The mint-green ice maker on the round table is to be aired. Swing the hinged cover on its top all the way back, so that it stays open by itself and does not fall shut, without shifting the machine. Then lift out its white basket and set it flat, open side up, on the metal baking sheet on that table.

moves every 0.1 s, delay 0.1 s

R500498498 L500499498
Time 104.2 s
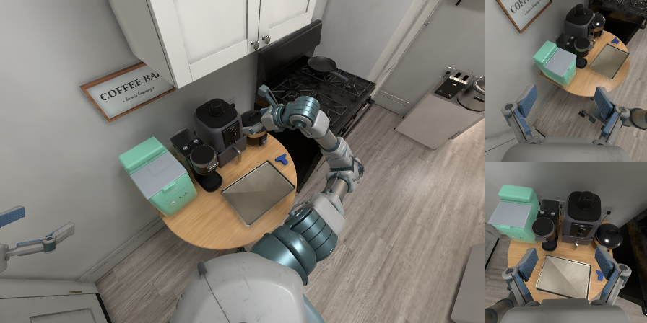C556 R510620377442564550560492580096e595643340 L404592279510564576596515476096e366615194

R497500498
R491504497500499500500
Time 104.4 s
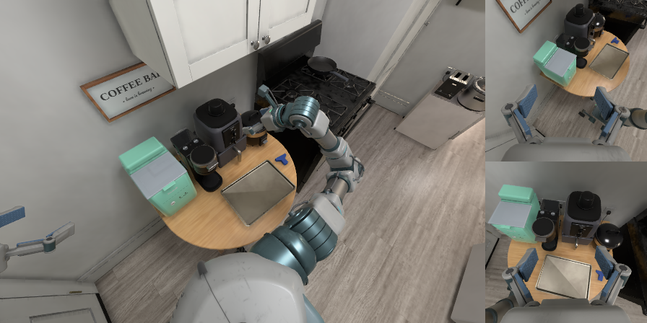C556 R510620377442564550560492580096e595643340 L404592279510564576596515476096e366615194

R482509496500498500500
R474515495500497500500
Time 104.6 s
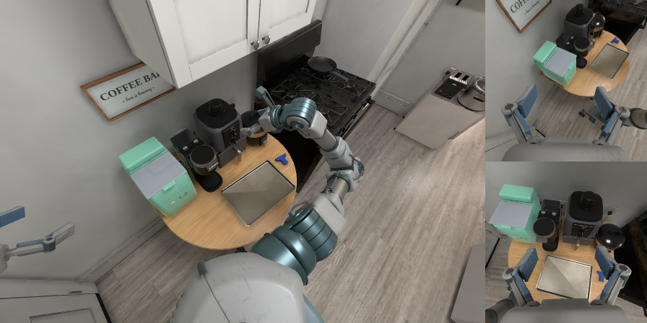C556 R507622377441564549559492580096e595642341 L404592279510564576596515476096e366615194

R466520493500497501500
R459523492499496501500e489492512
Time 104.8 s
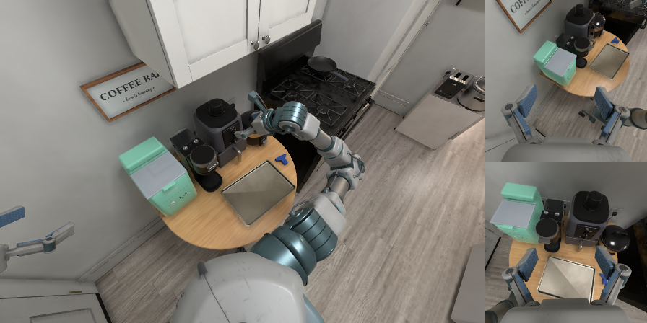C556 R501626376440564548557492582096e595641341 L404592279509564576596515476096e366615194

R456525491499495501500e478504516
R456526489499495501500e468520516
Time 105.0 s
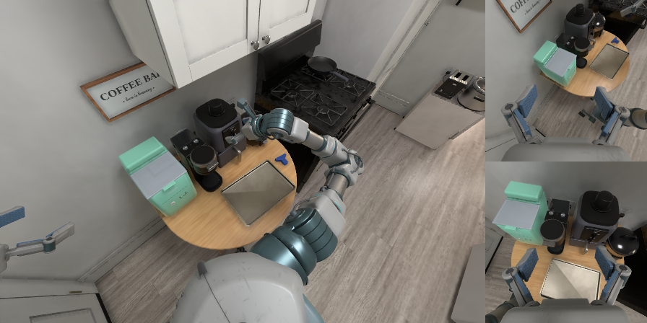C556 R491631375439565546555493583096e593638344 L404592279509564576596515476096e366615194

R456527487499495501500
R456527485500495501460
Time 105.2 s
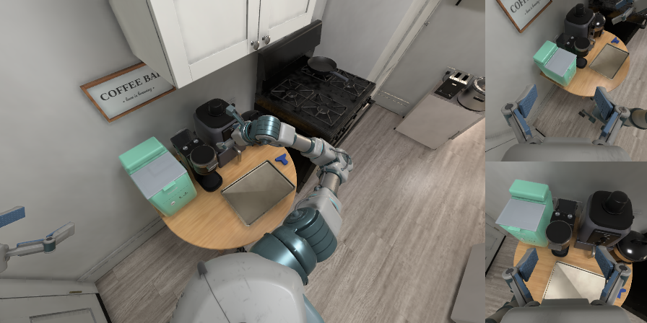C556 R482637372437565543552494585096e586642347 L404592279509564576596515476096e366615194

R457528483500494501460
R459528481499494501460
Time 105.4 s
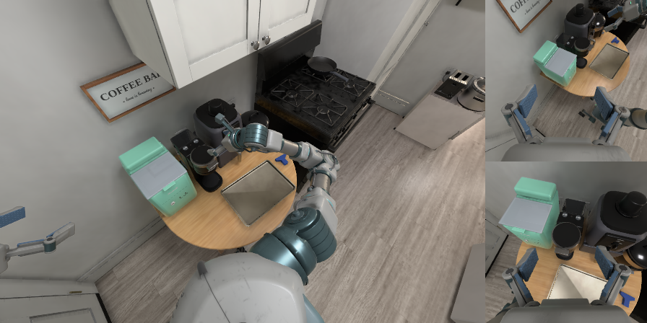C556 R473644369435564540549494587093e578649349 L404593279509564576596515476096e366615193

R460528480499495501460
R461529479499495501460
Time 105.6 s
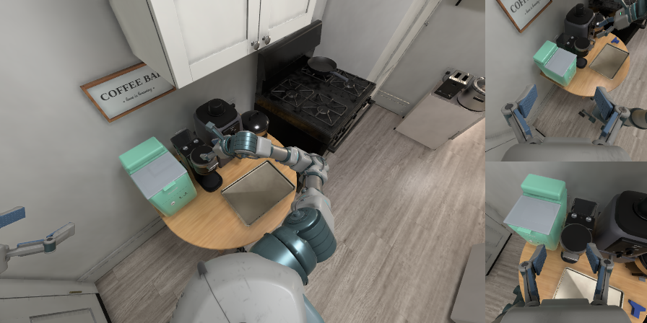C556 R464650365433565537545495589061e571655350 L404593279509564576596515476096e366615194

R462530477499495501460
R463530476499495501465
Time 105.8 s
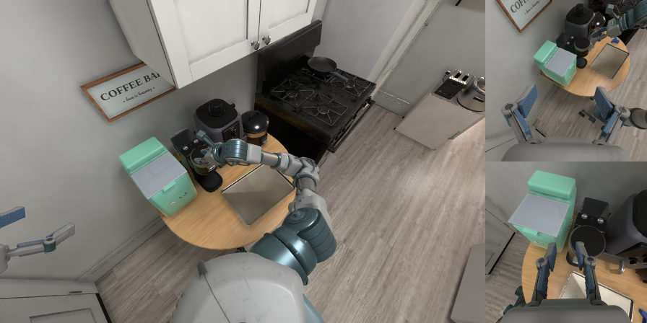C556 R456657361432565534542496591026e564660349 L404593279509564576596515476096e366615194

R464530474499494501500
R466530473499494501500
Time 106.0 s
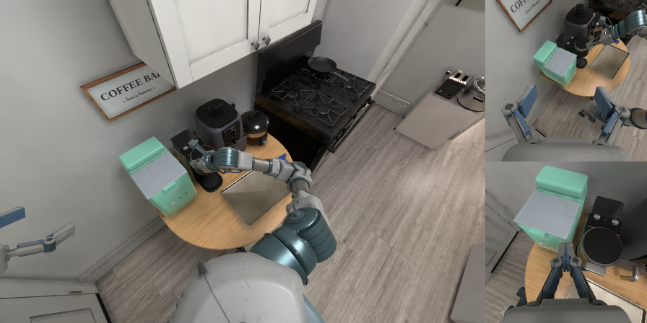C556 R448663356430565531539497592000e557665348 L404593278509564576596515476096e366615194

R467530471499495501500
R468530470499495501500
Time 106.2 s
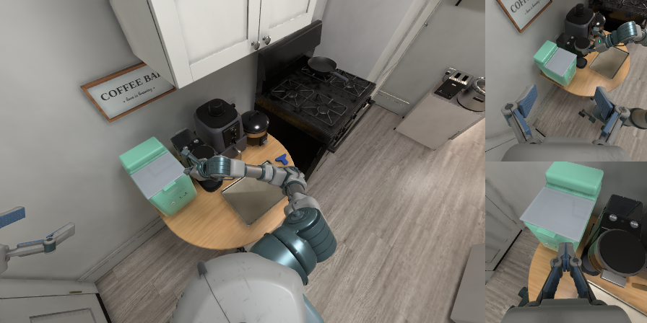C556 R441670350429564528535498594000e552670345 L404593278509564576596515476096e367615194

R472529471499495501500
R476525474499495501500
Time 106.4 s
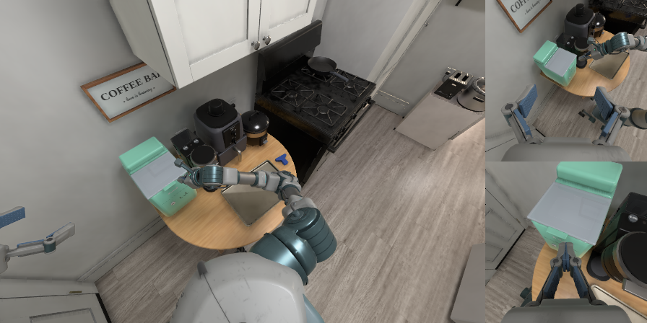C556 R434677344427564524531499595000e546675342 L404593278509564576596515476096e367615194

R482519479
R489513485500498500500
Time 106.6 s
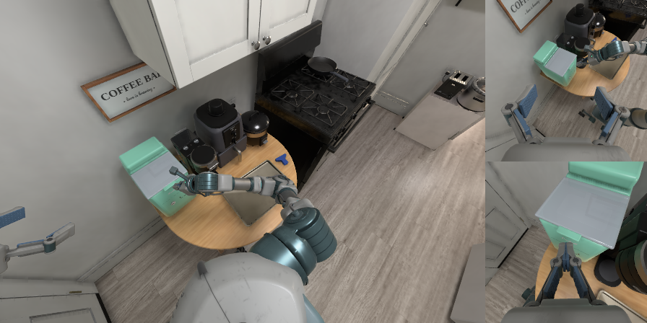C556 R429682339426564522528500596000e543678339 L405593279510564576596515476096e367615194

R495506491500498500500
R499501496
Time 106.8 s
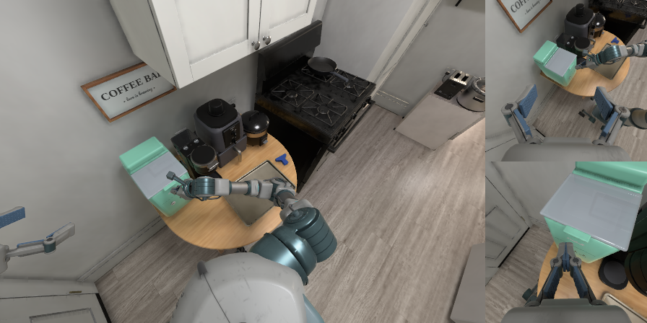C556 R427684336426564521527499596000e540680337 L405593279510564576596515476096e367615194

hold
hold
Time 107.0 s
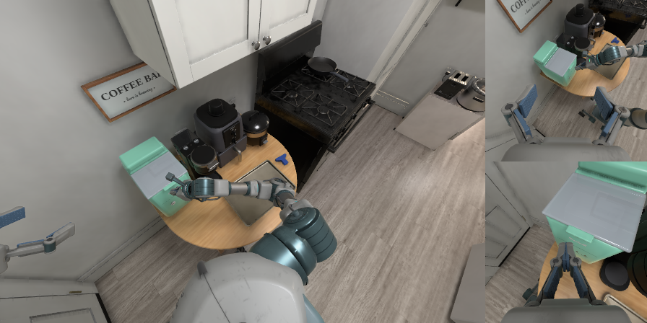C556 R427685336426564520526500596000e540680336 L405593279510564576596515476096e367615194

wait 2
L502498500
R503497500
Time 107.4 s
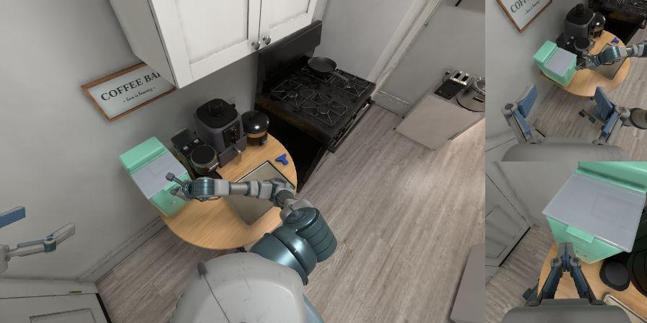C556 R427685336426564520526500596000e540680336 L405593279510564576596515476096e367615194

hold
hold
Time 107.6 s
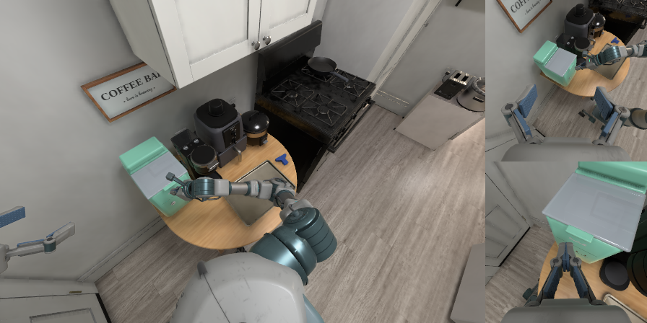C556 R427684336426564520526500596000e540680337 L405592279510564576596515476096e367615194

hold
R501504501
R500511503
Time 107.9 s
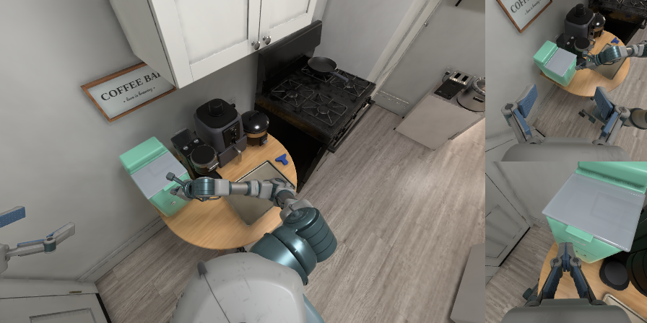C556 R427684336426564520526500596000e540680337 L405592279510564576596515476096e367615194

R498518505
R497522507
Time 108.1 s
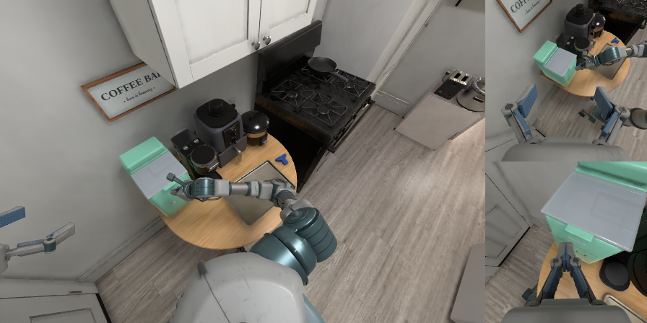C556 R427687336426564520526500596000e541681336 L405592279510564576596515476096e367615194

R494519509
R492513511
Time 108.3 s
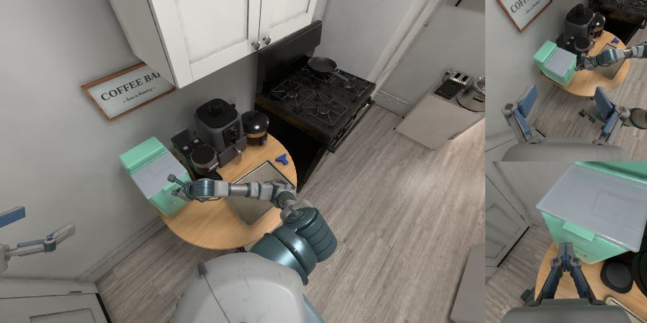C556 R426690337426564520526500596000e542682335 L405592279510564576596515476096e367615194

R491507511
R492501510
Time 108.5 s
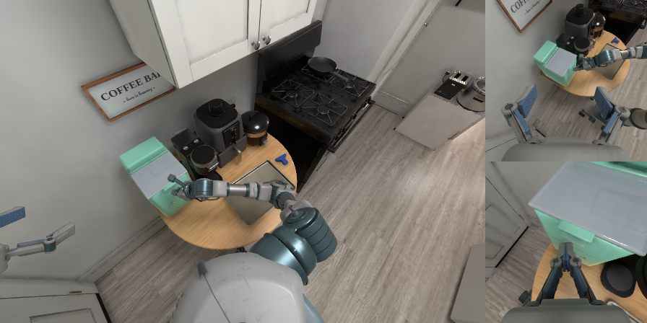C556 R424695340426564520526500596000e541682335 L405592279510564576596515476096e367615194

R496491506
R500483502
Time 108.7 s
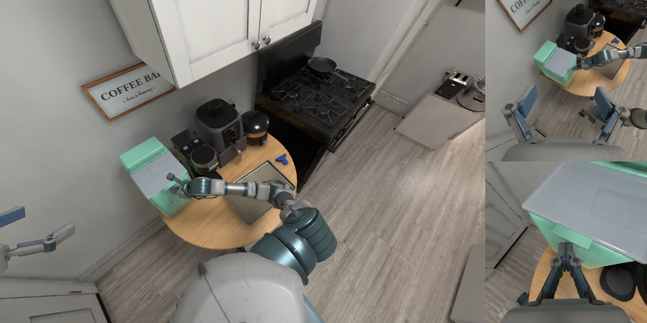C556 R421696342426564520526500596000e539682335 L405592279510564576596515476096e367615194

R501477500
R500473501
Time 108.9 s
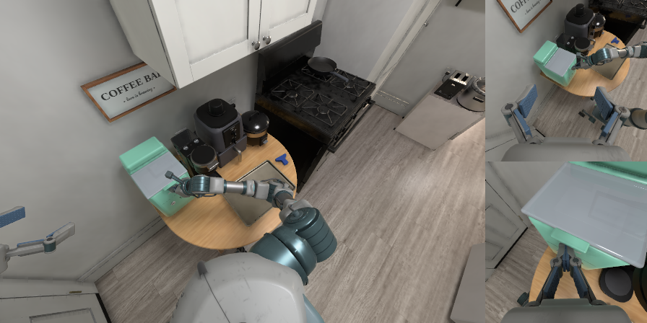C556 R421693343426564520526500596000e538681336 L405593279510564576596515476096e367615194

R497469504
R494465507499500499500
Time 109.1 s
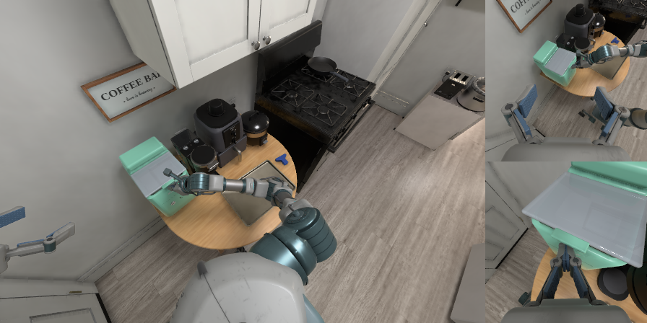C556 R421688343426564520526500596000e536679338 L405592279510564576596515476096e367615194

R491464510499500498500
R488463513499500497500
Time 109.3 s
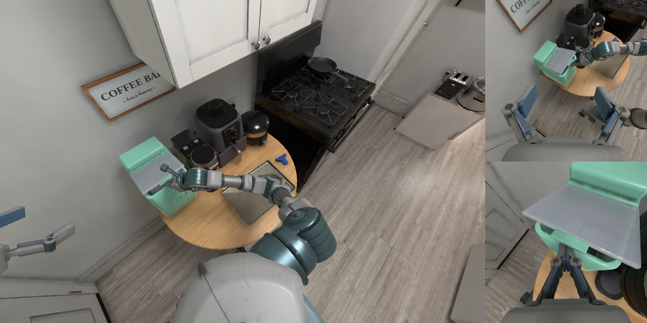C556 R420683344426564520526500596000e533676340 L405592279510564576596515476096e367615194

R486462515499500497500
R485463517499500497500
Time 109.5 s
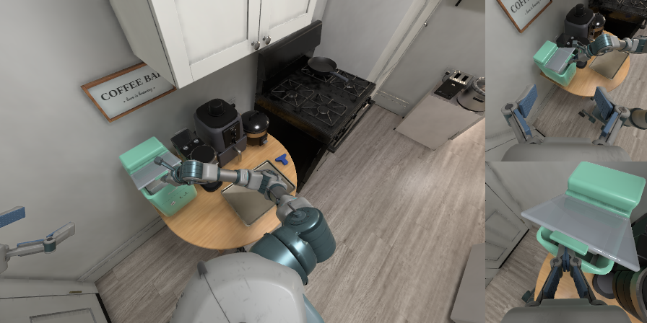C556 R418675346427566520526500596000e528672343 L405592279510564576596515476096e367615194

R483466519499500497500
R482468521499500497500
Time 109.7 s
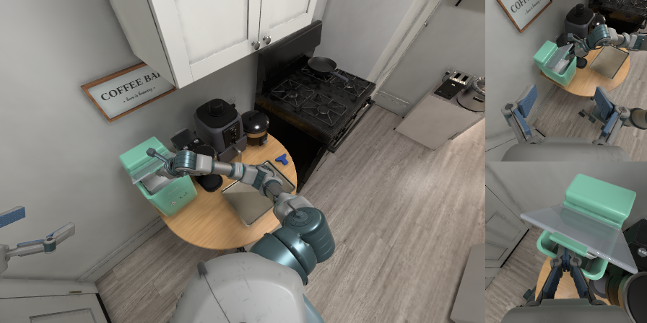C556 R413666351430568519526500596000e522667346 L405593279510564576596515476096e367615194

R480471523499500497500
R479475524499500496500
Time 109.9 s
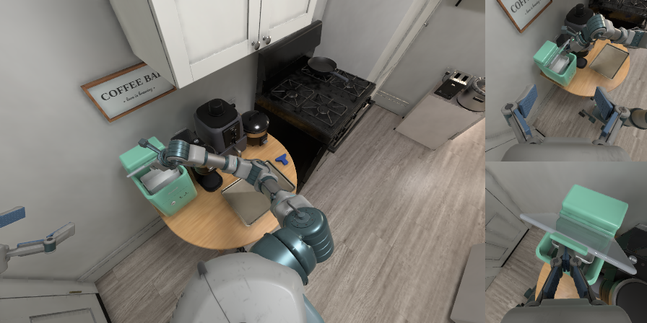C556 R409659355431570518526500597000e516661348 L405592279510564576596515476096e367615194

R479479524500500497500
R479483523500501497500
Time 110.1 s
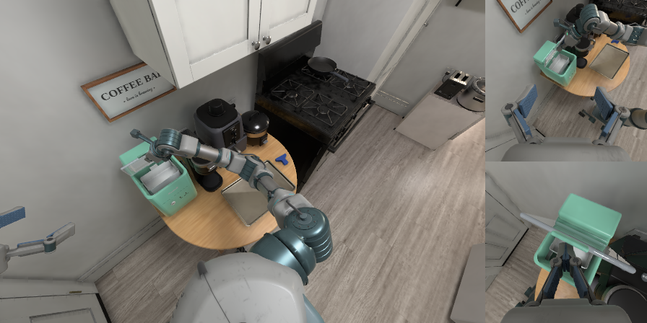C556 R404654360434573517526500597000e509654349 L405592279509564576596515476096e367615194

R481486522500501498500
R483489519500500498500
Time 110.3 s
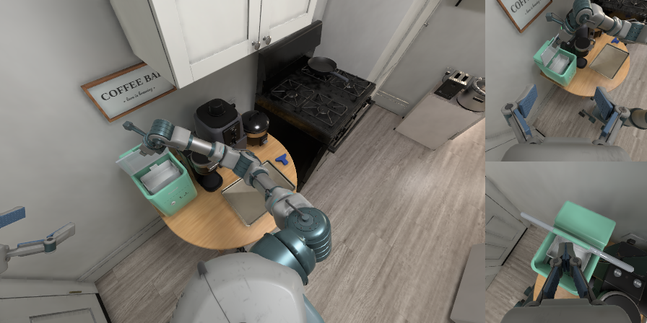C556 R399651365436575518526500596000e504648349 L405593279510564576596515476096e367615194

R486493516500500499500
R489496513500500499500
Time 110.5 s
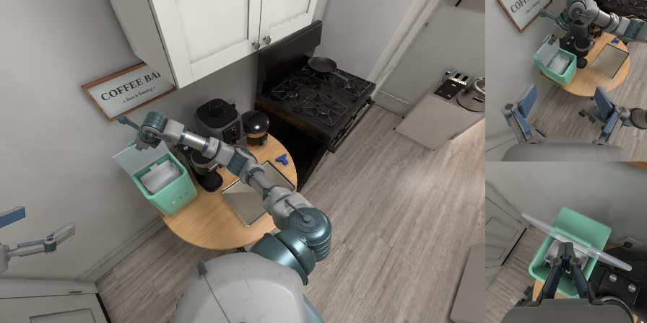C556 R394649370437576517526500596000e500643349 L405593279510564576596515476096e367615194

R493498509
R496499506
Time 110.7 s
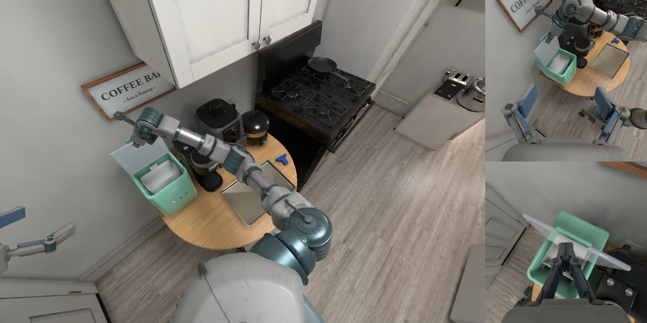C556 R392648373438577517526500597000e497640348 L405593279510564576596515476096e367615194

R499500503
hold
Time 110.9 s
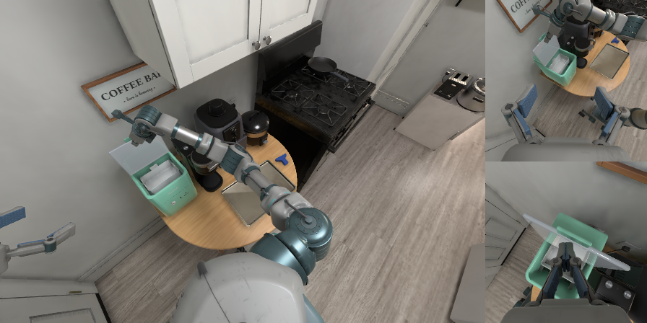C556 R390648374438577517526500597000e495639347 L405593278510564576596515476096e367615194

R502498500
hold
hold
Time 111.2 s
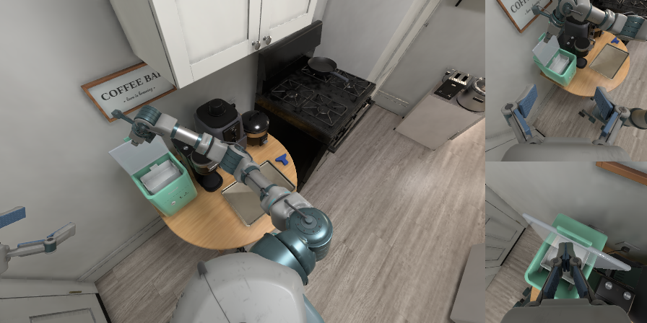C556 R390648374438577517526500597000e495639347 L405592278510564576596515476096e367615194

R501498501
R500498502
hold
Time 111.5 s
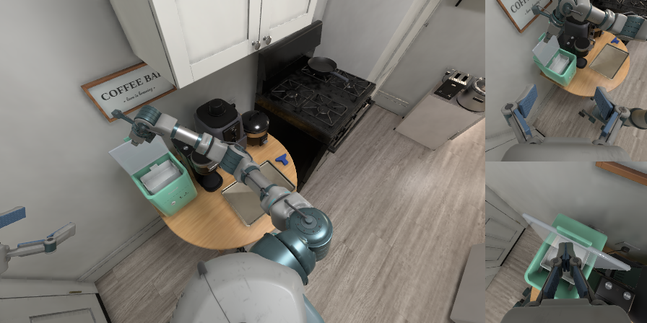C556 R390648375438577517526500596000e495639347 L405592279510564576596515476096e367615194

hold
R503500499500498500500
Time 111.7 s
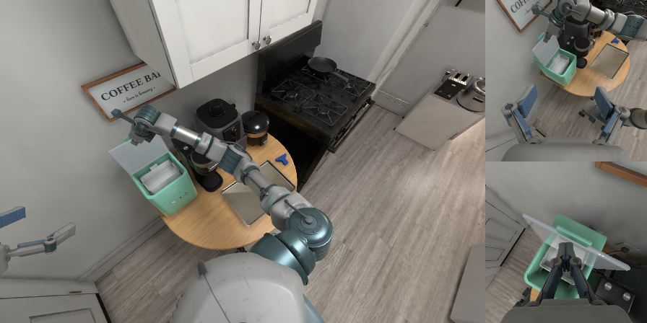C556 R389648375438577517526500597000e495638347 L405592278510564576596515476096e367615194

R505502497500496500530
R508504494500492499500
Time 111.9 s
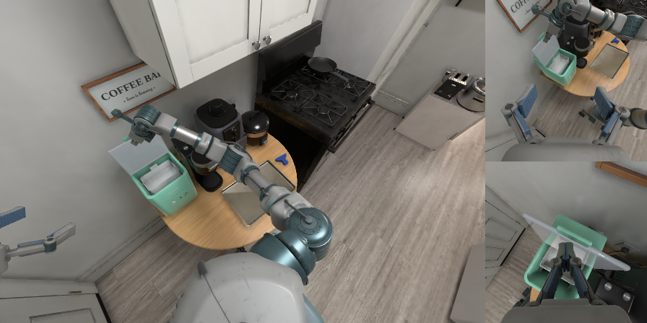C556 R389648375438577516525500597000e495638347 L405593278510564576596515476096e367615194

R511505492500488499500
R513508490500485499500
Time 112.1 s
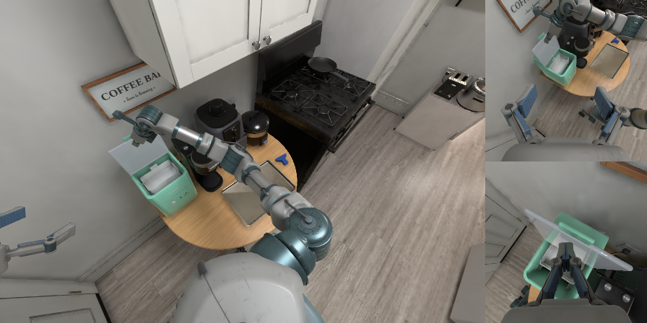C556 R391649374438577513520499598000e496639348 L405593278510564576596515476096e367615194

R514510488500484499500
R513512489500483499500
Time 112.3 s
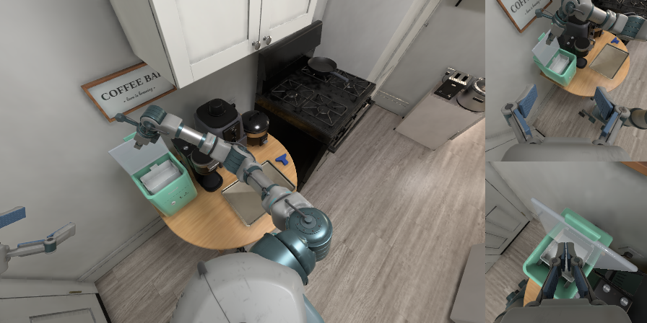C556 R393651372437577507509499600008e499641349 L405592278510564576596515476096e367615194

R513514490500482498500
R512517491500482498500
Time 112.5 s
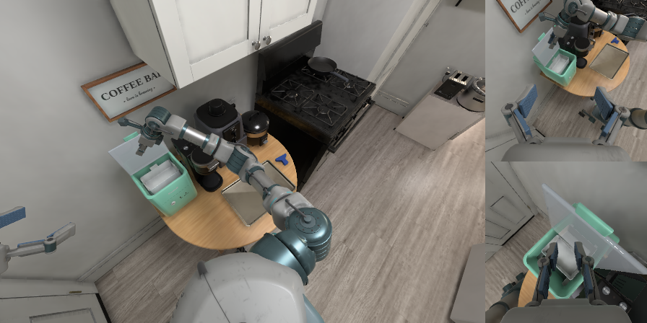C556 R395654369437578499497499600030e501643349 L405592278510564576596515476096e367615194

R510519492500483499500
R508523493500483499500
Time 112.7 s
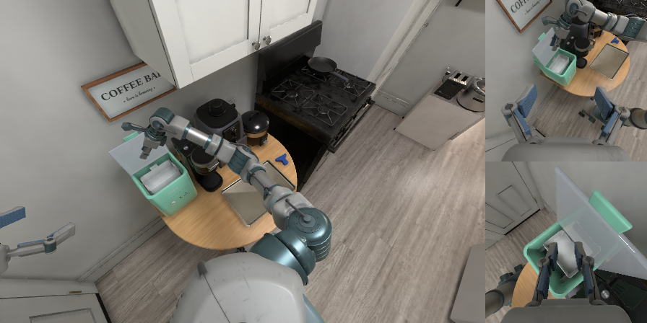C556 R398658367439579491483499599030e502644350 L405592278510564576596515476096e367615194

R507526494500482498500
R506527495500482498500
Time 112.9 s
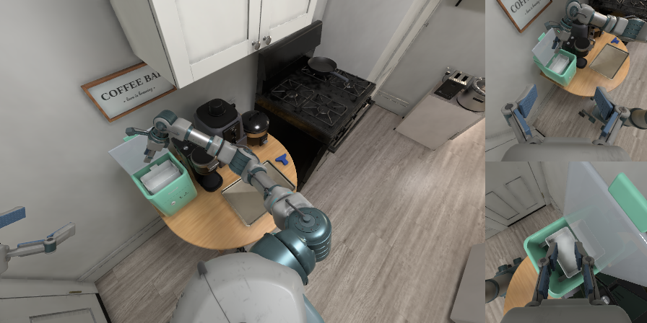C556 R399663366441579483471499596030e503646349 L405592278510564576596515476096e367615194

R506527495500483499500
R506528495501483499500
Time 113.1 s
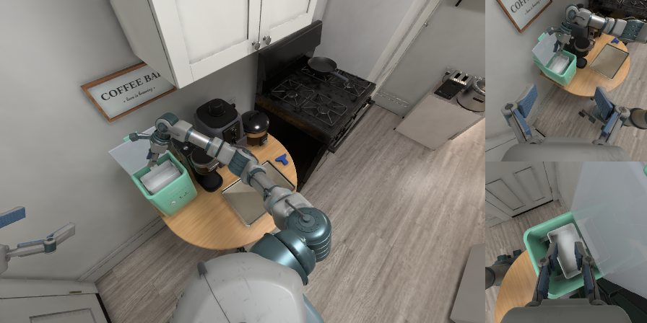C556 R400668365445580477461499592030e502646349 L405592278510564576596515476096e367615194

R507527496501483498500
R506524496500485498500
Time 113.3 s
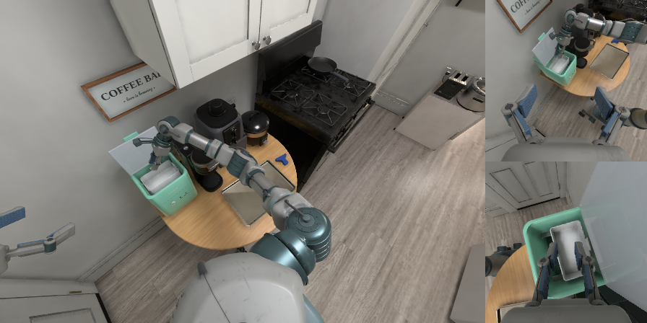C556 R401676364450581469447499585030e500647347 L405593278510564576596515476096e367615194

R505520497500487499500
R504514498501490500500
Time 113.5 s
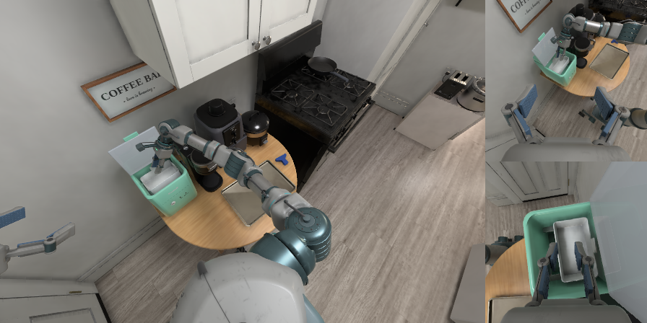C556 R402682363455581463437500578030e498646346 L405592278510564576596515476096e367615194

R504508498501494500500
hold
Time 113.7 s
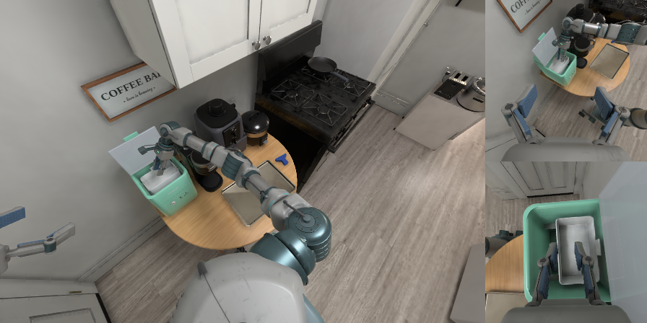C556 R403685363458581460431500573030e496645345 L405593278510564576596515476096e367615194

R503500499500499500500
hold
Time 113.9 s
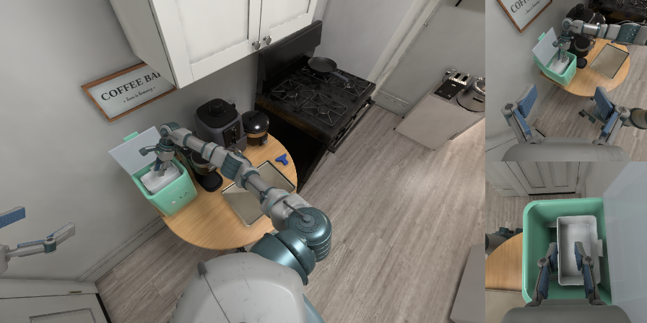C556 R403686363459582460430500571030e495645345 L405593278510564576596515476096e367615194

hold
R502501494
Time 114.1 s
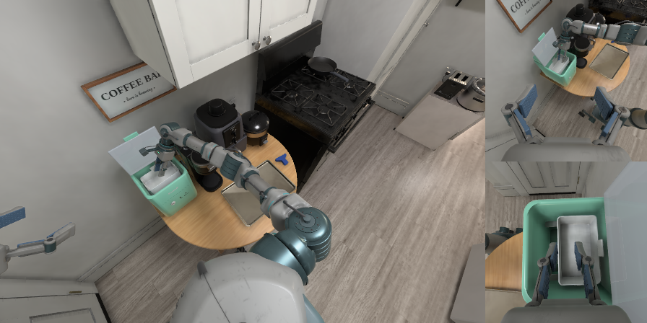C556 R403687363459582459429500571030e495645345 L405592278510564576596515476096e367615194

R504505489
R506511486e504516497
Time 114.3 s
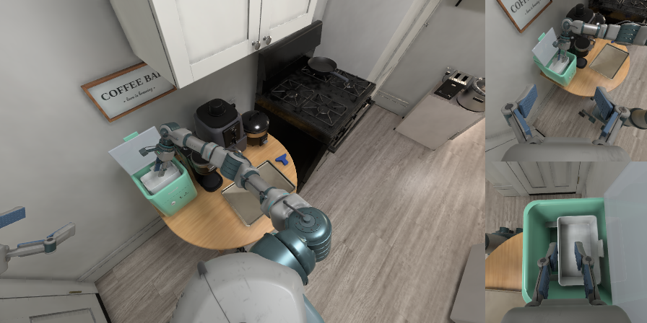C556 R403687363459582459429500571030e495646345 L405592278510564576596515476096e367615194

R506515485500499500500e504517494
R505517489
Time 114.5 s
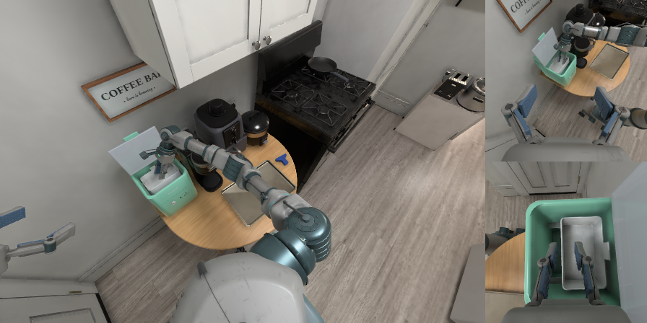C556 R404689359459582459429500571030e497650344 L405592278510564576596515476096e367615194

R503516495
R502516499
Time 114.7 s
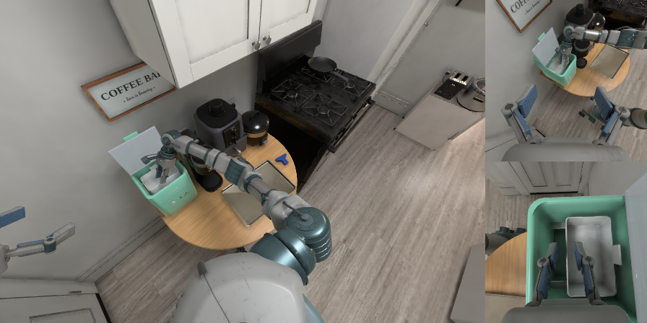C556 R404693357460582459429500570030e499653343 L405592278510564576596515476096e367615194

R501514500
R502512500
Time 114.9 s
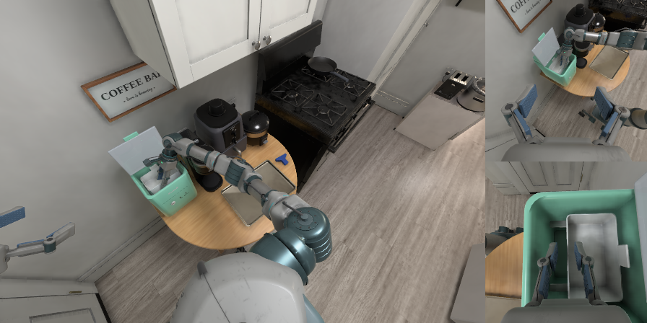C556 R404697356460582459429500570030e498654342 L405592278510564576596515476096e367615194

R502510499
R502506499
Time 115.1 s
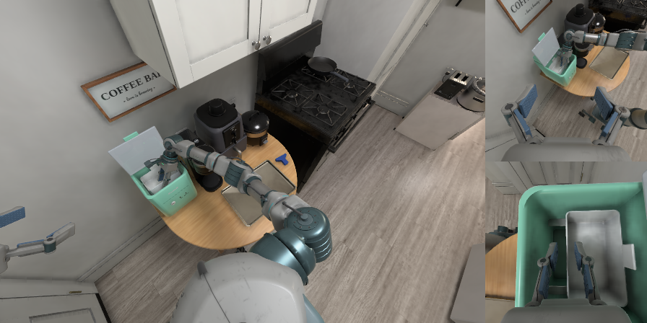C556 R404700357460582459429500570030e498655342 L405592278510564576596515476096e367615194

hold
hold
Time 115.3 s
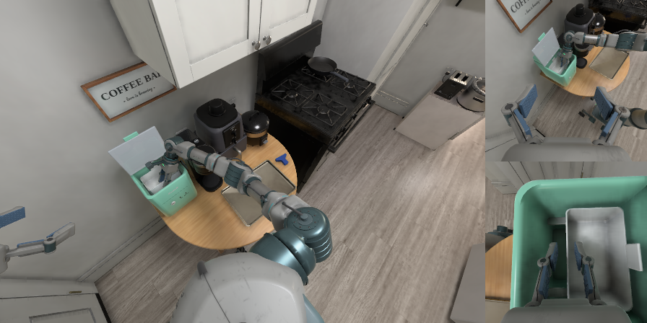C556 R404702356460582459429500570030e498655341 L405592278510564576596515476096e367615194

R502498499500500500470
hold
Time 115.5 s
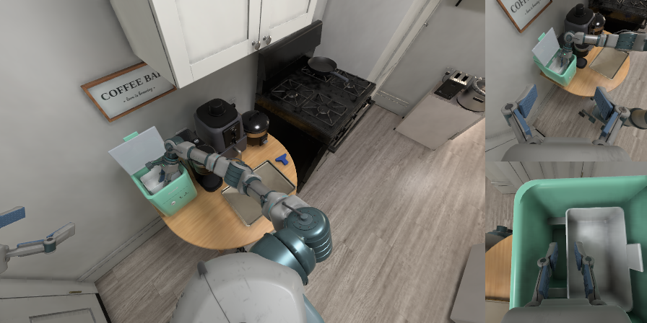C556 R404702356460582459429500570030e498655341 L405592278510564576596515476096e367615194

hold
hold
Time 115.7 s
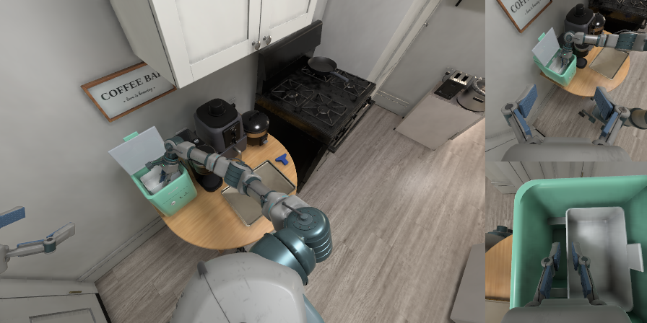C556 R404702356460582459429500570013e498655341 L405592278510564576596515476096e367615194

hold
hold
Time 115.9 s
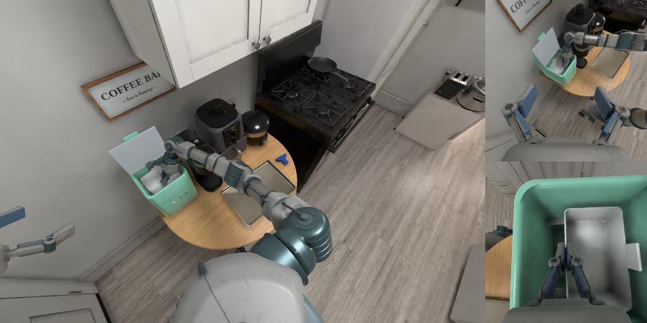C556 R404702356460582459429500570002e498655341 L405592278510564576596515476096e367615194

R502497499
R504491498
R505484496
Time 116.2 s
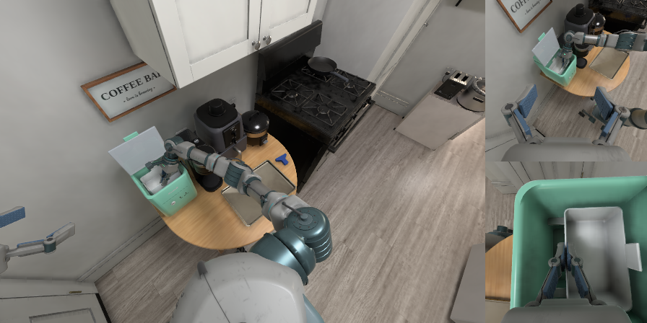C556 R404702356460582459429500570002e498655341 L405592278510564576596515476096e367615194

R507474495
R508465494
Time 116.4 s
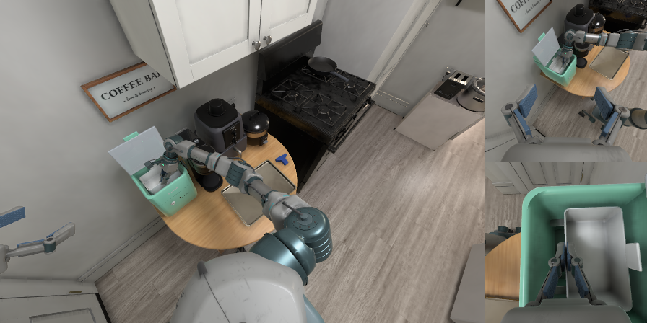C556 R405698355460582459429500570002e500655342 L405592278510564576596515476096e367615194

R508458494
R507456494
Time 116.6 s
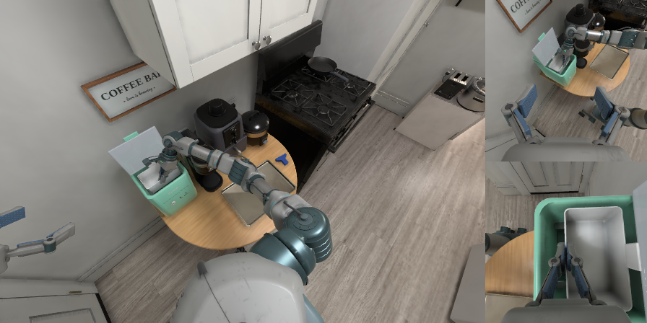C556 R407690354460582459429500570002e502655344 L405592278510564576596515476096e367615194

R507456494e500489506
R507459494e498489505
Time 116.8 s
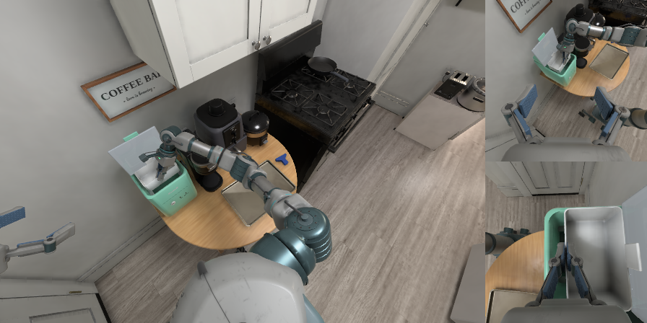C556 R408681353459582459429500570002e503653346 L405592278510564576596515476096e367615194

R506469495e498491503
R504478497
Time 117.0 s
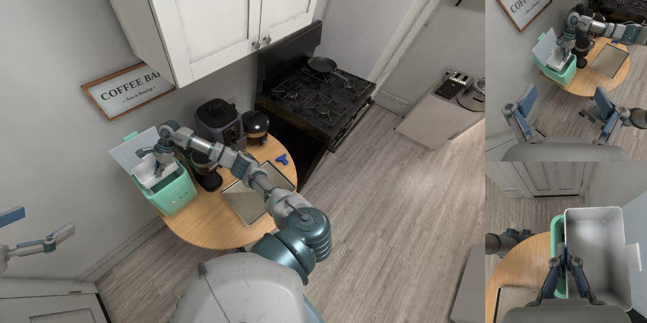C556 R409675352460582459429500570002e504651348 L405592278510564576596515476096e367615194

R503489498
R502495499
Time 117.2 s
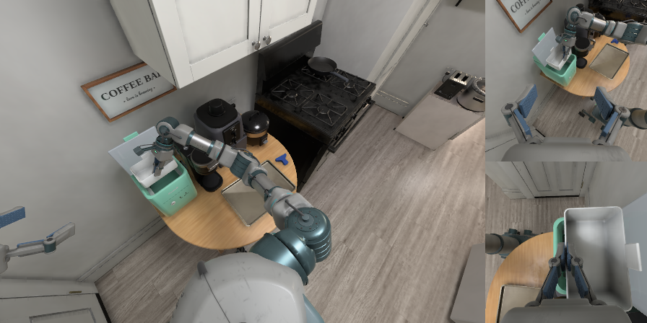C556 R409669352460582459429500570002e504649348 L405592278510564576596515476096e367615194

hold
hold
R507498495
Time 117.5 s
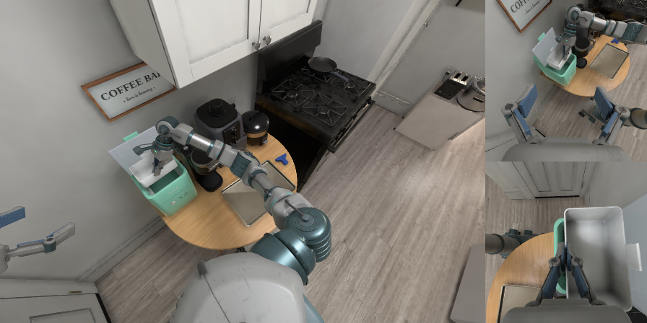C556 R410669351460582459429500570002e504649348 L405592278510564576596515476096e367615194

R514497490500501500500
R524496484500503500500
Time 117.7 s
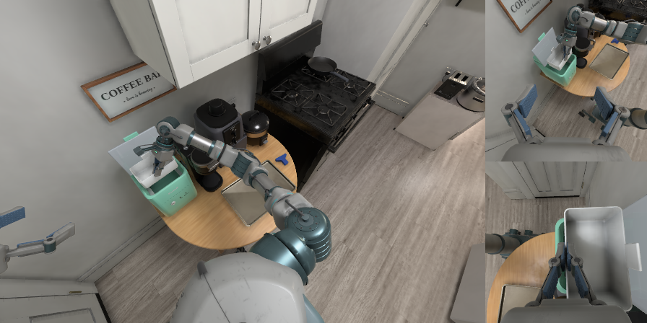C556 R410669351460582459429500570002e505650349 L405592278510564576596515476096e367615194

R533495478500503500500
R540495472500503500500
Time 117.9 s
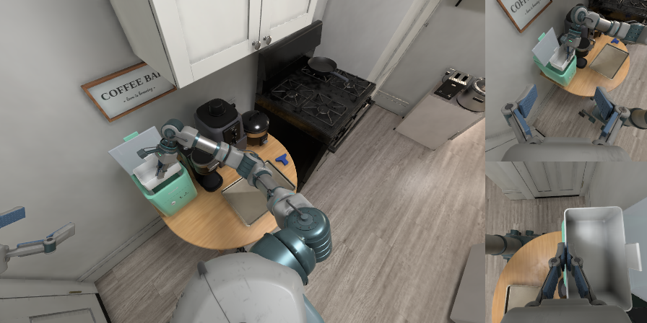C556 R417668346458582461431500572002e510653350 L405592278510564576596515476096e367615194

R544494468499503500500
R545494467499503500500e535518499
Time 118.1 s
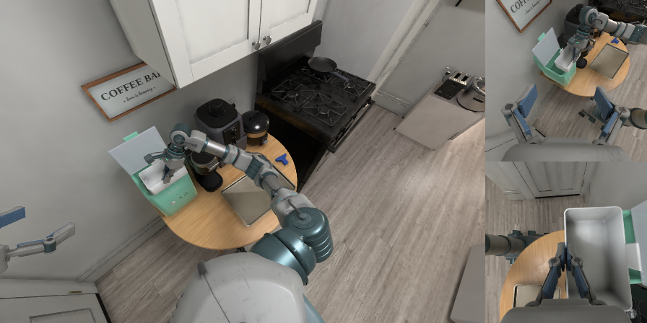C556 R425667340457582462433499574002e518657351 L405592278510564576596515476096e367615194

R545495467499503500500e534517497
R546496468499504499500e535513497
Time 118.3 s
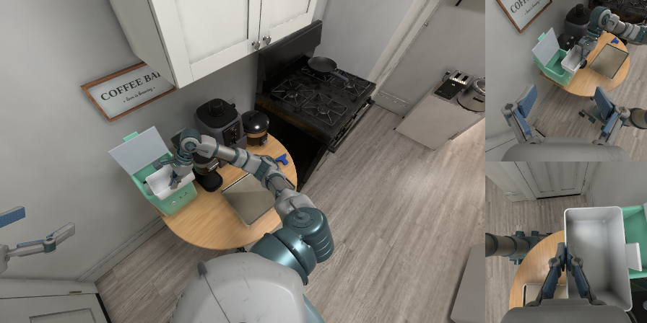C556 R434666333456582463435499576002e526661351 L405592278510564576596515476096e367615194

R547497470499504499500e537510497
R549502474499504499500e542509495
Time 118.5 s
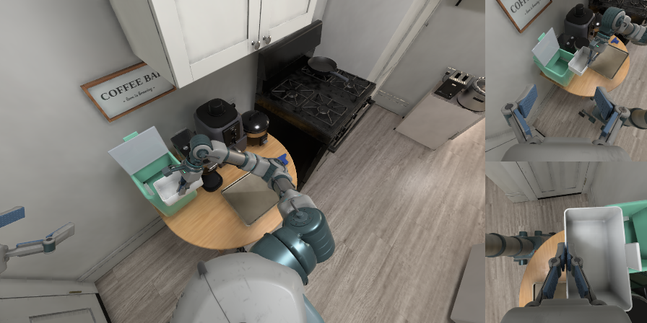C556 R444666327455582465438499578002e534664350 L405592278510564576596515476096e367615194

R550507478499505500500
R551512486499505500500
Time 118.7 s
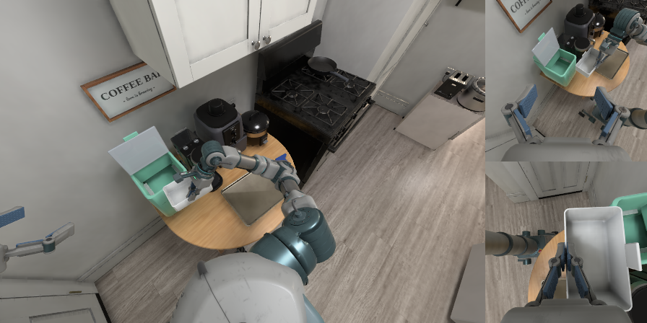C556 R454666322453582466441499581002e543666349 L405592279510564576596515476096e367615194

R552518494500505499500
R549525502500506499500
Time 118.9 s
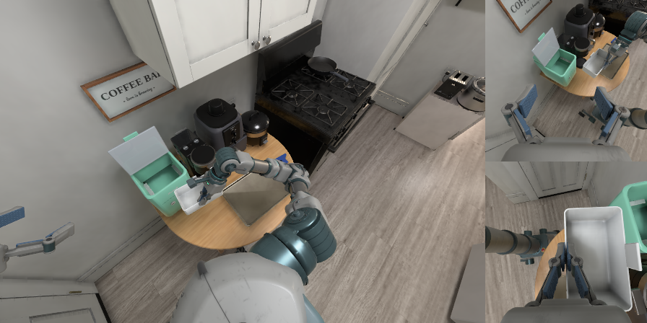C556 R465670319452582468444500583002e555667347 L405592279510564576596515476096e367615194

R545529510500506500500
R541532517500505500500
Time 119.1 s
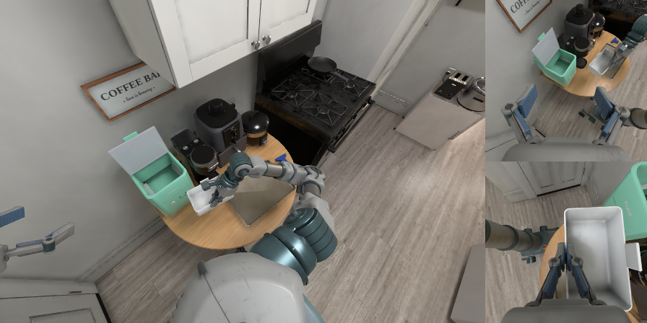C556 R475676320451582470448500585002e570666344 L404592279510564576596515476096e366615194

R538534521500505499500e554477477
R534535524500506499500e544477479
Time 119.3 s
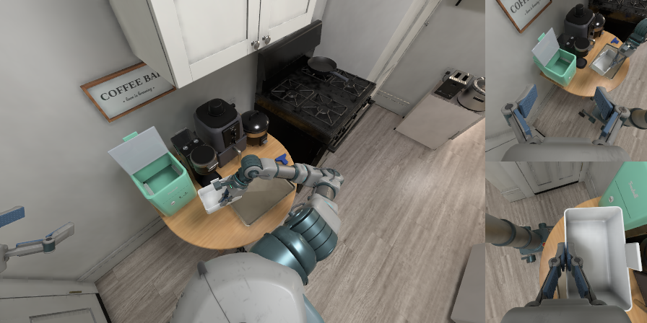C556 R483683325449582472451500587002e584661338 L404592279510564576596515476096e366615194

R532535526501506500500e536475482
R532536526501505500500e529477484
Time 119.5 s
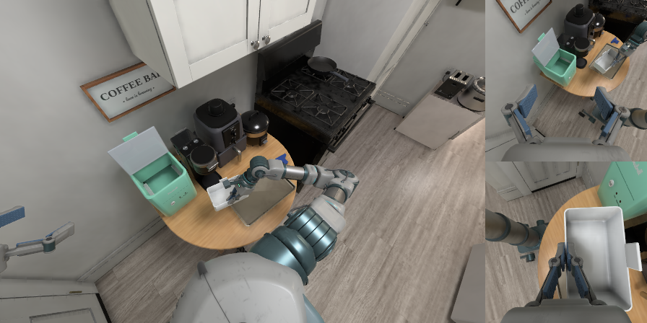C556 R490691330448582474455500589002e594656334 L404592279510564576596515476096e366615194

R532536526500505499500
R532535525500505499500
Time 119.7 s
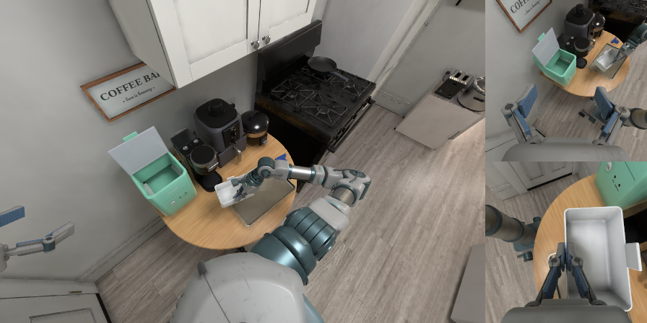C556 R496699336447581476458500591002e601650330 L404592279510564576596515476096e366615194

R531535525501505499500
R529536524501505499500
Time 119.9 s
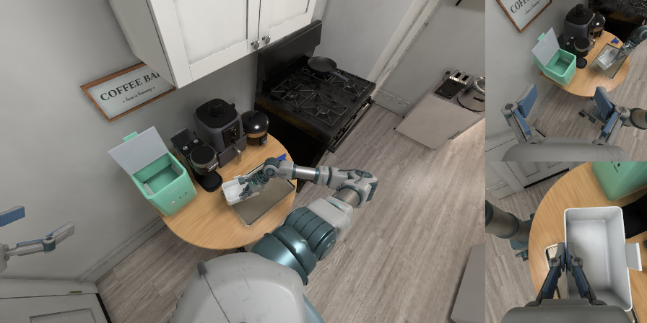C556 R503707342447582477462501592002e605647328 L404592279510564576596515476096e366615194

R526537521501505500500
R521537516501504500500
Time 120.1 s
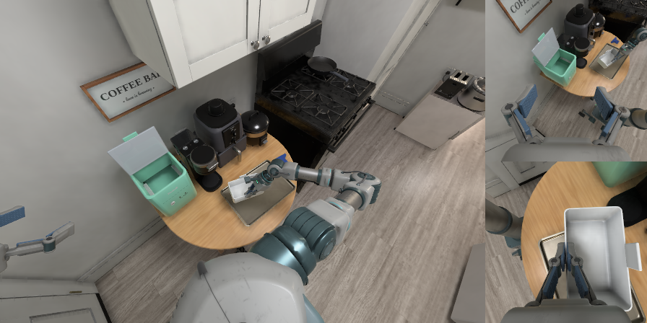C556 R509715347446582479465500594002e607647325 L404592279510564576596515476096e366615194

R517537513500503499500
R512536509500503499500
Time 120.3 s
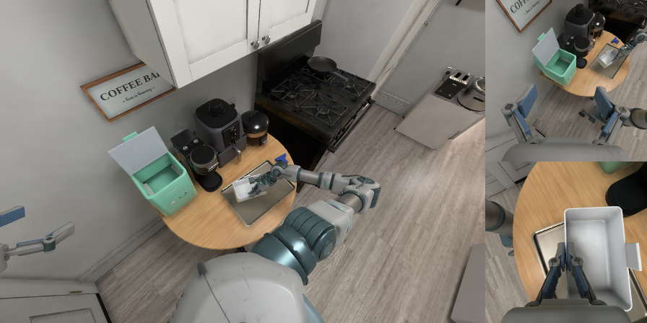C556 R512721350445582481467500594002e607650322 L404592279510564576596515476096e366615194

R509534506
R505526503501501500500
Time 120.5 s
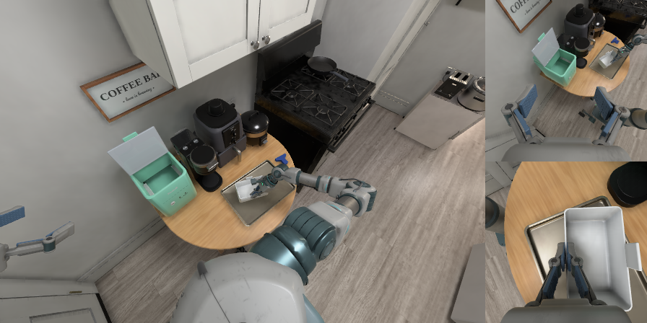C556 R515732353445582482469501595002e606655321 L404592279510564576596515476096e366615194

R503517502
R501508500
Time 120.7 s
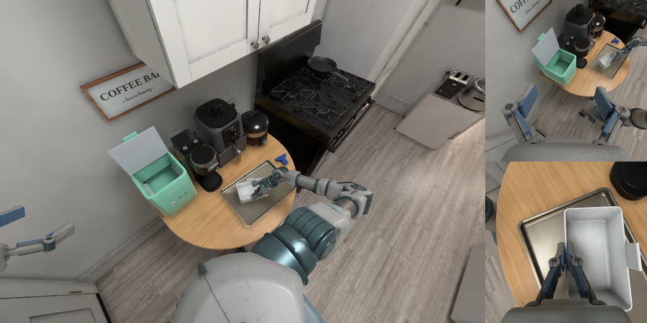C556 R516737354445582482470500595002e604659319 L404592279510564576596515476096e366615194

hold
R500498499
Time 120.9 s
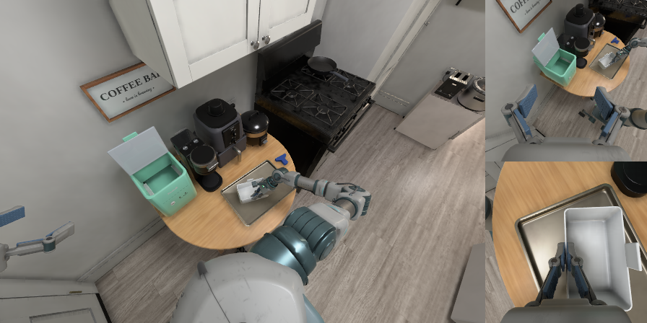C556 R516739354445582482470500595002e603660319 L404592279510564576596515476096e366615194

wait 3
R499498498
hold
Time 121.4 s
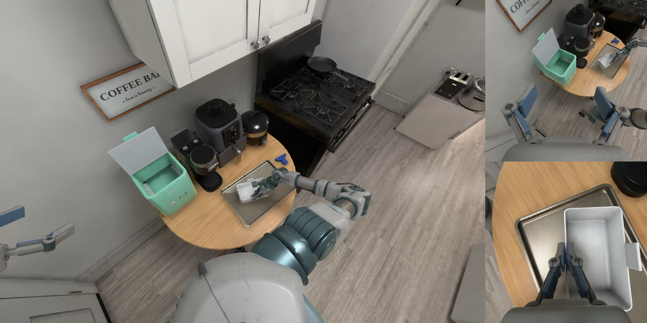C556 R516739354445582482470500595002e603660319 L404592279510564576596515476096e366615194

hold
hold
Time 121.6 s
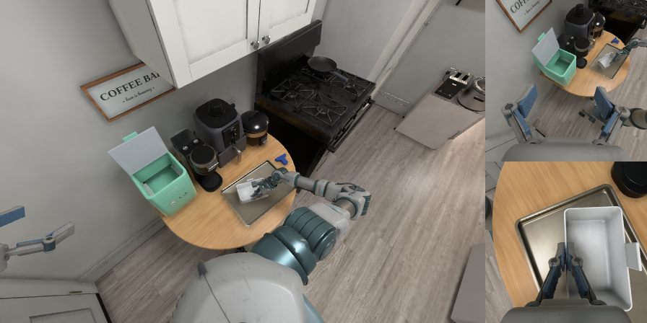C556 R516739354445582482470500595002e603660319 L404592279510564576596515476096e366615194

R500499499
R500502499
R500504499
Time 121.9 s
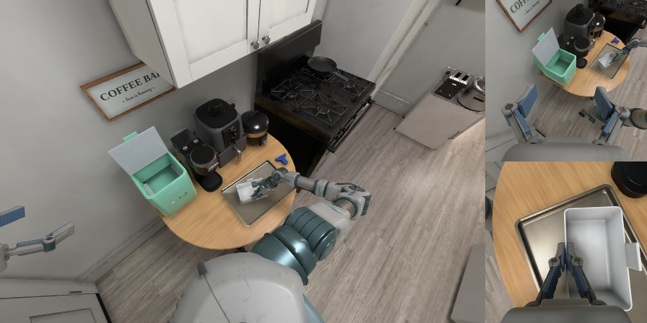C556 R516739354445582482470500595002e603660319 L404592279510564576596515476096e366615194

R500504499
R501504499
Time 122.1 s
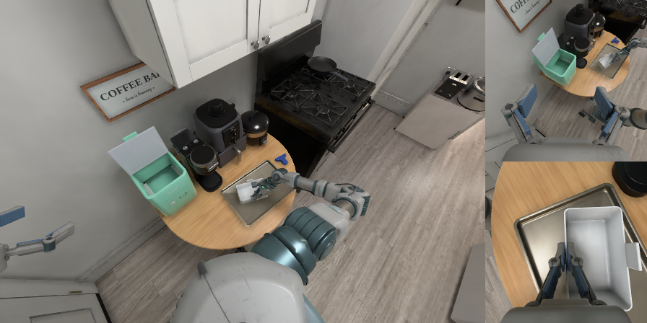C556 R516740354445582482470500595002e603661319 L404592279510564576596515476096e366615194

R501504499
R500504499
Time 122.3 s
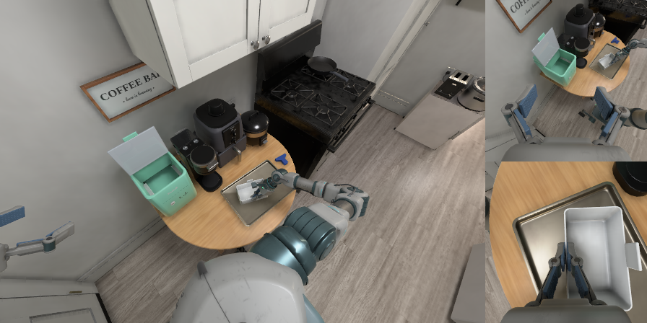C556 R516741354445582482470500595002e602662318 L404592279510564576596515476096e366615194

R500504499
R500504499
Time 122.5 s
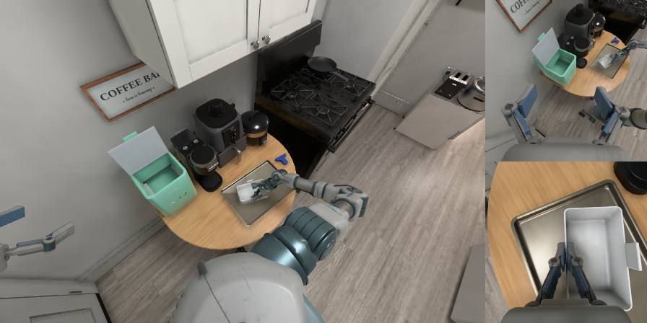C556 R516742354445582482470500595002e602663318 L404592279510564576596515476096e366615194

R500504499
R500498499
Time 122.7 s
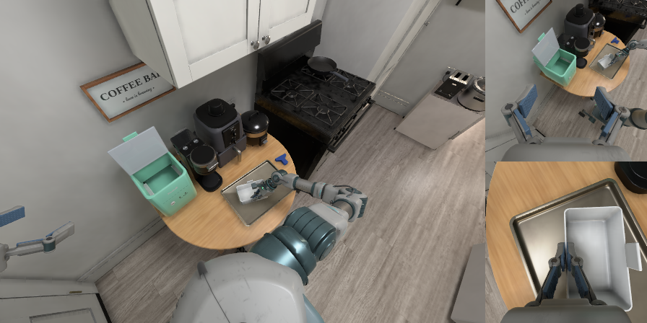C556 R516743354445582482470500595002e601663318 L404592279510564576596515476096e366615194

hold
hold
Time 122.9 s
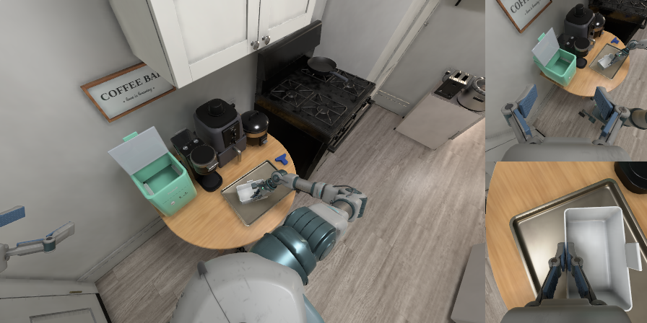C556 R516743354445582482470500595002e601663318 L404592279510564576596515476096e366615195

R501499499
hold
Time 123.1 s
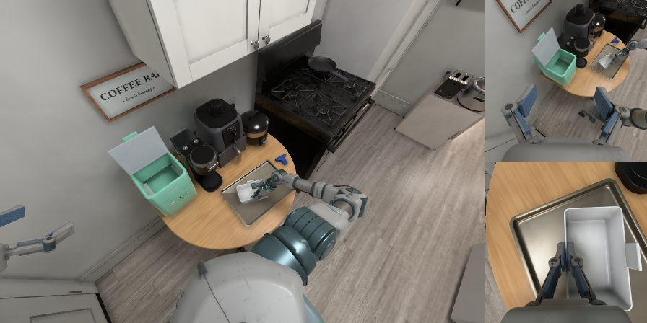C556 R516743354445582482470500595002e602663318 L404592279510564576596515476096e366615194

hold
R500498499500500500524
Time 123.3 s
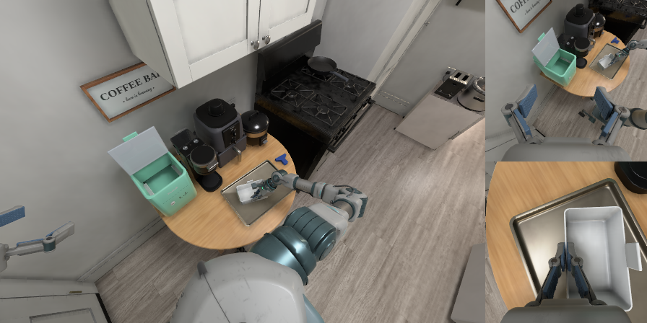C556 R516743354445582483470500595002e602663318 L404592279510564576596515476096e366615194

hold
hold
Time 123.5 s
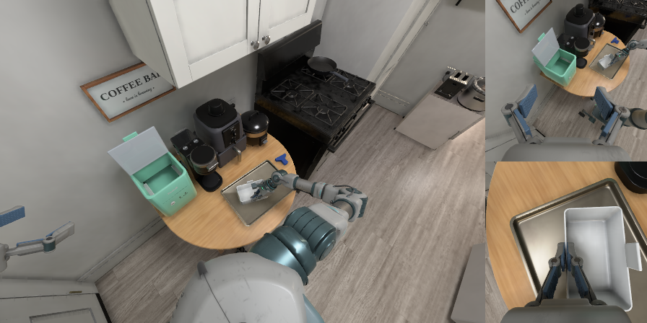C556 R516743354445582482470500595003e602663318 L404592279510564576596515476096e366615194

hold
hold
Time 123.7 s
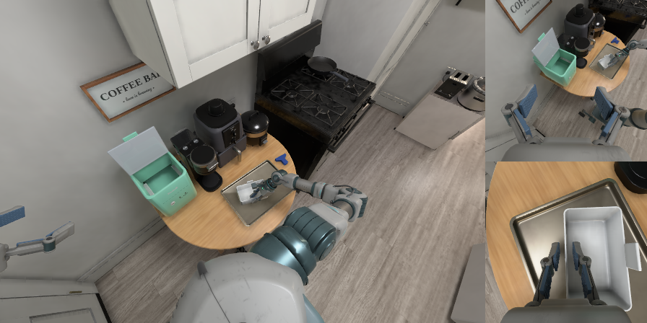C556 R516743354445582482470500595029e602663318 L404592279510564576596515476096e366615194

hold
R501497499500500500505
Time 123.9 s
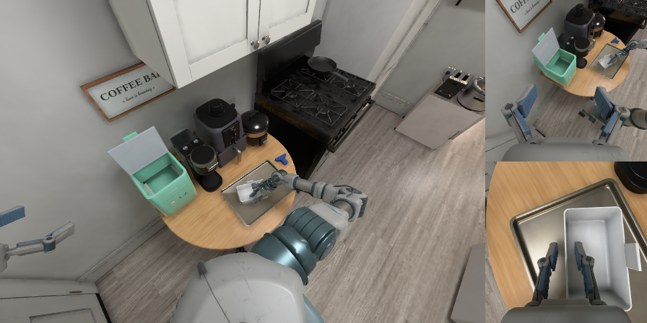C556 R516743354445582482470500595030e602663318 L404592279510564576596515476096e366615194

R502491499
R504483500500500500515
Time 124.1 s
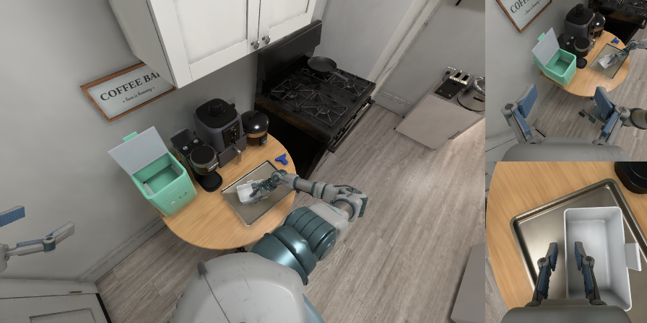C556 R516743354445582482470500595034e602663318 L404592279510564576596515476096e366615194

R506473501
R508464501500500500527
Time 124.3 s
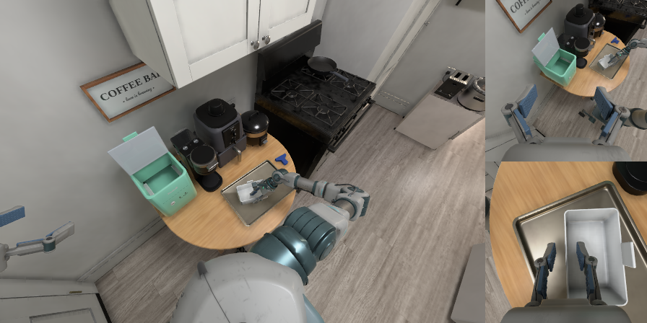C556 R517740354445582482470500595043e603660319 L404592279510564576596515476096e366615194

R510458502
R510456502500500500532e514466505
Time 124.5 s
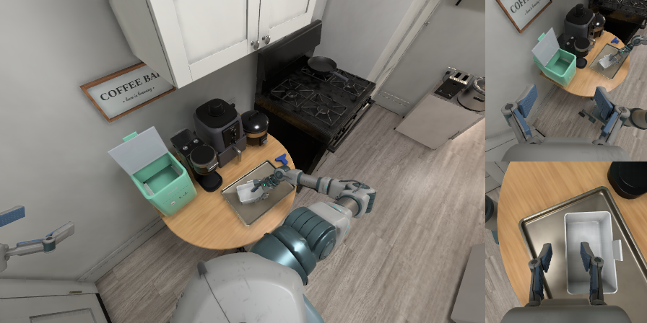C556 R519732355445582483470500595057e606654320 L404592279510564576596515476096e366615194

R508459501
R507465500500500500518
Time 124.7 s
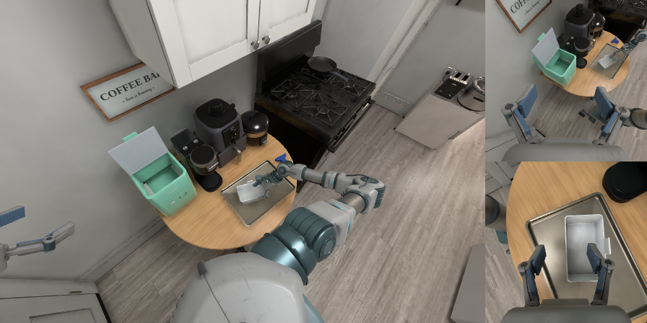C556 R521723355445582483470500595078e610646321 L404592279510564576596515476096e366615194

R505474500
R503483500
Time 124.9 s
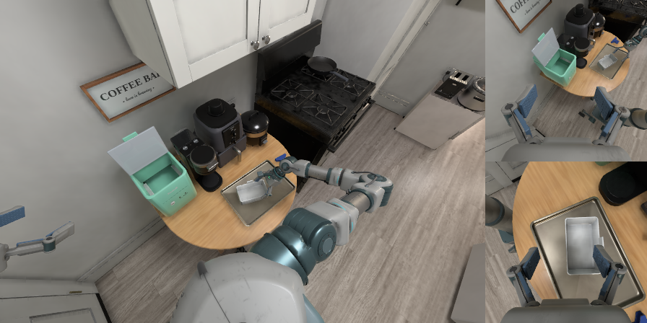C556 R522716356446582483470500595095e612642321 L404592279510564576596515476096e366615194

R502492500
hold
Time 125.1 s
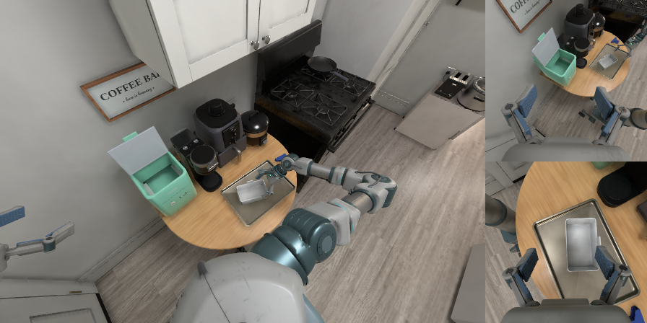C556 R523712356446582483470500595096e613641320 L404592279510564576596515476096e366615194

hold
R500498498
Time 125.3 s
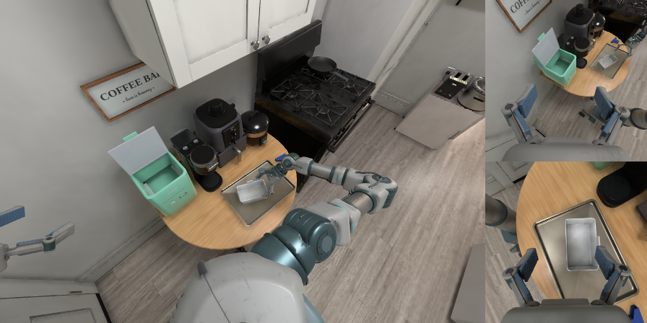C556 R523712356445582483470500595096e613641319 L404592279510564576596515476096e366615194

hold
hold
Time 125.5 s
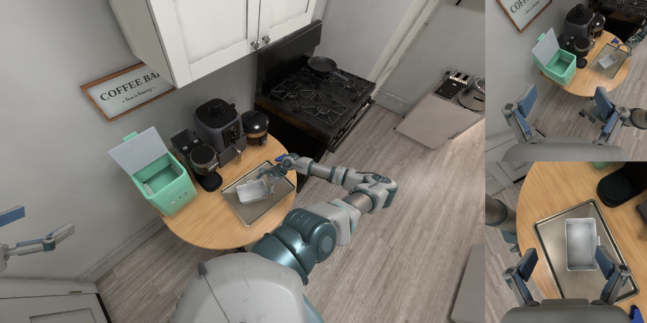C556 R523712356445582483470500595096e613641319 L404592279510564576596515476096e366615194

hold
hold
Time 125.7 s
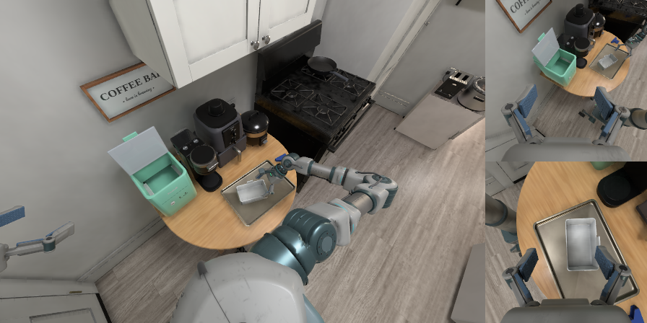C556 R523712356445582483470500595096e613641319 L404592279510564576596515476096e366615194

hold
hold
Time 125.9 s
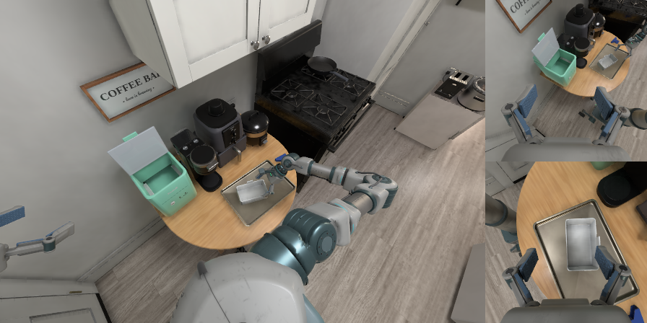C556 R523712356445582483470500595096e613641319 L404592279510564576596515476096e366615194

done
